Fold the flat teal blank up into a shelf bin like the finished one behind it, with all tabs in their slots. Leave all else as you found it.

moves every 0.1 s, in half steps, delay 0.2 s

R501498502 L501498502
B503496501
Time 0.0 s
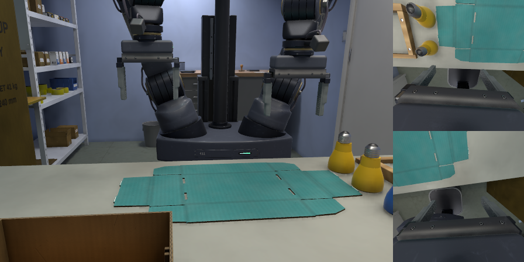C514 R472527423500600500400500496110e445448494 L555535416500600500400500496110e590450481

B510486503
B520472506
B528460509
B531455510
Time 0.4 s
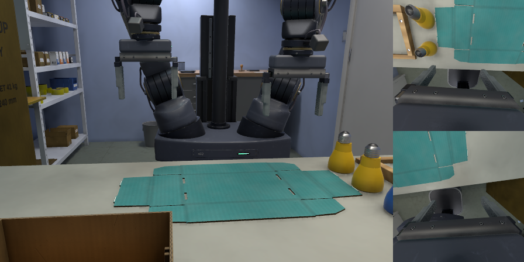C514 R470526421500600500400500496110e443448492 L553535414500600500400500496110e588450480

B530458509
B524467507
B515479505
hold
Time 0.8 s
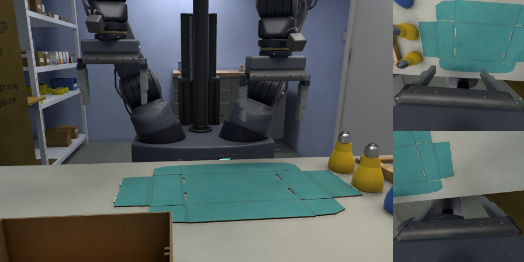C514 R454527404500600500400500493110e425448475 L536535400500600500400500493110e570450467

hold
hold
hold
hold
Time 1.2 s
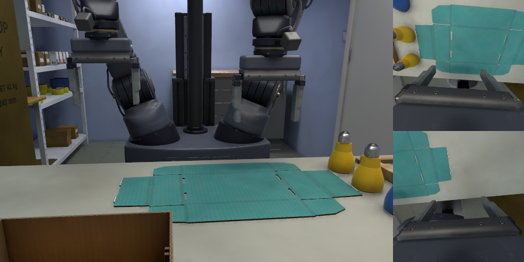C514 R453526404500600500400500492110e423448474 L536535400500600500400500493110e569450466

hold
hold
R526500504500484500470 L494494487500516500470
R551500507498468501500 L490490472500532500500
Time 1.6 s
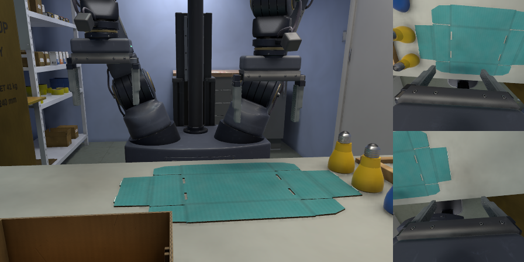C514 R453527403500600500400500493110e423448473 L535535399500600500400500493110e568450465

R567502508498460501500 L488490462501538502500
R567502508500460500500 L488492462501540502500
R565502509500458500500 L488494462501540502500
R565504509498458501500 L488496462500538500500
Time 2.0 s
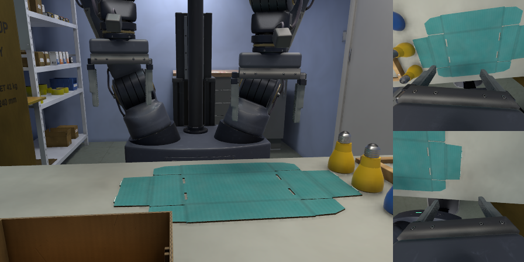C514 R463527404500600499404499472089e424448471 L533533393499600501401499514101e567451461

R566506511498458501500 L487496460500540500500
R565508509500460500500 L490500461500538500500
R564510507500460500500 L489502459501540502500
R564510507498460501500 L488506462501540502500
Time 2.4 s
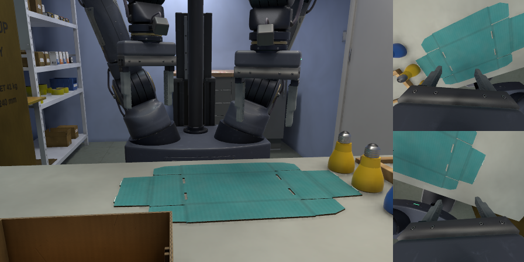C514 R477529406499600499419499442080e428449464 L531533384499600502410499544080e565456451

R564512507498460501500 L488508462499540503500
R562514508500460500500 L489510463498538501500
R560516509500460500500 L487514464500538500500
R560518509499460498500 L486518467500540500500
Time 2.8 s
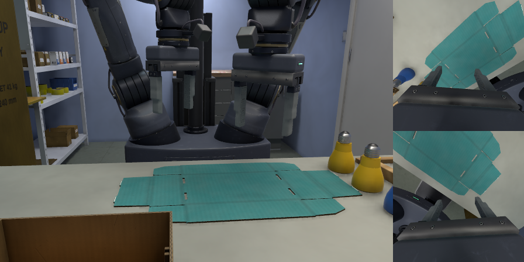C514 R489531407499600498436498424080e432450459 L529534377499600502424498565080e564459445

R560522509497460499500 L487522469501540502500
R560526509498458501500 L487524471501540502500
R558530508498458501500 L487528475501538502500
R555534507500460500500 L489532479500538500500
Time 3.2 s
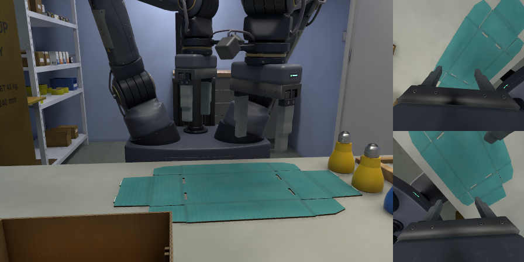C514 R503536409499600497464497407080e440452449 L525539369499600504448496585080e561467436

R548538506500462500500 L487534484498538501500
R544544505500460500500 L488536488498540501500
R535550507497460499500 L490538491501538502500
R528552505497462499500 L489538496501536502500
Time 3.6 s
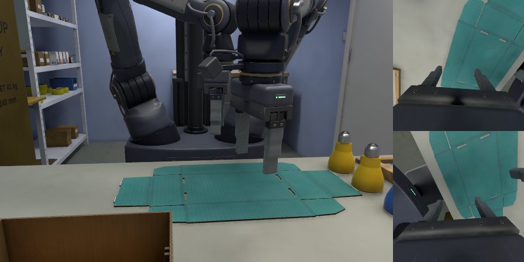C514 R513544409500600497492497400080e448456442 L523546365499600504473496596080e559472431

R515534504500476500500 L493524499500524500500
R505512502500490500500
hold
L499498503
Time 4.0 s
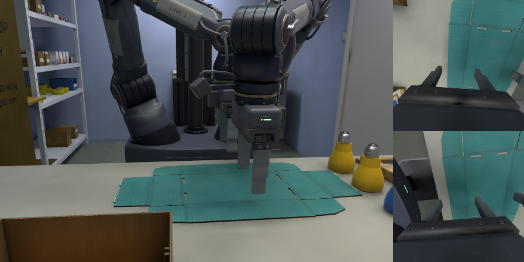C514 R517551410500600497510497401080e451459437 L522552364500600504490496599080e559475428

hold
hold
L499498503
R497498503
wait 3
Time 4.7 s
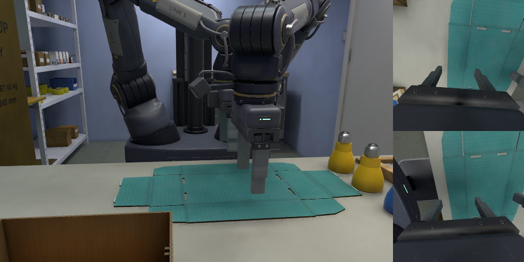C514 R517551410501600496510496401080e451458437 L522551364500600504490496599080e559475428

R499542498 L500542504
R500582496 L498580505
R500586496 L500586504
R499552498 L499552503
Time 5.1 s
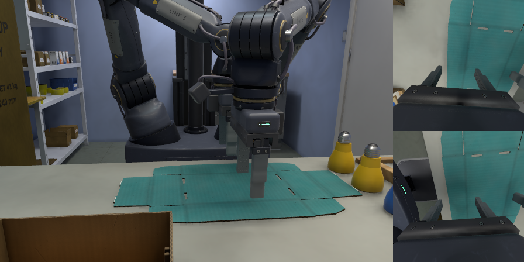C514 R517556410500600496510496401080e451459437 L521556364500600504490496599080e559475428

R501522502 L500522504
hold
hold
R501504493 L499506513
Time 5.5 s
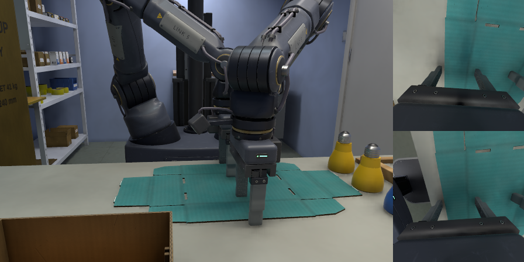C514 R517565409501600496510496401079e455463432 L521565364500600503490497599080e559478425

R500500485496500500500 L497504523504500500500
R493500483 L490504522
R479500487 L478504514504502500500
R461502491 L459504507
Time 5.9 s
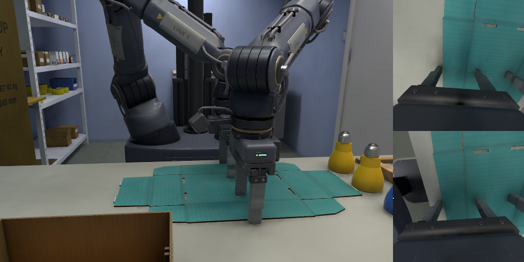C514 R517565408501600496510496401081e455463432 L521565366500600503490497599081e559477426

R445500489 L441504505
R434500489 L432504505
R437500490 L434504504505502502500
R449500492 L444504506
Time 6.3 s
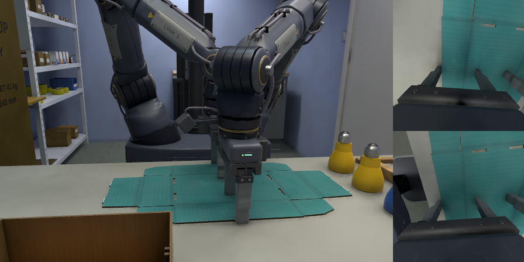C514 R510565407501600496509496401082e451462433 L515565365500600503490497599081e556479425

R463500494 L461504506
R477500503498500501500 L475500498
R488496514 L487498490503504501500
R494490516501498502500 L493490488
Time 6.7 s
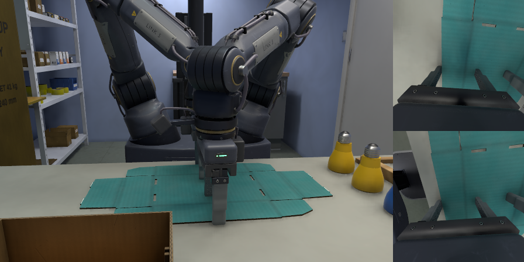C514 R502565406501600496509496401081e444460435 L507565365500600504489496599081e550481423

R495484513500500500500 L501484493
R480486504499510503500 L519486498500512500500
R464492502498518505500 L537492504500520496500
R470498502500516504500 L532498504500516496500
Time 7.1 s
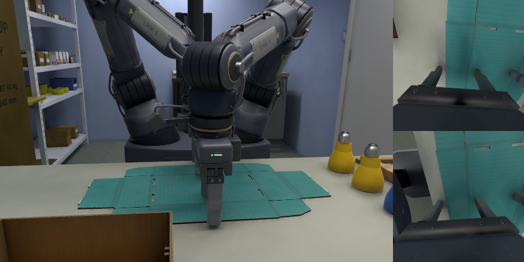C514 R500563408501600497509496400080e443459437 L506563362500600504491496600080e548482422

R487500501
hold
hold
hold
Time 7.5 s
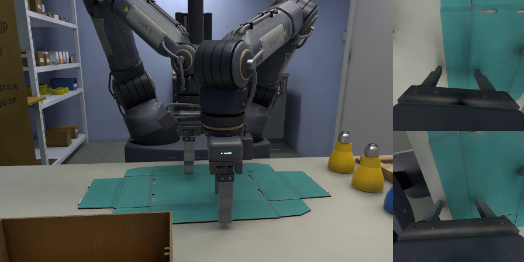C514 R496563408498600496500496400080e441458439 L511563363502600504500496600080e551481423

hold
hold
R502498504
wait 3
R504510498 L504508505
R507518497500498500500 L508516508
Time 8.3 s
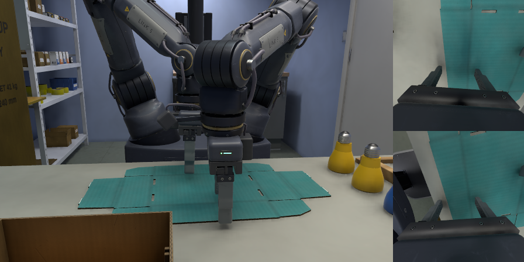C514 R496563408498600496500496400080e441457440 L511563363503600504500496600080e551481423

R506514498 L508514508
hold
L502502504500498500500
L502502504
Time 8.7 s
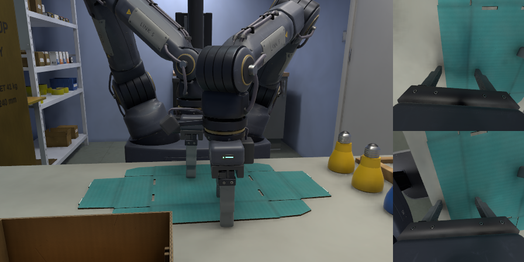C514 R497565408498600496501496400080e442459438 L511565363502600504500496600080e552481423

hold
R500502500 L502502506
R501502493498500501500 L502504510
R502502484 L502506519504500500500
R502502480496500500500 L499506524506500499500
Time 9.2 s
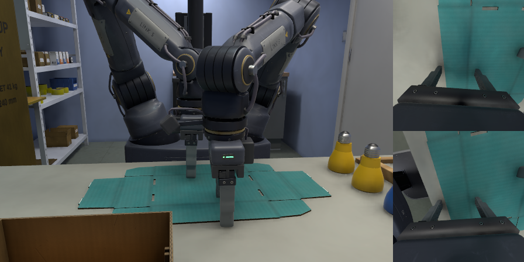C514 R497565408498600497501497400080e442459438 L511565363502600503499497600080e552481423

R503500477492500497500 L498508527508500503500
R501500482492500486500 L499506522508500514500
R502498484493500473500 L499506522508500525500
R501498487494500466500 L498504520507500532500
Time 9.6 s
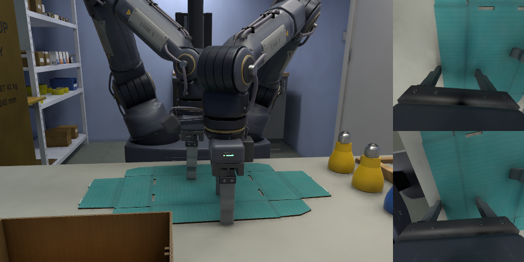C514 R497565406498600496502496400083e443459437 L511565365501600503499497600083e553480424

R503498486494498466500 L495504519508498534500
R504498485494492476507 L492504521508492523506
R506498484494484487500 L489504520507484512500
R510496487493480494500 L486504519509480505500
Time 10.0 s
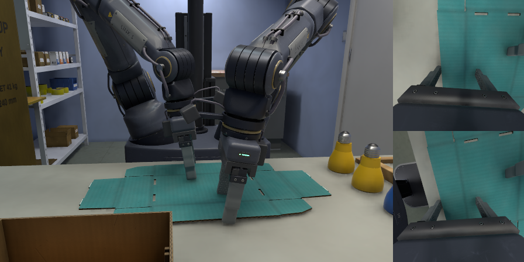C514 R497565405520598497503496400083e431460439 L512565366479598502496497600083e565479426

R511496489495480493500 L487502516507482506500
R509492490505486491500e478522479 L490496517497490508500
R506488489516496487500 L492490517487496510500
R505484487522500486500 L492486517479500511500
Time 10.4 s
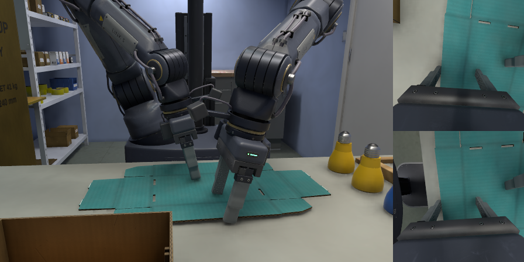C514 R498565405524597501517497402084e428463436 L511565366475597499483497598083e566477427

R505484487522502486500 L491486519477502512500
R504486485523504488500 L492488521477504512500
R504486483521504489500 L492488521479504511500
R504488483522504491500 L493490520480506509500
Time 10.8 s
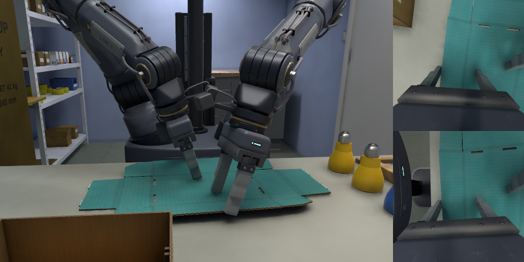C514 R498563405530594516519511402083e424467433 L511562366470594484481511598083e570472432

R504488483520506491500 L493490518480506509500
L494496516489504505500
R504494489 L494500516
R503496492497502499500 L495502513
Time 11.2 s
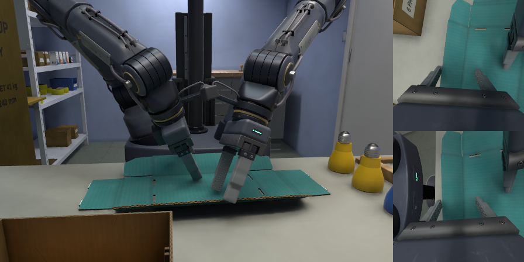C514 R498561404536588532518527405083e422473428 L510560367463588469482526595082e573468438

hold
R503498492
L494504511503502501500
R503490488493502499500 L496512511498502501500
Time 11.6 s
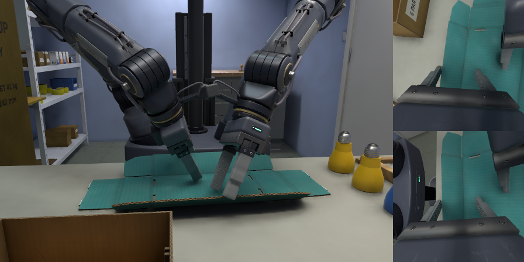C514 R498560403537587534518529406083e421474427 L510560368463587467482528594082e574467439

R504482483488502497500 L496518511496502500500
R504476479481502497500 L496516511497502499500
R504474474477504497500
R503478466480510498500
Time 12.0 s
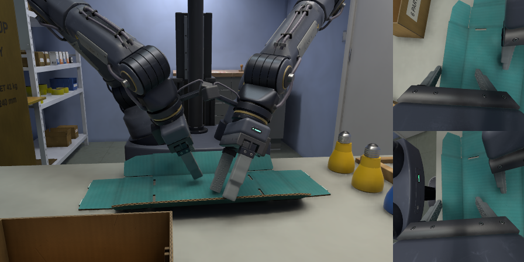C514 R498559402537587531518526405082e421473428 L510560367463585464482531593083e573467439

R502484458483516501500
R502490449
R504496444
R505504446497502499500
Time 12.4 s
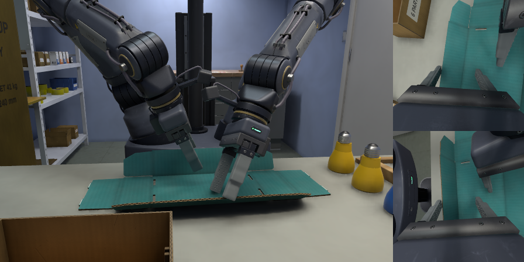C514 R499554397539590520513516402082e421469432 L510560367463585464482532593083e573467439

R504512448
R504520453
R502522464
R501516478
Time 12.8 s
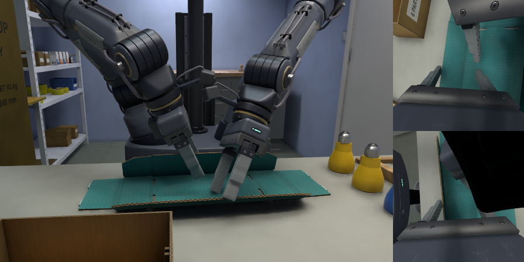C514 R500555387539590517511514402081e424473427 L510560367463585464482532593083e573467439

R498504496
R495494524
R491488556
R491500580500500500500
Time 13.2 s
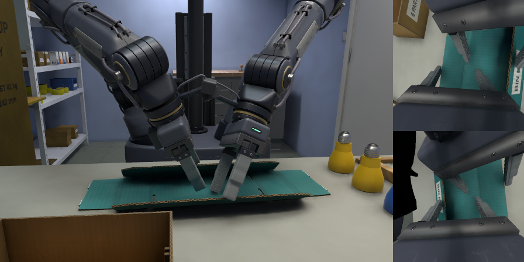C514 R500557383539590517511514402081e424475425 L510560367462585464482532593083e573467439

R492520582504500500500
R494540557
R497548523503500501500 L498512505
R500536504 L498496510506500499500
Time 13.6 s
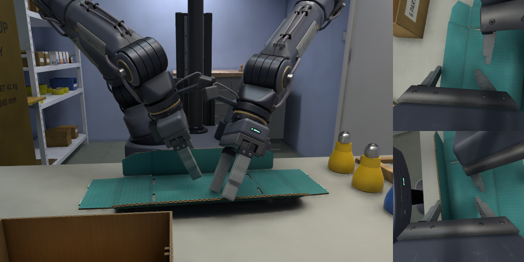C514 R499558396539590517510514402080e421470431 L510560368462586465483531594082e573467439

L498482516515500500500e513506501
L497472523522500501500
L496472526523502503500
L499478533520508502500
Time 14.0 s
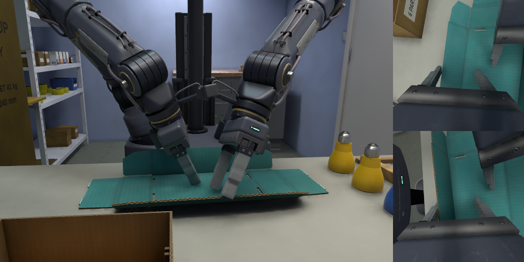C514 R498563399539590516510513401078e421471430 L510559369463587469483527595081e574467439

L500484541515516500500
L499492553
L495500561508506499500
L493506560
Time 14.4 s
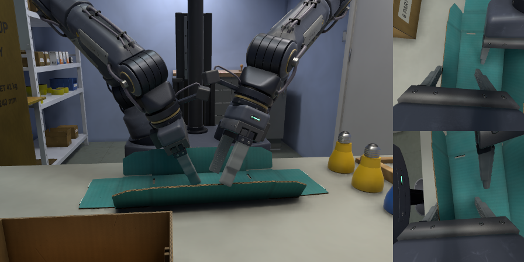C514 R498563399539591516510513401078e421471430 L509554374461590481487515598082e577468440

L493512555
L494520548
L496526541
L498520527503500501510
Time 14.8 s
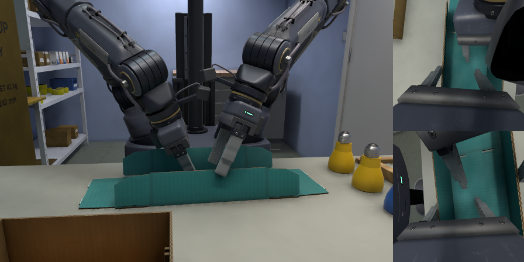C514 R498563399539591516510513401078e421471430 L508555385461590484489513599081e578464445

L500504511
L503472497
L507440486504500498460
L522428471502500499460
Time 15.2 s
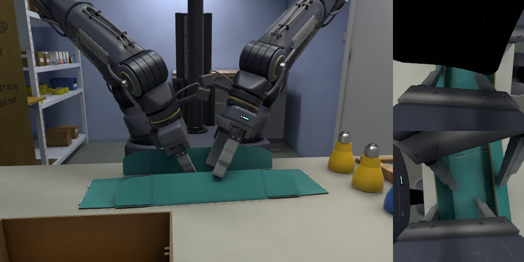C514 R498563399539591516510513401078e421471430 L508557389460590483489514599081e578464446

L537436465502500499460
L532462473500500500460
L513486490500500500460
L502500499500500500460
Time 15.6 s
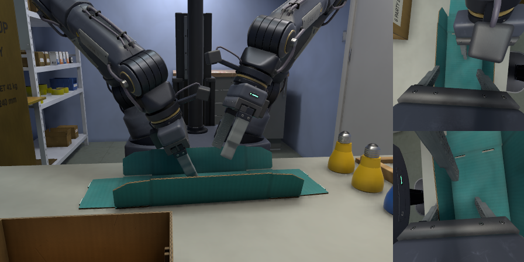C514 R498563399539591516510513401079e421471430 L512545384461591485489512599090e580462449

L500500500500500500460
L501500502500500500460
L501500502500500500466
hold
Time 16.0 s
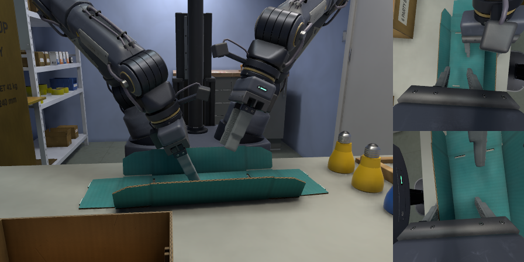C514 R498563399539591516510513401079e421471430 L514543383461591485489512599026e581462450

hold
hold
hold
hold
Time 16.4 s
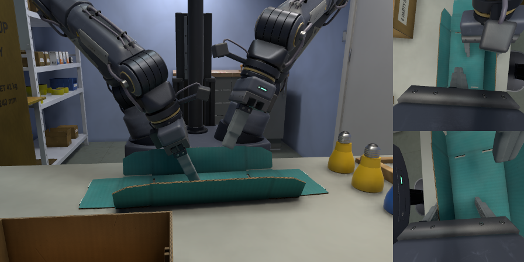C514 R498563399539591516510513401079e421471430 L514543383461591485489512599000e581462450

L501500497
hold
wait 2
L533498481503500492500
L565498464507498482500
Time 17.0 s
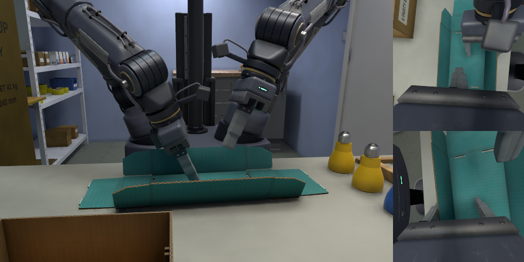C514 R498563399539591516510513401079e421471430 L514544382461591485489512599000e581462449

L585498450509496476500
L582500452510496478500
L584506451510498478500
L581512455509498476500
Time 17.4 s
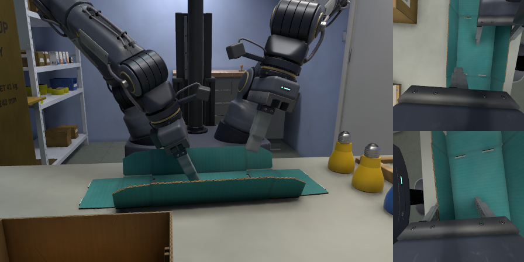C514 R498563399539591516510513401079e421471430 L527543375472595489489509599000e580464447

L579524455509496476500
L569538464509496476500
L550564481509496476500
L523576503508498477500
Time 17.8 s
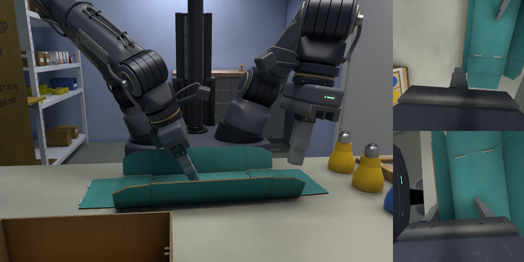C514 R498563399539591516510513401079e421471430 L543547366487599496488503599000e579469440

L501560548
L489532585
L478510592
L463502572
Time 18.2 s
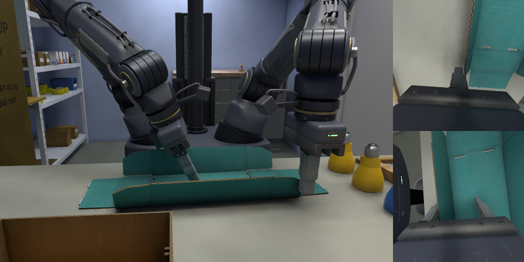C514 R498563399539591516510513401078e421471430 L547560372500600500487500599000e577470438

L445496534502500499500
L431492508
L423494492
L420496486
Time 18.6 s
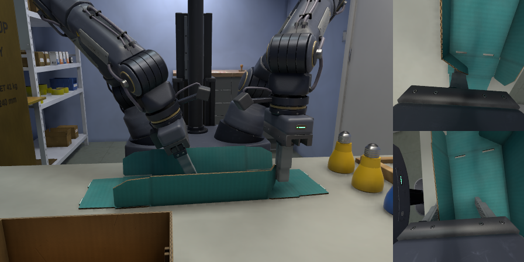C514 R498563398539591516510513401079e421471430 L539559382500600500487500599000e575466442

L429500476
L440504467
L462506473
L489502494
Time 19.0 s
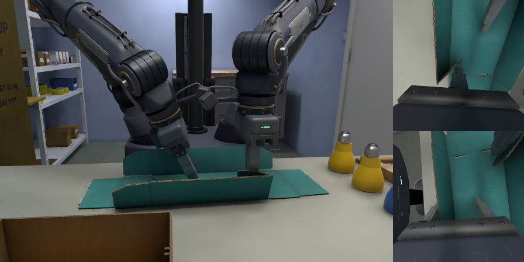C514 R498563398539591516510513401079e421471430 L524559378500600500487500599000e567468436

L507488532
L515472565e531462548
L523440573
L531420563
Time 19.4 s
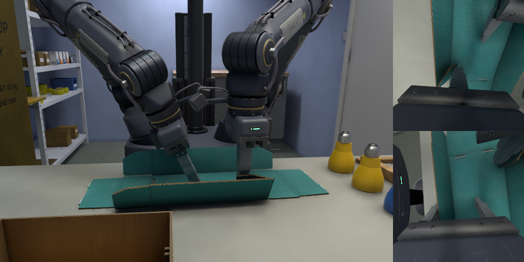C514 R498563398539591516510513401079e421471430 L521558380500600500487500599000e564469434

L538436569
L542468589
L543490601
L543496601
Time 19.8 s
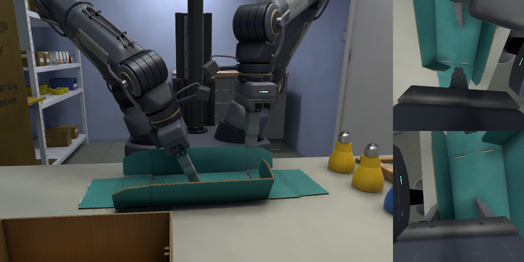C514 R498563398539591516510513401079e421471430 L528546394500600500487500599000e572459449

L542508599
L540526589
L531558563
L519580520
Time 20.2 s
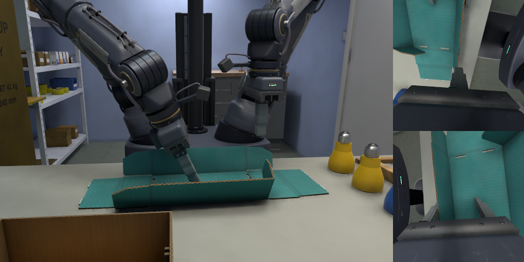C514 R498563398539591516510513401079e421471430 L537546415500600500487500599000e578452468

L515568463
L513536418
L501514406
L483504425
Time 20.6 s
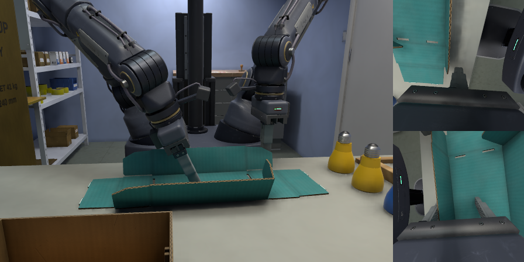C514 R498563398539591516510512401079e421471430 L541559415500600500487500599000e579453466

L456496453
L435494476
L421494488
L417496494
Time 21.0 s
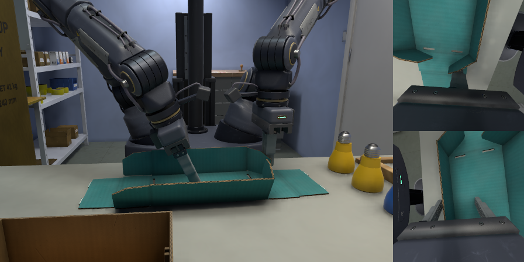C514 R498563398539591516510513401079e421471430 L537559401500600500487500599000e577458454

L422498505
L432502518
L460504517
L484504503499500503500
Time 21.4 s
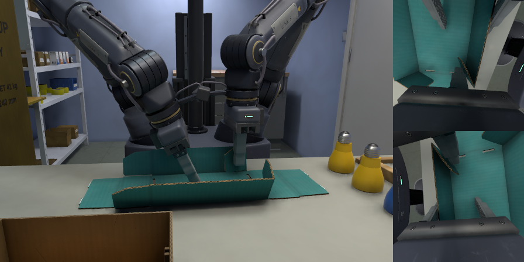C514 R498563398539591516510513401079e421471430 L519559402500600500487500599000e568459447

L498504464498500512500
R499510503 L501506430497500519500
R499474503 L504512429498500520500
R498432501507500501460 L503522451498500516500
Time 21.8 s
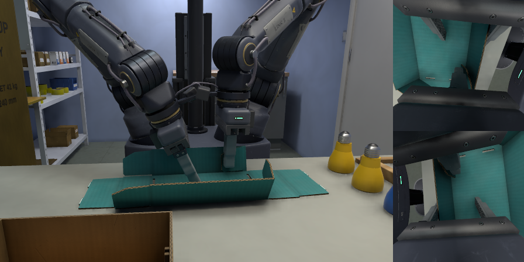C514 R498563398539591516510512401079e421471430 L517560398496600499487500599000e567460445

R492396501504500500460 L502532480498500510500
R482396503502500499460 L501538497
R483434501502500499460 L501528502
R491474499502500499460 L501526502
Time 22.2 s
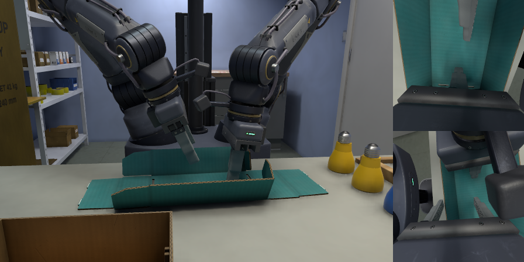C514 R497546398539590518510515402060e420465438 L517565389486599498487500599000e571466439

R499500498503498501460
R500502500500498500460
hold
hold
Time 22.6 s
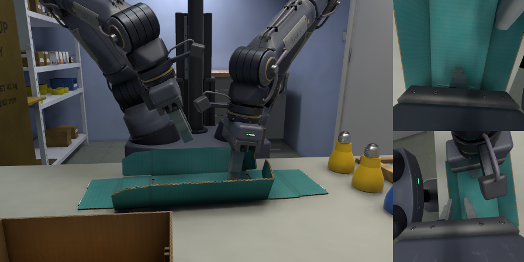C514 R495543398539590519511516402012e420464439 L517565389486599498487500599000e571466439

hold
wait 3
R501500497
hold
hold
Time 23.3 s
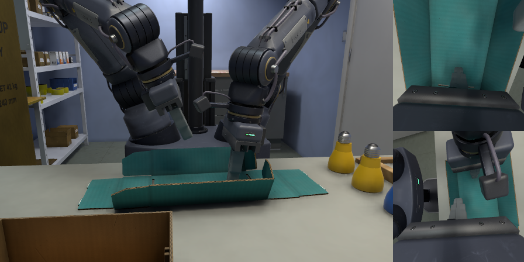C514 R495543398539590519511516402000e419464439 L517565389487599498487500599000e570466439

hold
R457498516494500511500
R414498532488498523500
R390500543486496528500
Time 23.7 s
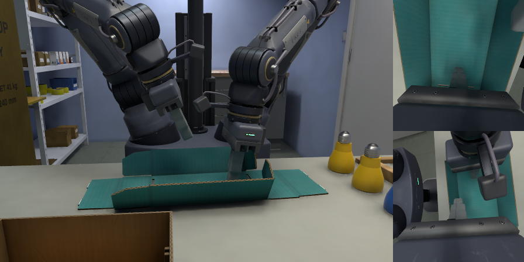C514 R493543399537591518511515402000e419463441 L517565389487599498487500599000e570466439

R389506541487496530500
R394518537487496530500
R400534532487494530500
R427564518486494528500
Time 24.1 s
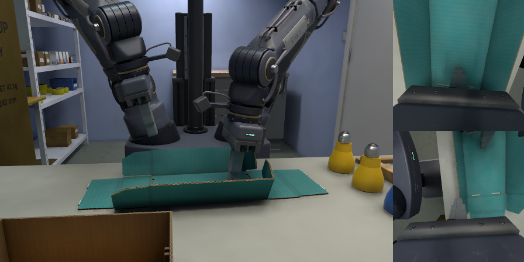C514 R471544407518598508511506401000e417455458 L517565389487599498487500599000e570466439

R458586498488496527500
R488572453493498518500e499532422
R509536414e500542409
R525512411
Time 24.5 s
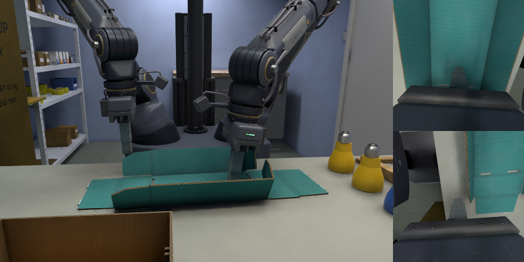C514 R460557408501600501513501401000e417455459 L517565389487599498487501599000e570466439

R539502433
R556498467
R569494494
R576494511
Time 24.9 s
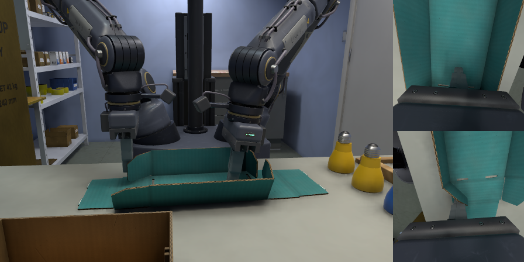C514 R466560392500600500513500401000e418462443 L517565389487599498487500599000e570466439

R578494514
R573498523
R561504535
R536506528
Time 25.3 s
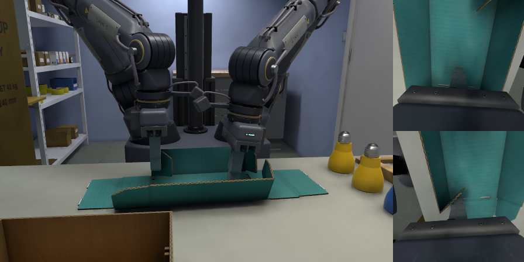C514 R480559394500600500513500401000e425464437 L517565389487599498487500599000e570466439

R514502507500502500500
R495490467500514500500
R488474436500530500500
R476442430499538498500
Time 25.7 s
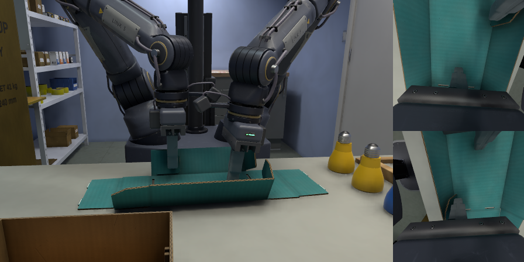C514 R487559397499600500512500401000e430463435 L517565389487599498487500599000e570466439

R472422440499540498500
R462436431500538500500
R459468413500536500500
R458490401500536500500
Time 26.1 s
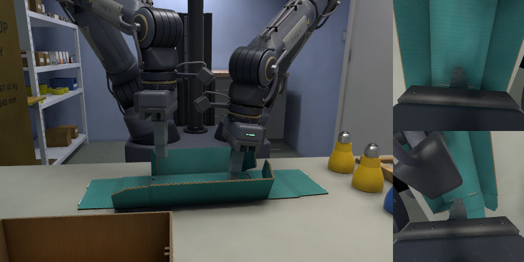C514 R482547384501600500486500401000e429463435 L517565389487599498487500599000e570466439

R457498399501536502500e510542452
R458510403501534502500e510550448
R458528411498534501500
R469558442498534501500
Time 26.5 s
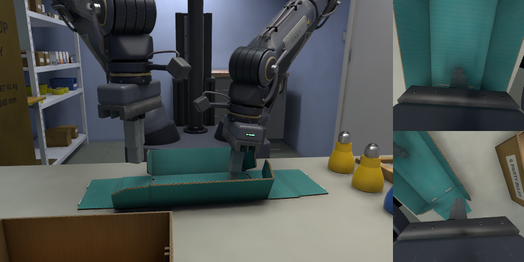C514 R473545364500600501461501408000e431468428 L517565389486599498487500599000e571466439

R482580479498536501500
R488568538498534501500
R488536584498530501500
R499510594500528500500
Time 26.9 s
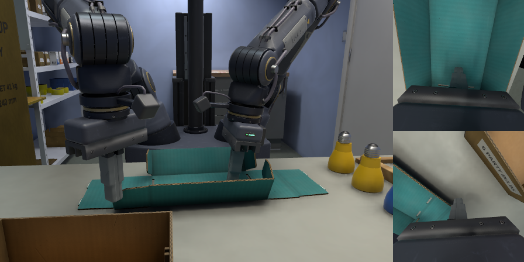C514 R468557354500600501440500420000e433477420 L517565389487599498487500599000e570466439

R517504575502528499500
R545498548500528500500
R564494527500528500500
R578490515500528500500
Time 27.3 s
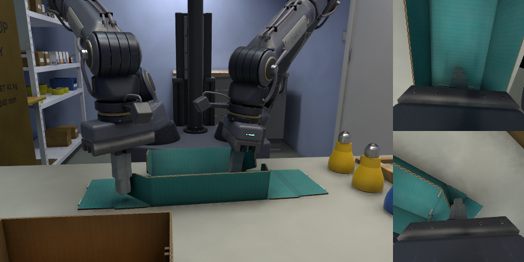C514 R468560370500600500425500434000e429469429 L517565389487599498487500599000e570466439

R578492510500528500500
R575498498500528500500
R567506484500530500500
R542506482500530500500
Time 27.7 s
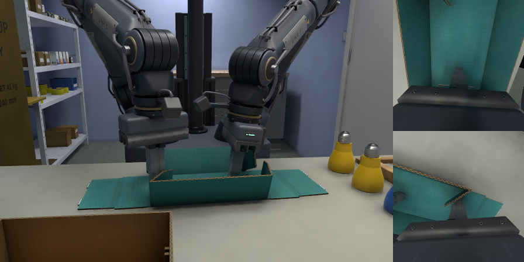C514 R485559373500600500412500453000e440467428 L517565389487599498487500599000e570466439

R514502496500528500500
R485490530500526500500
R469472559499524498500
R460440563499524498500e454450565
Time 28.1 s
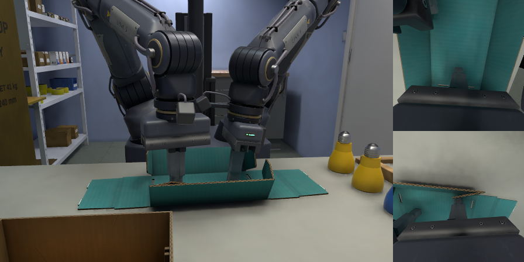C514 R490559371500600500405500470000e445469425 L517565389486599498487500599000e570466439

R452422546500522500540
R437434520502512499540
R420466501501502497540
R409490491501494497540
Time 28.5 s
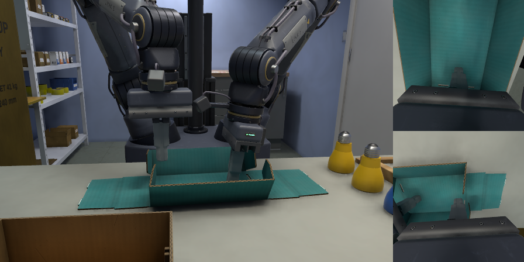C514 R482547382500600499401500485000e437460437 L517565389486599498487500599000e570466439

R412502492501492497540
R416516492502492495537
R421532494500494496500
R438554496500494496500
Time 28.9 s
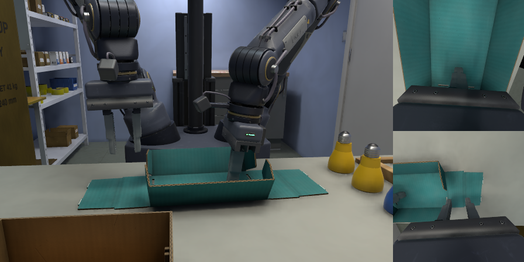C514 R462546381503600500402503481048e427458444 L517565389487599498487500599000e571466439

R458566498501494497500
R478550499
hold
hold
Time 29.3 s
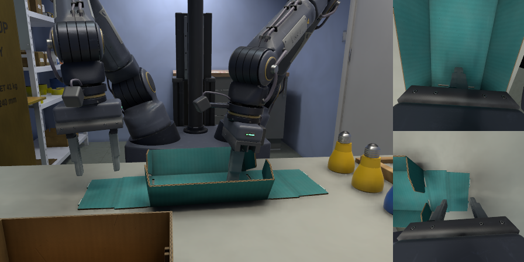C514 R452557380506600501403506478056e422461442 L517565389487599498487500599000e571466439

hold
hold
R500520500
R500540500500498500500
R500544500503498501500
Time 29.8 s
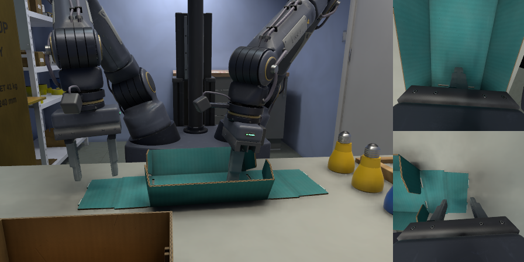C514 R452557380506600501403506477056e423461442 L517565389487599498487500599000e570466439

R504532500504500500500
R512516502
R517506504502500499500
R524502505502500495500
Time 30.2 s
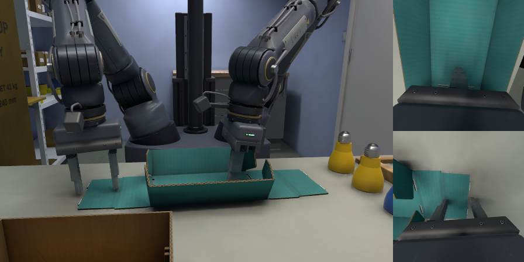C514 R453565380505600503403506477056e423463438 L517565389487599498487500599000e570466439

R526502504499500492500
R526502504489498489500
R524500505476498489500
R519500505468496487500
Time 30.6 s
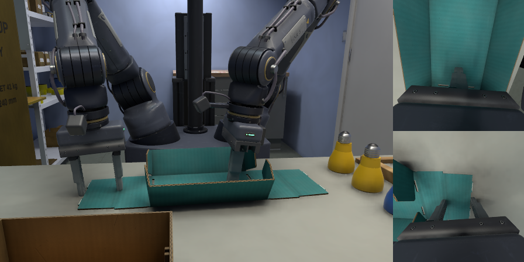C514 R454565380506600503403506478059e423463438 L517565389487599498487500599000e570466439

R518500506470498487507 L497526503
R519500503482506488500
R522500501492516492500
R520500500500520496500
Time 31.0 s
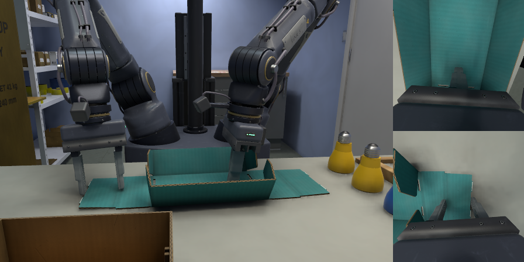C514 R454565380510598483403506477059e422459445 L518565389487599498487501599000e570466439

R517496499500520496500
R515488500506512498500
R516478502511504500500
R521470504515498500500
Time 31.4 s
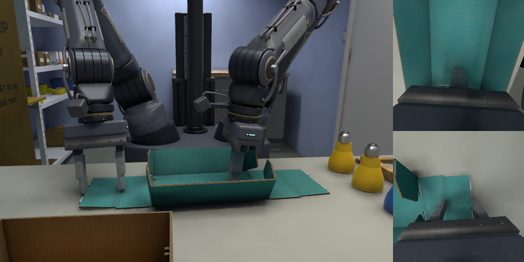C514 R455564379508597478401506491059e424457447 L518565389487599498487500599000e570466439

R526466504519494498490
R531468506522492499500
R535476505522492499500
R533492506516494506500
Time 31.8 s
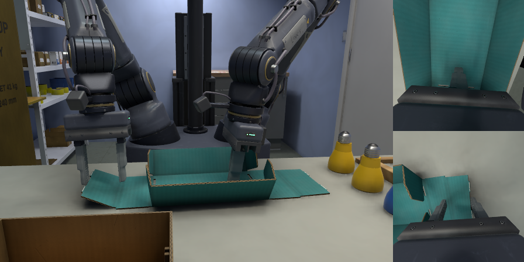C514 R457558380506599489401505490058e425458445 L518565389487599498487501599000e570466439

R524506505511496511460
R514508503506496508460
R507502501501498502472
R503492501
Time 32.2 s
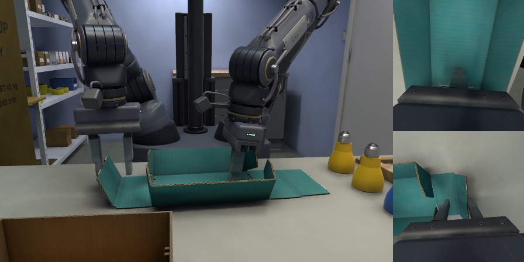C514 R462557381501600500401501487028e429460440 L518565389487599498487501599000e571466439

R505480502500500500500
R517458504
R533440506
R553440508e511490511
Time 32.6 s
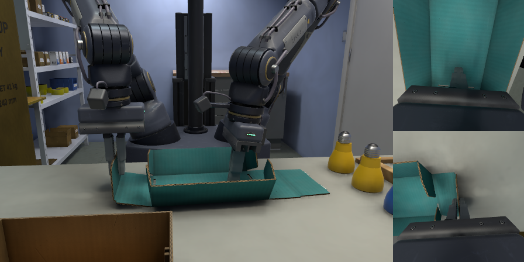C514 R462555381500600500401500486006e429459441 L518565389487599498487501599000e571466439

R571450509
R581476511
R583496510500500500496
R560508507499500498497
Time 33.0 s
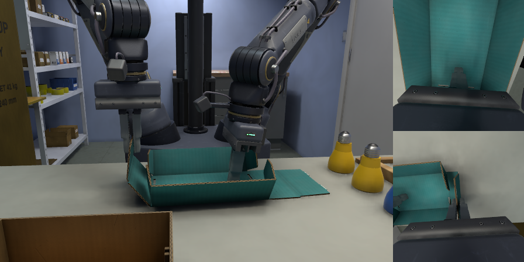C514 R471544382500600500401500486007e432457443 L518565389487599498487501599000e570466439

R523510503501500497511
R486496497
R461480495
R440464491
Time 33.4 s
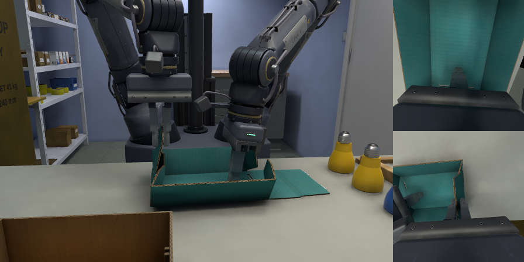C514 R482543383499600500401499486005e436457441 L518565389487599498487501599000e570466439

R423456487500500496500 L497518503501500502540
R408470472501500487500 L496482500501500502540
R401490455502500475500 L499442498502500499540
R404520449505502465500 L518408501503500486540
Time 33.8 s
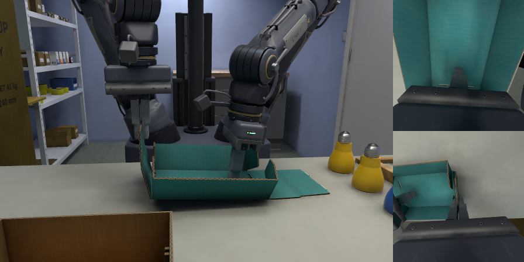C514 R470537381502600501401502486003e429456446 L518563388487599498487501599000e571466440

R423538457504502463500 L538400508504500474540
R456534473501500476500 L559434510501500478540
R485514489 L569472510500500489540
R503500501500500500500 L554494509501500497540
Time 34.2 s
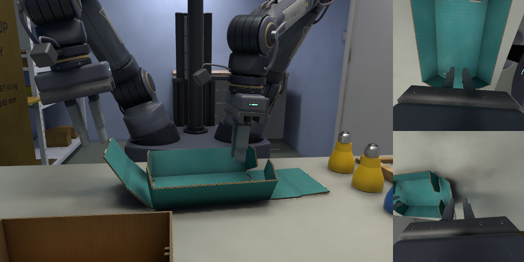C514 R454540372522597504403522487020e421461443 L521549388495600500487500599026e570461445

L524498505500500500540
L503500501500500500539
hold
hold
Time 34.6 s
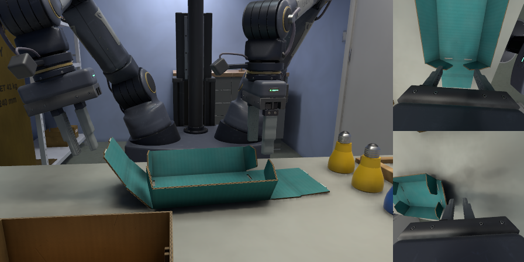C514 R452542371526597504404526487020e420462442 L531545390500600500487500599083e573459450

hold
R502500504
hold
hold
hold
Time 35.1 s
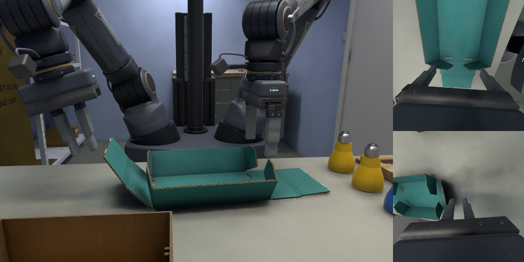C514 R452542371526597504404526487020e420462442 L530545390500600500487500599108e573459450

R508498492500496500500 L503518501500496500500
R513500484500494500500 L505534502500494500489
R511500485500494500500 L507530501
L503512501500498500500
hold
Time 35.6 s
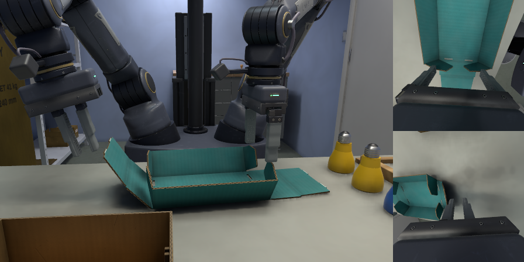C514 R453542369526597504405526485020e420463440 L531549390500600500484500599108e572460449

hold
hold
L502508504503500501489
hold
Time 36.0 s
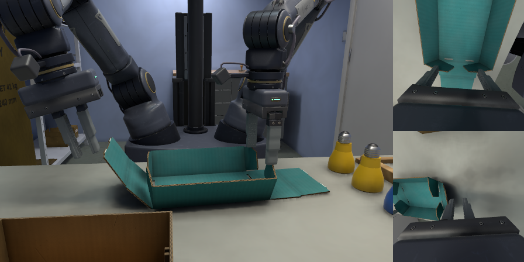C514 R453542369526597505405526484020e421464439 L531549389500600499484501599097e572460448

L502508504500500500490
L501510502
R502502504 L499508503502500499490
R503524503 L500510504
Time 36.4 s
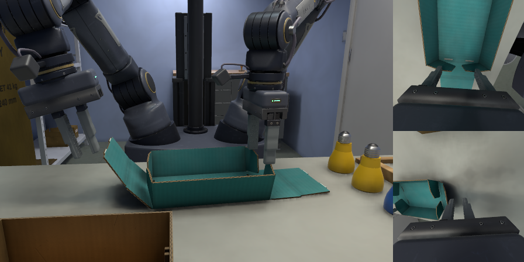C514 R453542368526597505405526484020e421464439 L531550389500600499484501599075e573460448

R515544504500500500514 L499508503501500502491
R550536509 L499510503
R584510514496500500526 L499508503
R575490513484500498500
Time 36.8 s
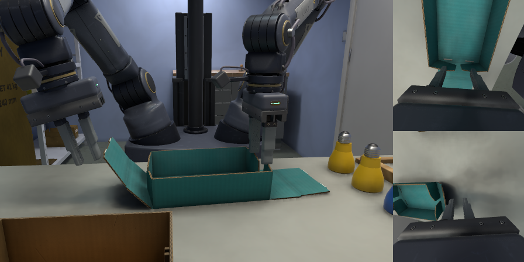C514 R454547369526597505405526484020e421464438 L531551390500600500484500599055e572460448

R552486510470500496500
R531484506460500493500
R534492507457498492500
R545510509461498491500
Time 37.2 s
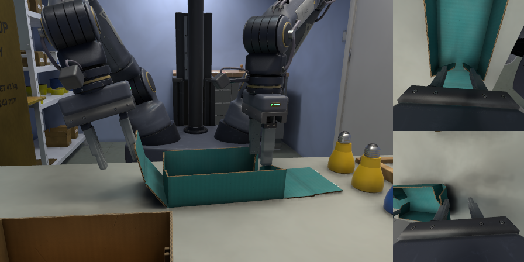C514 R467546370527596495405526482045e424461441 L531552389500600500484500599055e572460448

R557526511462496488500
R549522507465498489500
R531510506469500494496
R519504505475502502500
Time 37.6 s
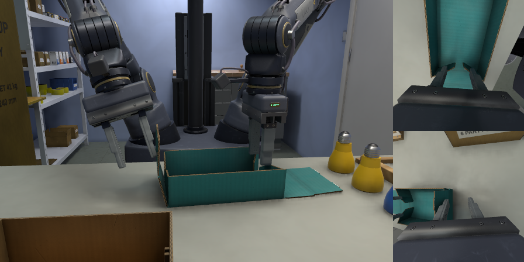C514 R476548372534589469407526474046e423457449 L531552390500600500484500599055e572460447

R520506507479504507493
R519510509481508510500
R512514508481510512497
R508516508484510513500
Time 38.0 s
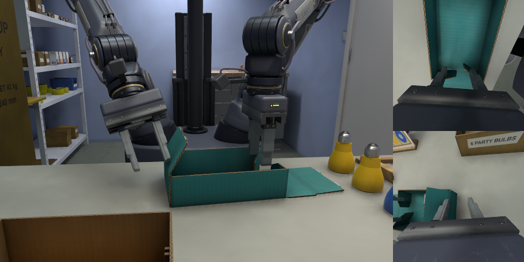C514 R481548372534581452407522470039e427453452 L531552390500600500484500599055e572460447

R503520507488508512500
R504524509488508514500
R501532508489510515500e662502522
R499540509490512517497
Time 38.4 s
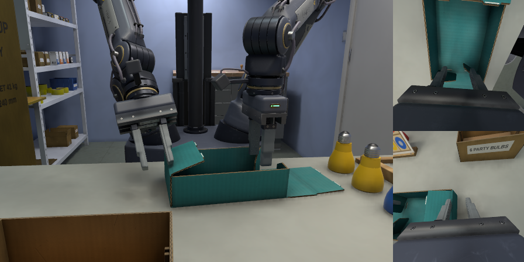C514 R483549373527575440404513475035e444448457 L531552390500600500484499599055e572460447

R497560508494512518500
R489582505502510519500
R498502496500500500500 L499502498
hold
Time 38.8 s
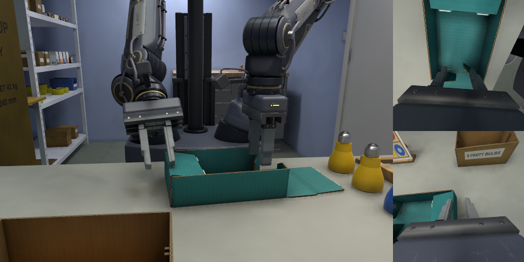C514 R485549374520568430402508480032e471449464 L531552390499600500483500599055e572460447

hold
hold
hold
R496504502
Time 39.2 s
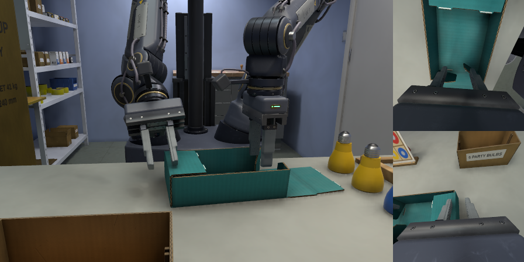C514 R485549373521567429403509479032e471449464 L531552389499600500484499599055e572461447

R496502502
R496500502
hold
hold
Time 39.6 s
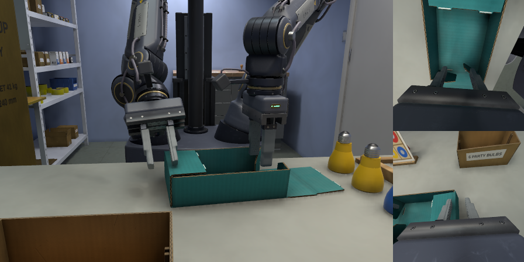C514 R485549374521568429402508479032e470448465 L531552389499600500484500599055e572461447

hold
L494492501
L487486499
L469494498497498508500
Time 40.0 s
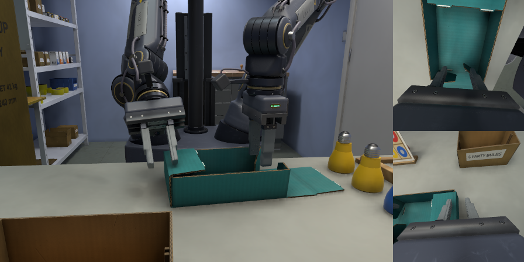C514 R485549374521568429402508479032e470448465 L531552389499600500484500599055e572460447

L459512500497498512500
L470548500498498510500
L487576501
L501578502
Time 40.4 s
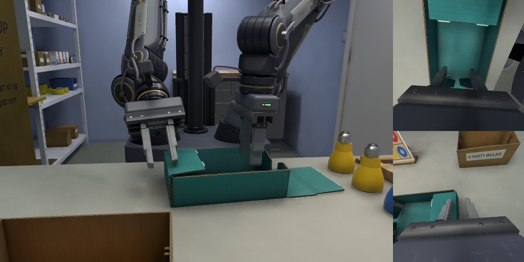C514 R485549374521568429402508479032e470448465 L524555389494600499483500598055e571462445

L501558502
L499532503
hold
hold
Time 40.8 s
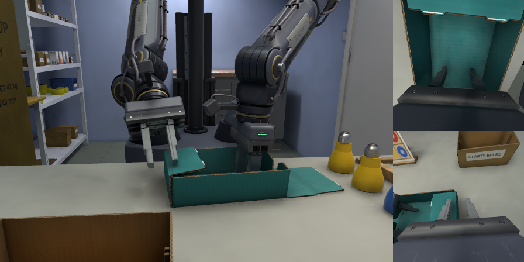C514 R485548374521568429402508479032e470448465 L524565389493600498482500598055e570465440

hold
hold
R503502501503496503506
R508502503506490504500
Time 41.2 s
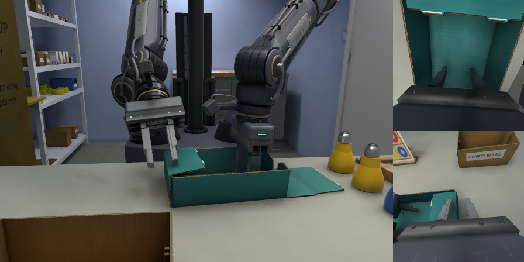C514 R485549374521568429402508479032e470448465 L524565389494600499482500598055e570465440

R514504503506490504500
R518506501506492499500
R520506502506496499500
R514508503
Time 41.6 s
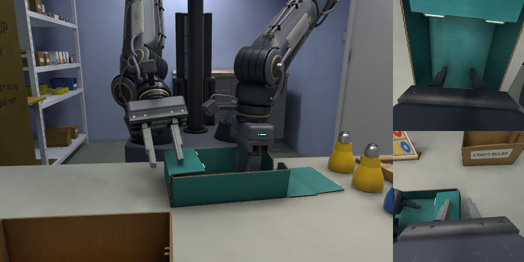C514 R487549375524570433404508474038e465448463 L524565389494600499482500598055e570465440

R510512502502502506500
R504516500501506506496
R500522500500510511500
R496528502499512513494
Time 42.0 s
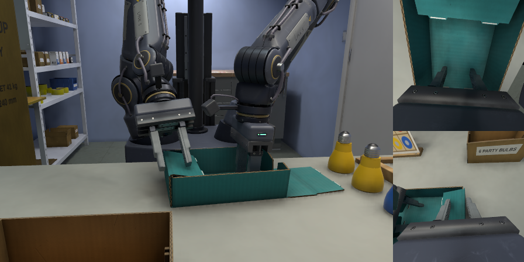C514 R491551375523572434404507474038e468448462 L524565389494600499482500598055e570465440

R492538501498512512500
R489546500498510510495
R491540499499506507500
R493524499500504504490
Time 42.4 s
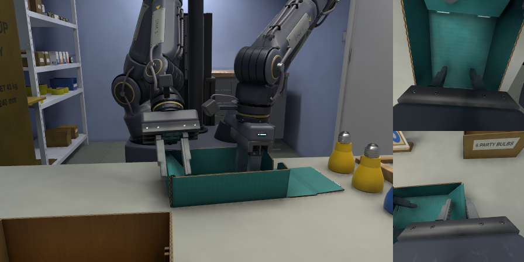C514 R490557376514572433402501481031e480452463 L524565389494600499482500598055e570465440

R488510498499502503469
R484506498
R484508498500504504500
R488508498502504506500
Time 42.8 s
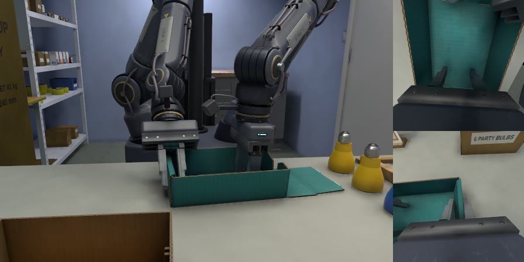C514 R489561375512572432402500482014e488456462 L524565389494600499482500598055e570465440

hold
hold
R493512499501504506497
R490518498501506506500
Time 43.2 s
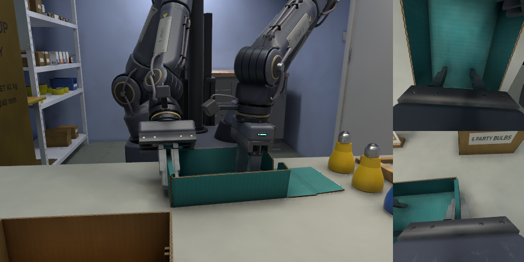C514 R488561375512572432402499483009e488456462 L524565389494600499483500598055e570465440

R488526497
R486534497501506506507e545530489
R483534496e548532490
R483532496e551534491
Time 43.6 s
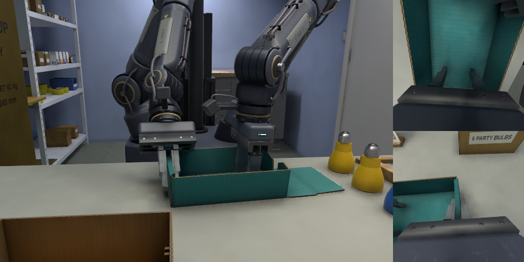C514 R488562375511572432402499482010e489457461 L524565389494600498483500598055e570465440

Re555536496
R482528494
R482528494
hold
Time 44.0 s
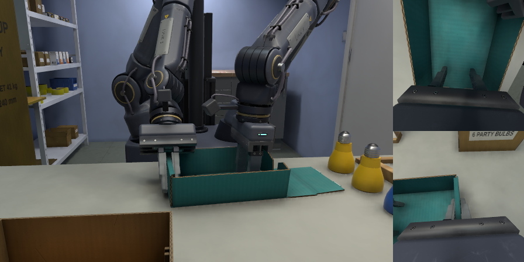C514 R488563375510574433402498483010e489457460 L524565389493600498483500598055e570465440

hold
hold
R482532494495506504507
R481534495
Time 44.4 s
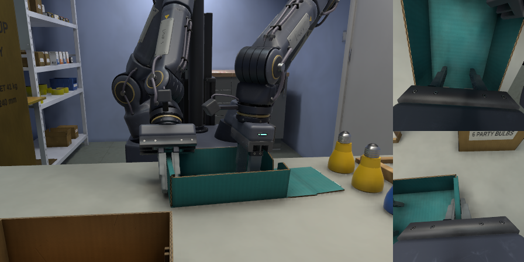C514 R488563375510574433402498483010e489457460 L524565389493600498483500598055e570465440

hold
hold
R480532493492506501507
R482532493492506501500
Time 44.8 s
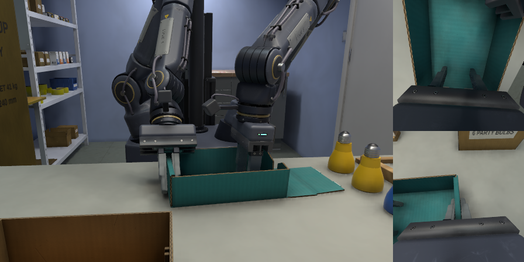C514 R488563376510575434402497483010e488457460 L524565389493600498483501598055e570465440

hold
hold
R482530493493506503520
hold
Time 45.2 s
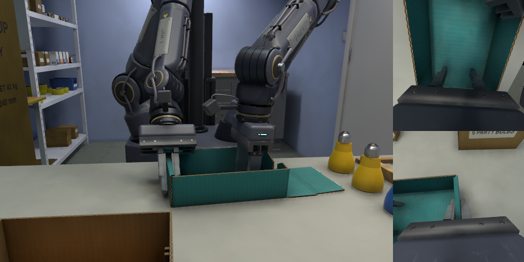C514 R488563376510575434402498483010e487456459 L524565389493600498483501598055e570465440

R486528493
R491526493
R491522495
R496516495493500499520 L498514501
R503498501503498497500 L498482501
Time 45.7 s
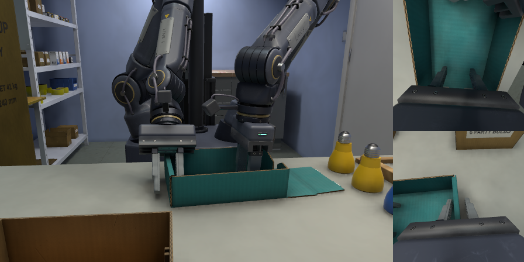C514 R487563375507575435401496485030e488457460 L524565389493600498483500598055e570465440

R513482505516494497527 L498442501
R514478507524494501500 L498400501
R509482507530496504500 L502386504498498501500
R508494508533498506500 L513420505501484502500
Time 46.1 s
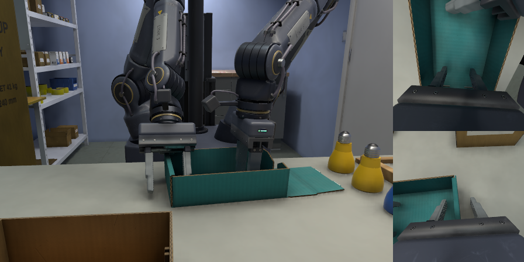C514 R488563376508579440401498484064e478453458 L524561389494600499483500598055e570463442

R508500508533500506500 L529466507503468501500
R508502509535500507500 L538490508504458500500
R508504509538500508500e474526450 L539494509502458499500
R508504509538500508500 L536494508502458499500
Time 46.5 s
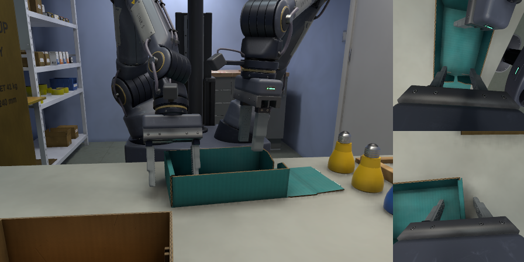C514 R490561377505591459402498482070e457452449 L527544389493600498472500596055e572458451

R508506509535500507500 L538496508502458499500
R509506511535500507500 L538496508504460500500
R508506509534500507500 L539500509503460501500
R508508508521500504500 L537502510503458501500
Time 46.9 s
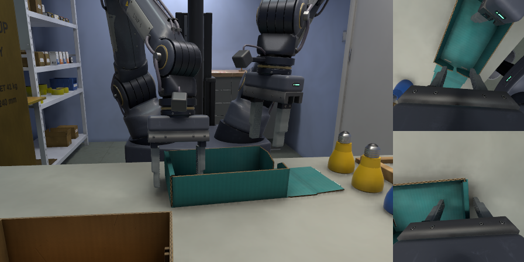C514 R491561379500599484402497482070e454457440 L535543391494600498445498583055e574456456

R507512506 L537504510502458499500
R503518503 L536506508504458498500
R501520502500500500500 L536510508502460499500
R489514500 L534516507503460501500
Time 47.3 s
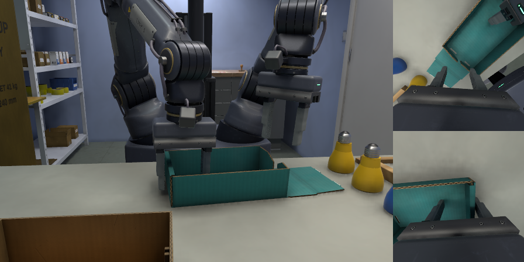C514 R493563380497600500402497481070e456461434 L542543392494600498423496563055e576454460

R480508498 L532520508503460501500
R464508496 L527526508504458498500
R454508494 L523528508502458499500
R454508494 L516532506502458499500
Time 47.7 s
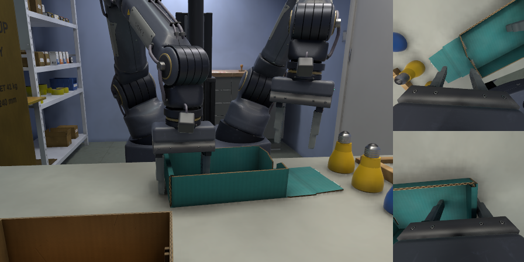C514 R492565380498600500402498481071e456462433 L550546394494600498408495539055e576454461

R464508496 L513534505502458499500
R480512500 L506536504503460501500
R490516502 L504534505503462501500
R494518502 L502524504502476499500
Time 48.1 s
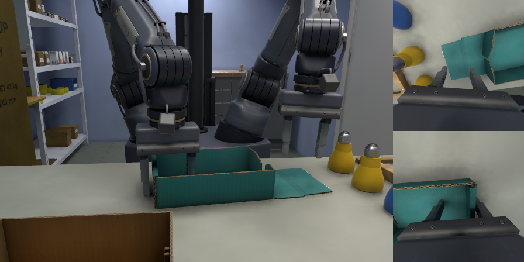C514 R485565379499600500402499481071e451462433 L554554395495600498400495506055e576454459

hold
hold
R493516503501502506500 L500498500500500500500
L500502500
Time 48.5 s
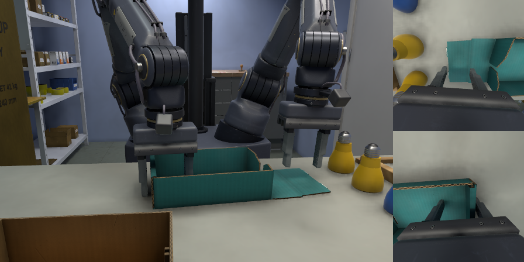C514 R485565379500600500402500481070e451462433 L554558395495600499400495492055e575455458

R493520503 L506520499
R493524503 L511538500
L508540499503502501500
L497530499504502500500
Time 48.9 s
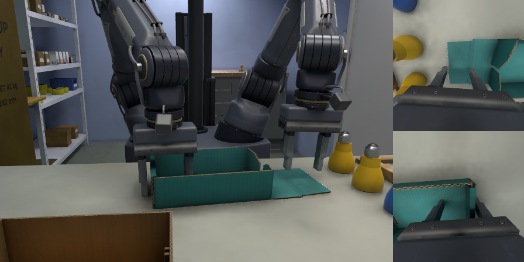C514 R485565379500600500402500481070e451462433 L555560395495600499400495492055e575455457

R493524503 L488516498503500501500
L481504497501500502500
L474504496501500506500
L470504495497500508500
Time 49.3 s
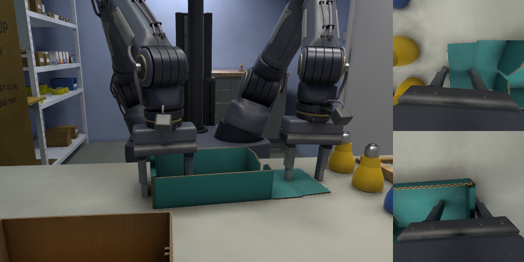C514 R485565379501600500402501481070e451462433 L555565395495600501400495492057e575458453

L475502498485502506500
L478502499474502505500
L480500500467504503497
L480500498467502503500
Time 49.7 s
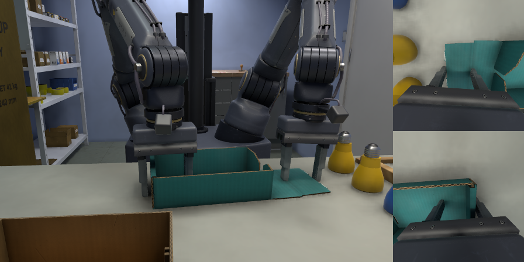C514 R485565379500600500402500481069e451462433 L554565394495600495401495491059e575457453

L481500497478494505500
L482502494492484506500
L484500494498480505500
L487498495500480504500
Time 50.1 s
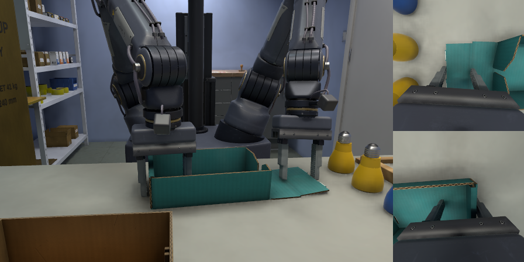C514 R485565378500600500402500481069e451462433 L553565394497597477401494489058e573453460

L488488497503488503500
L486478497508496503500
L481468497513502505500
L477466497518506507460
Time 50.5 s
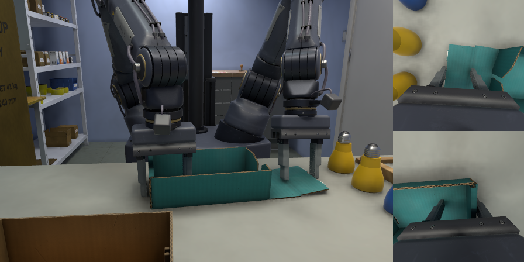C514 R485565378500600500402500481069e451462433 L553563393500598480403495478058e571453460

L471468497520508507460
L468474496519508505460
L465490495518506501460
L477506497515504494474
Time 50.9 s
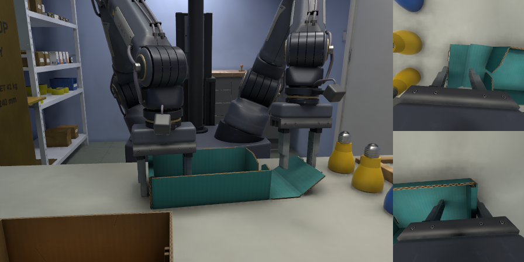C514 R485565378500600500402500481069e451462433 L550557393498600492402496480042e572453459

L486508497
hold
L498492501500500500500
L496480500
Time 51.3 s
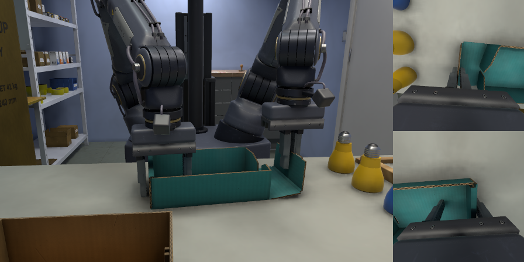C514 R485565378500600500402500481069e451462433 L546557392500600500402500482007e569455453

L486462497
L474448496
L458442494
L447450492
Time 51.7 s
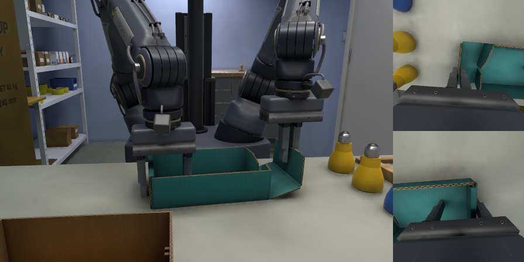C514 R485565378500600500402500481069e451462433 L544551392500600500402500483007e568454456

L434466489
L432482488
L450496491
L477502497498500501510
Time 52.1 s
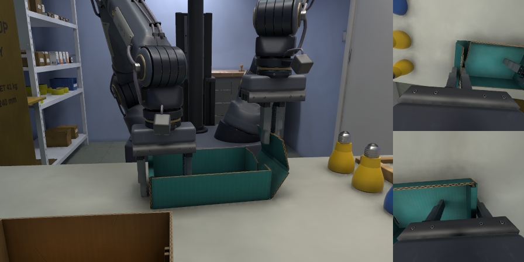C514 R485565378500600500402500481069e451462433 L534543390501600500402501482010e565453455

L514500503
L538490508
L550474509
L555462507500500504500
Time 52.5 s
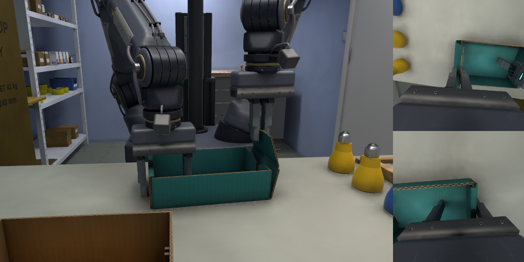C514 R485565378500600500402500481069e451462433 L532542390501600500402501483009e562453454

L573474497497500514500
L594496486496500526500
L598524480495500535500
L587540476493500535500
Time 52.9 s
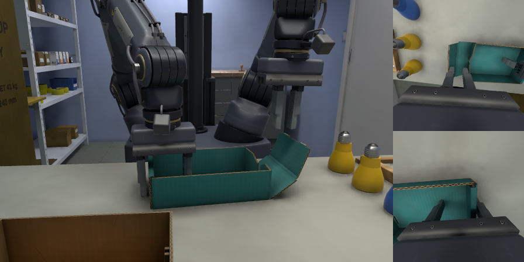C514 R485565378500600500402501481069e451462433 L545536390494600499402494483020e569452461

L550532485494500522500
hold
hold
L498498501
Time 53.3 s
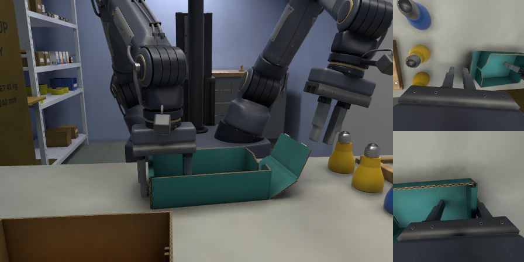C514 R485565378500600500402500481069e451462433 L559542387475597495405474483020e579455461

hold
hold
L493532499
L480558498500500500514
L451550493
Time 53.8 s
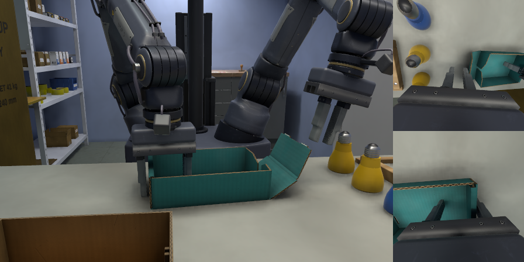C514 R485565378500600500402500481069e451462433 L559542386475597495405475483020e579455460

L425516488498500501526
L427486488484500498500
L439478489470500496500
L450482491460500493500
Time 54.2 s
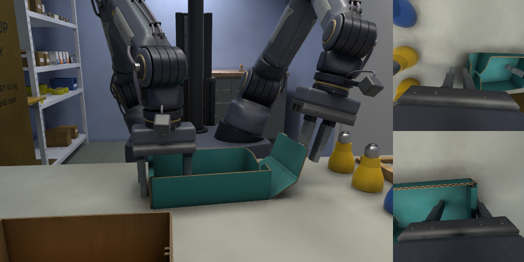C514 R485565378500600500402500481069e451462433 L550549385476597494405475483028e576456457

L452488490458500494500
L452504490462500497500
L455516491462502499500
L466518493467502499500
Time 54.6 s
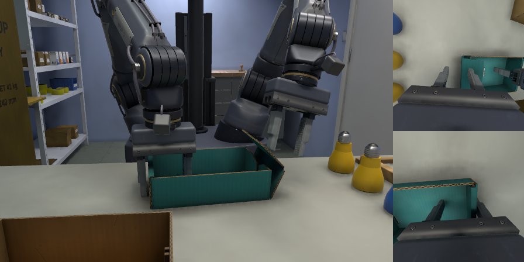C514 R485565378500600500402500481069e451462433 L539546382479592468404475490046e572451464

L474512496471502497496
L480510498478498490500
L480510500483496486492
L481510502485492480500
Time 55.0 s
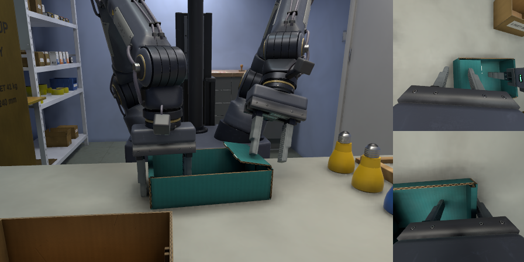C514 R485565378500600500402500481069e451462433 L532549381480584449403474496046e568450466

L488512503485490480500
L493512503485488480500
L499512503485486480496
L503518501487486480500
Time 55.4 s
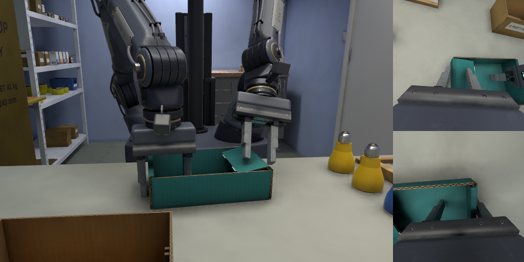C514 R485565378500600500402500481070e451462433 L528550381491578439401484494038e546447468

L503524501490486481500
L507540501496488485500e374560501
L510548502500490489496e404558489
L510542502e439544485
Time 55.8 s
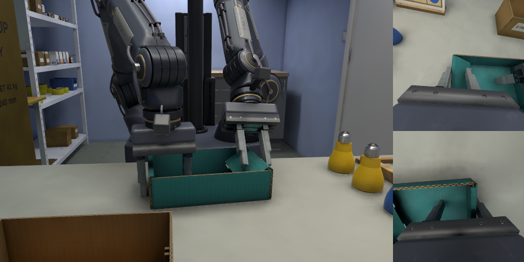C514 R485565378500600500402500481070e451462433 L528554382506572431401496486035e515453473

L506526499501496497469e469526489
L511510500e491512493
L515508500501498497500e495506493
L516508502e495506493
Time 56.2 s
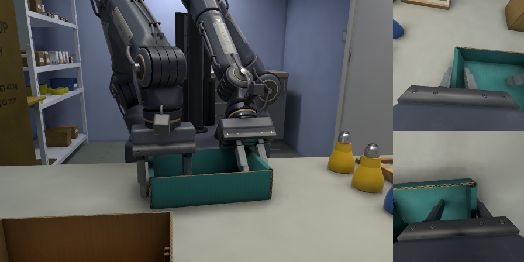C514 R485565378501600500402501481070e451462433 L529561382512572431402500482026e501462472

L515508500502496495500e495506493
L508508499e496506495
Le494506496
hold
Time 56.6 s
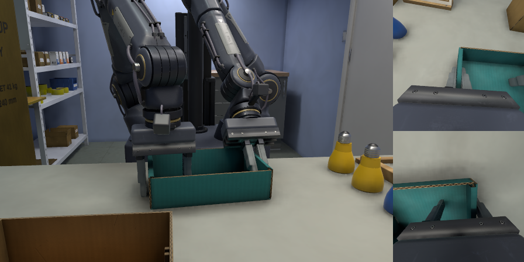C514 R485565378500600500402500481070e451462433 L531561383513572431402500482009e502462472

hold
L506514499500496496507
L508520499502494495500
L511526500
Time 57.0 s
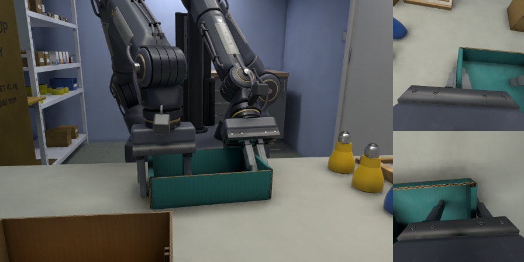C514 R485565378500600500402500481070e451462433 L531561383513571431402501482009e501462472

L513534499
L514530498500494496507
L516530497
L516528497
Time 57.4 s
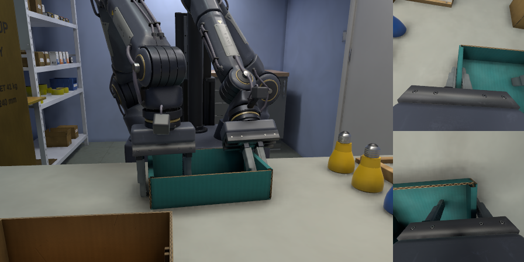C514 R485565378501600500402500481070e451462432 L531562383514573433402501482010e503461470

hold
hold
hold
hold
L515526496494496496520
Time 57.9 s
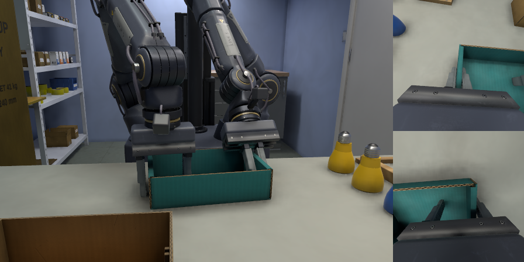C514 R485565378501600500402501481070e451462433 L531563383513574434402501482010e503461469

hold
L514524496
L514522496
L511518495
R497520503 L508510494493496494518
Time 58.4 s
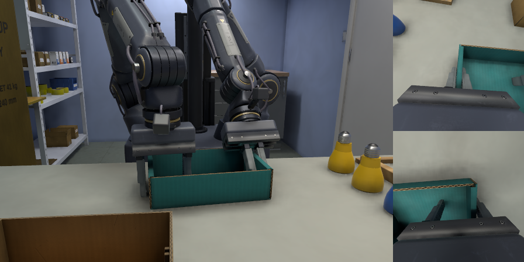C514 R485565378501600500402501481070e451462433 L531563383513574434402501481015e504461469

R494494502 L502496495491500499500
R492460501 L498478496493504503510
R490426498 L497452497500504504500
R489406500 L499430503510502504519
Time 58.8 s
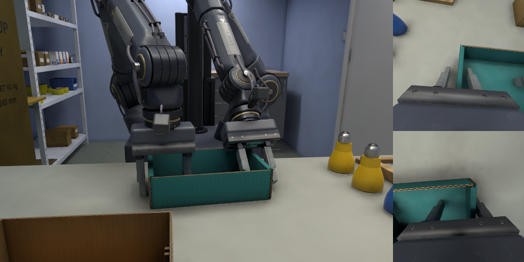C514 R484564378499600501402499482070e451462433 L531562383514574434402501481047e504461470

R480406515 L507416506521500504500e690424512
R469408530 L515410509528500503526e690450512
R455418547 L524408516533500506500
R445436559 L533414521533500506500
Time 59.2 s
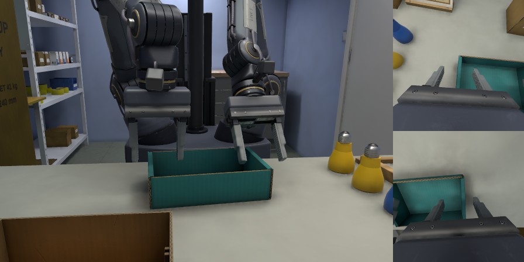C514 R481546380497600500402497482070e448456440 L532548383511580442402500482076e530448473

R455462547 L528440519524500505500
R479486522 L511476511
L503498503503500501500
hold
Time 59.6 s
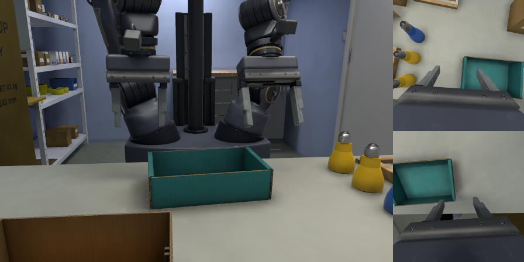C514 R472534389497600500402497482070e438450454 L537533387508590458402500482090e556445477

L501500502500500500500
hold
hold
hold
hold
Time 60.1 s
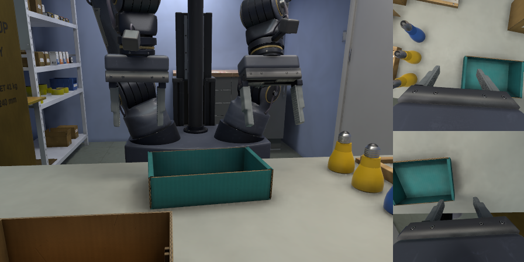C514 R472535389497600501402497482070e438450454 L537534387508591458402500482090e556445477

R498500501
hold
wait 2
R501500502
hold
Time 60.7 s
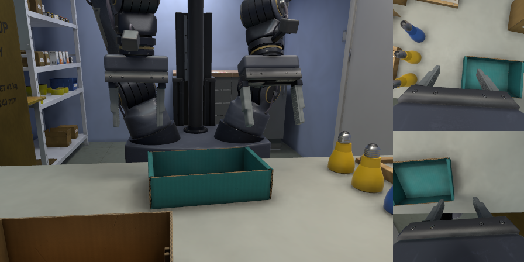C514 R471535389497600501402497482070e438450454 L537534387508591458402500482090e556445477

hold
hold
hold
hold
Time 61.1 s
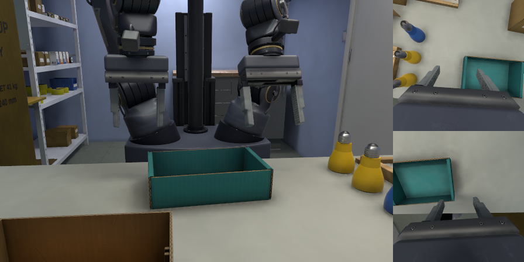C514 R471535389497600501402497482070e438450454 L537534387508591458402500482090e556445477

hold
hold
hold
hold
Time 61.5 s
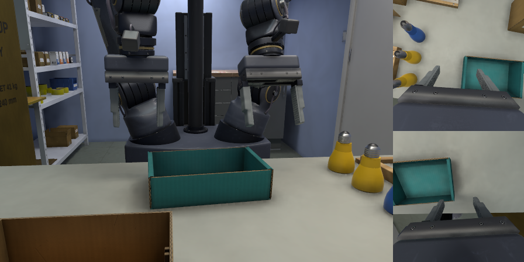C514 R471535389497600501402497482070e438450454 L537534387508591458402500482090e556445477

done
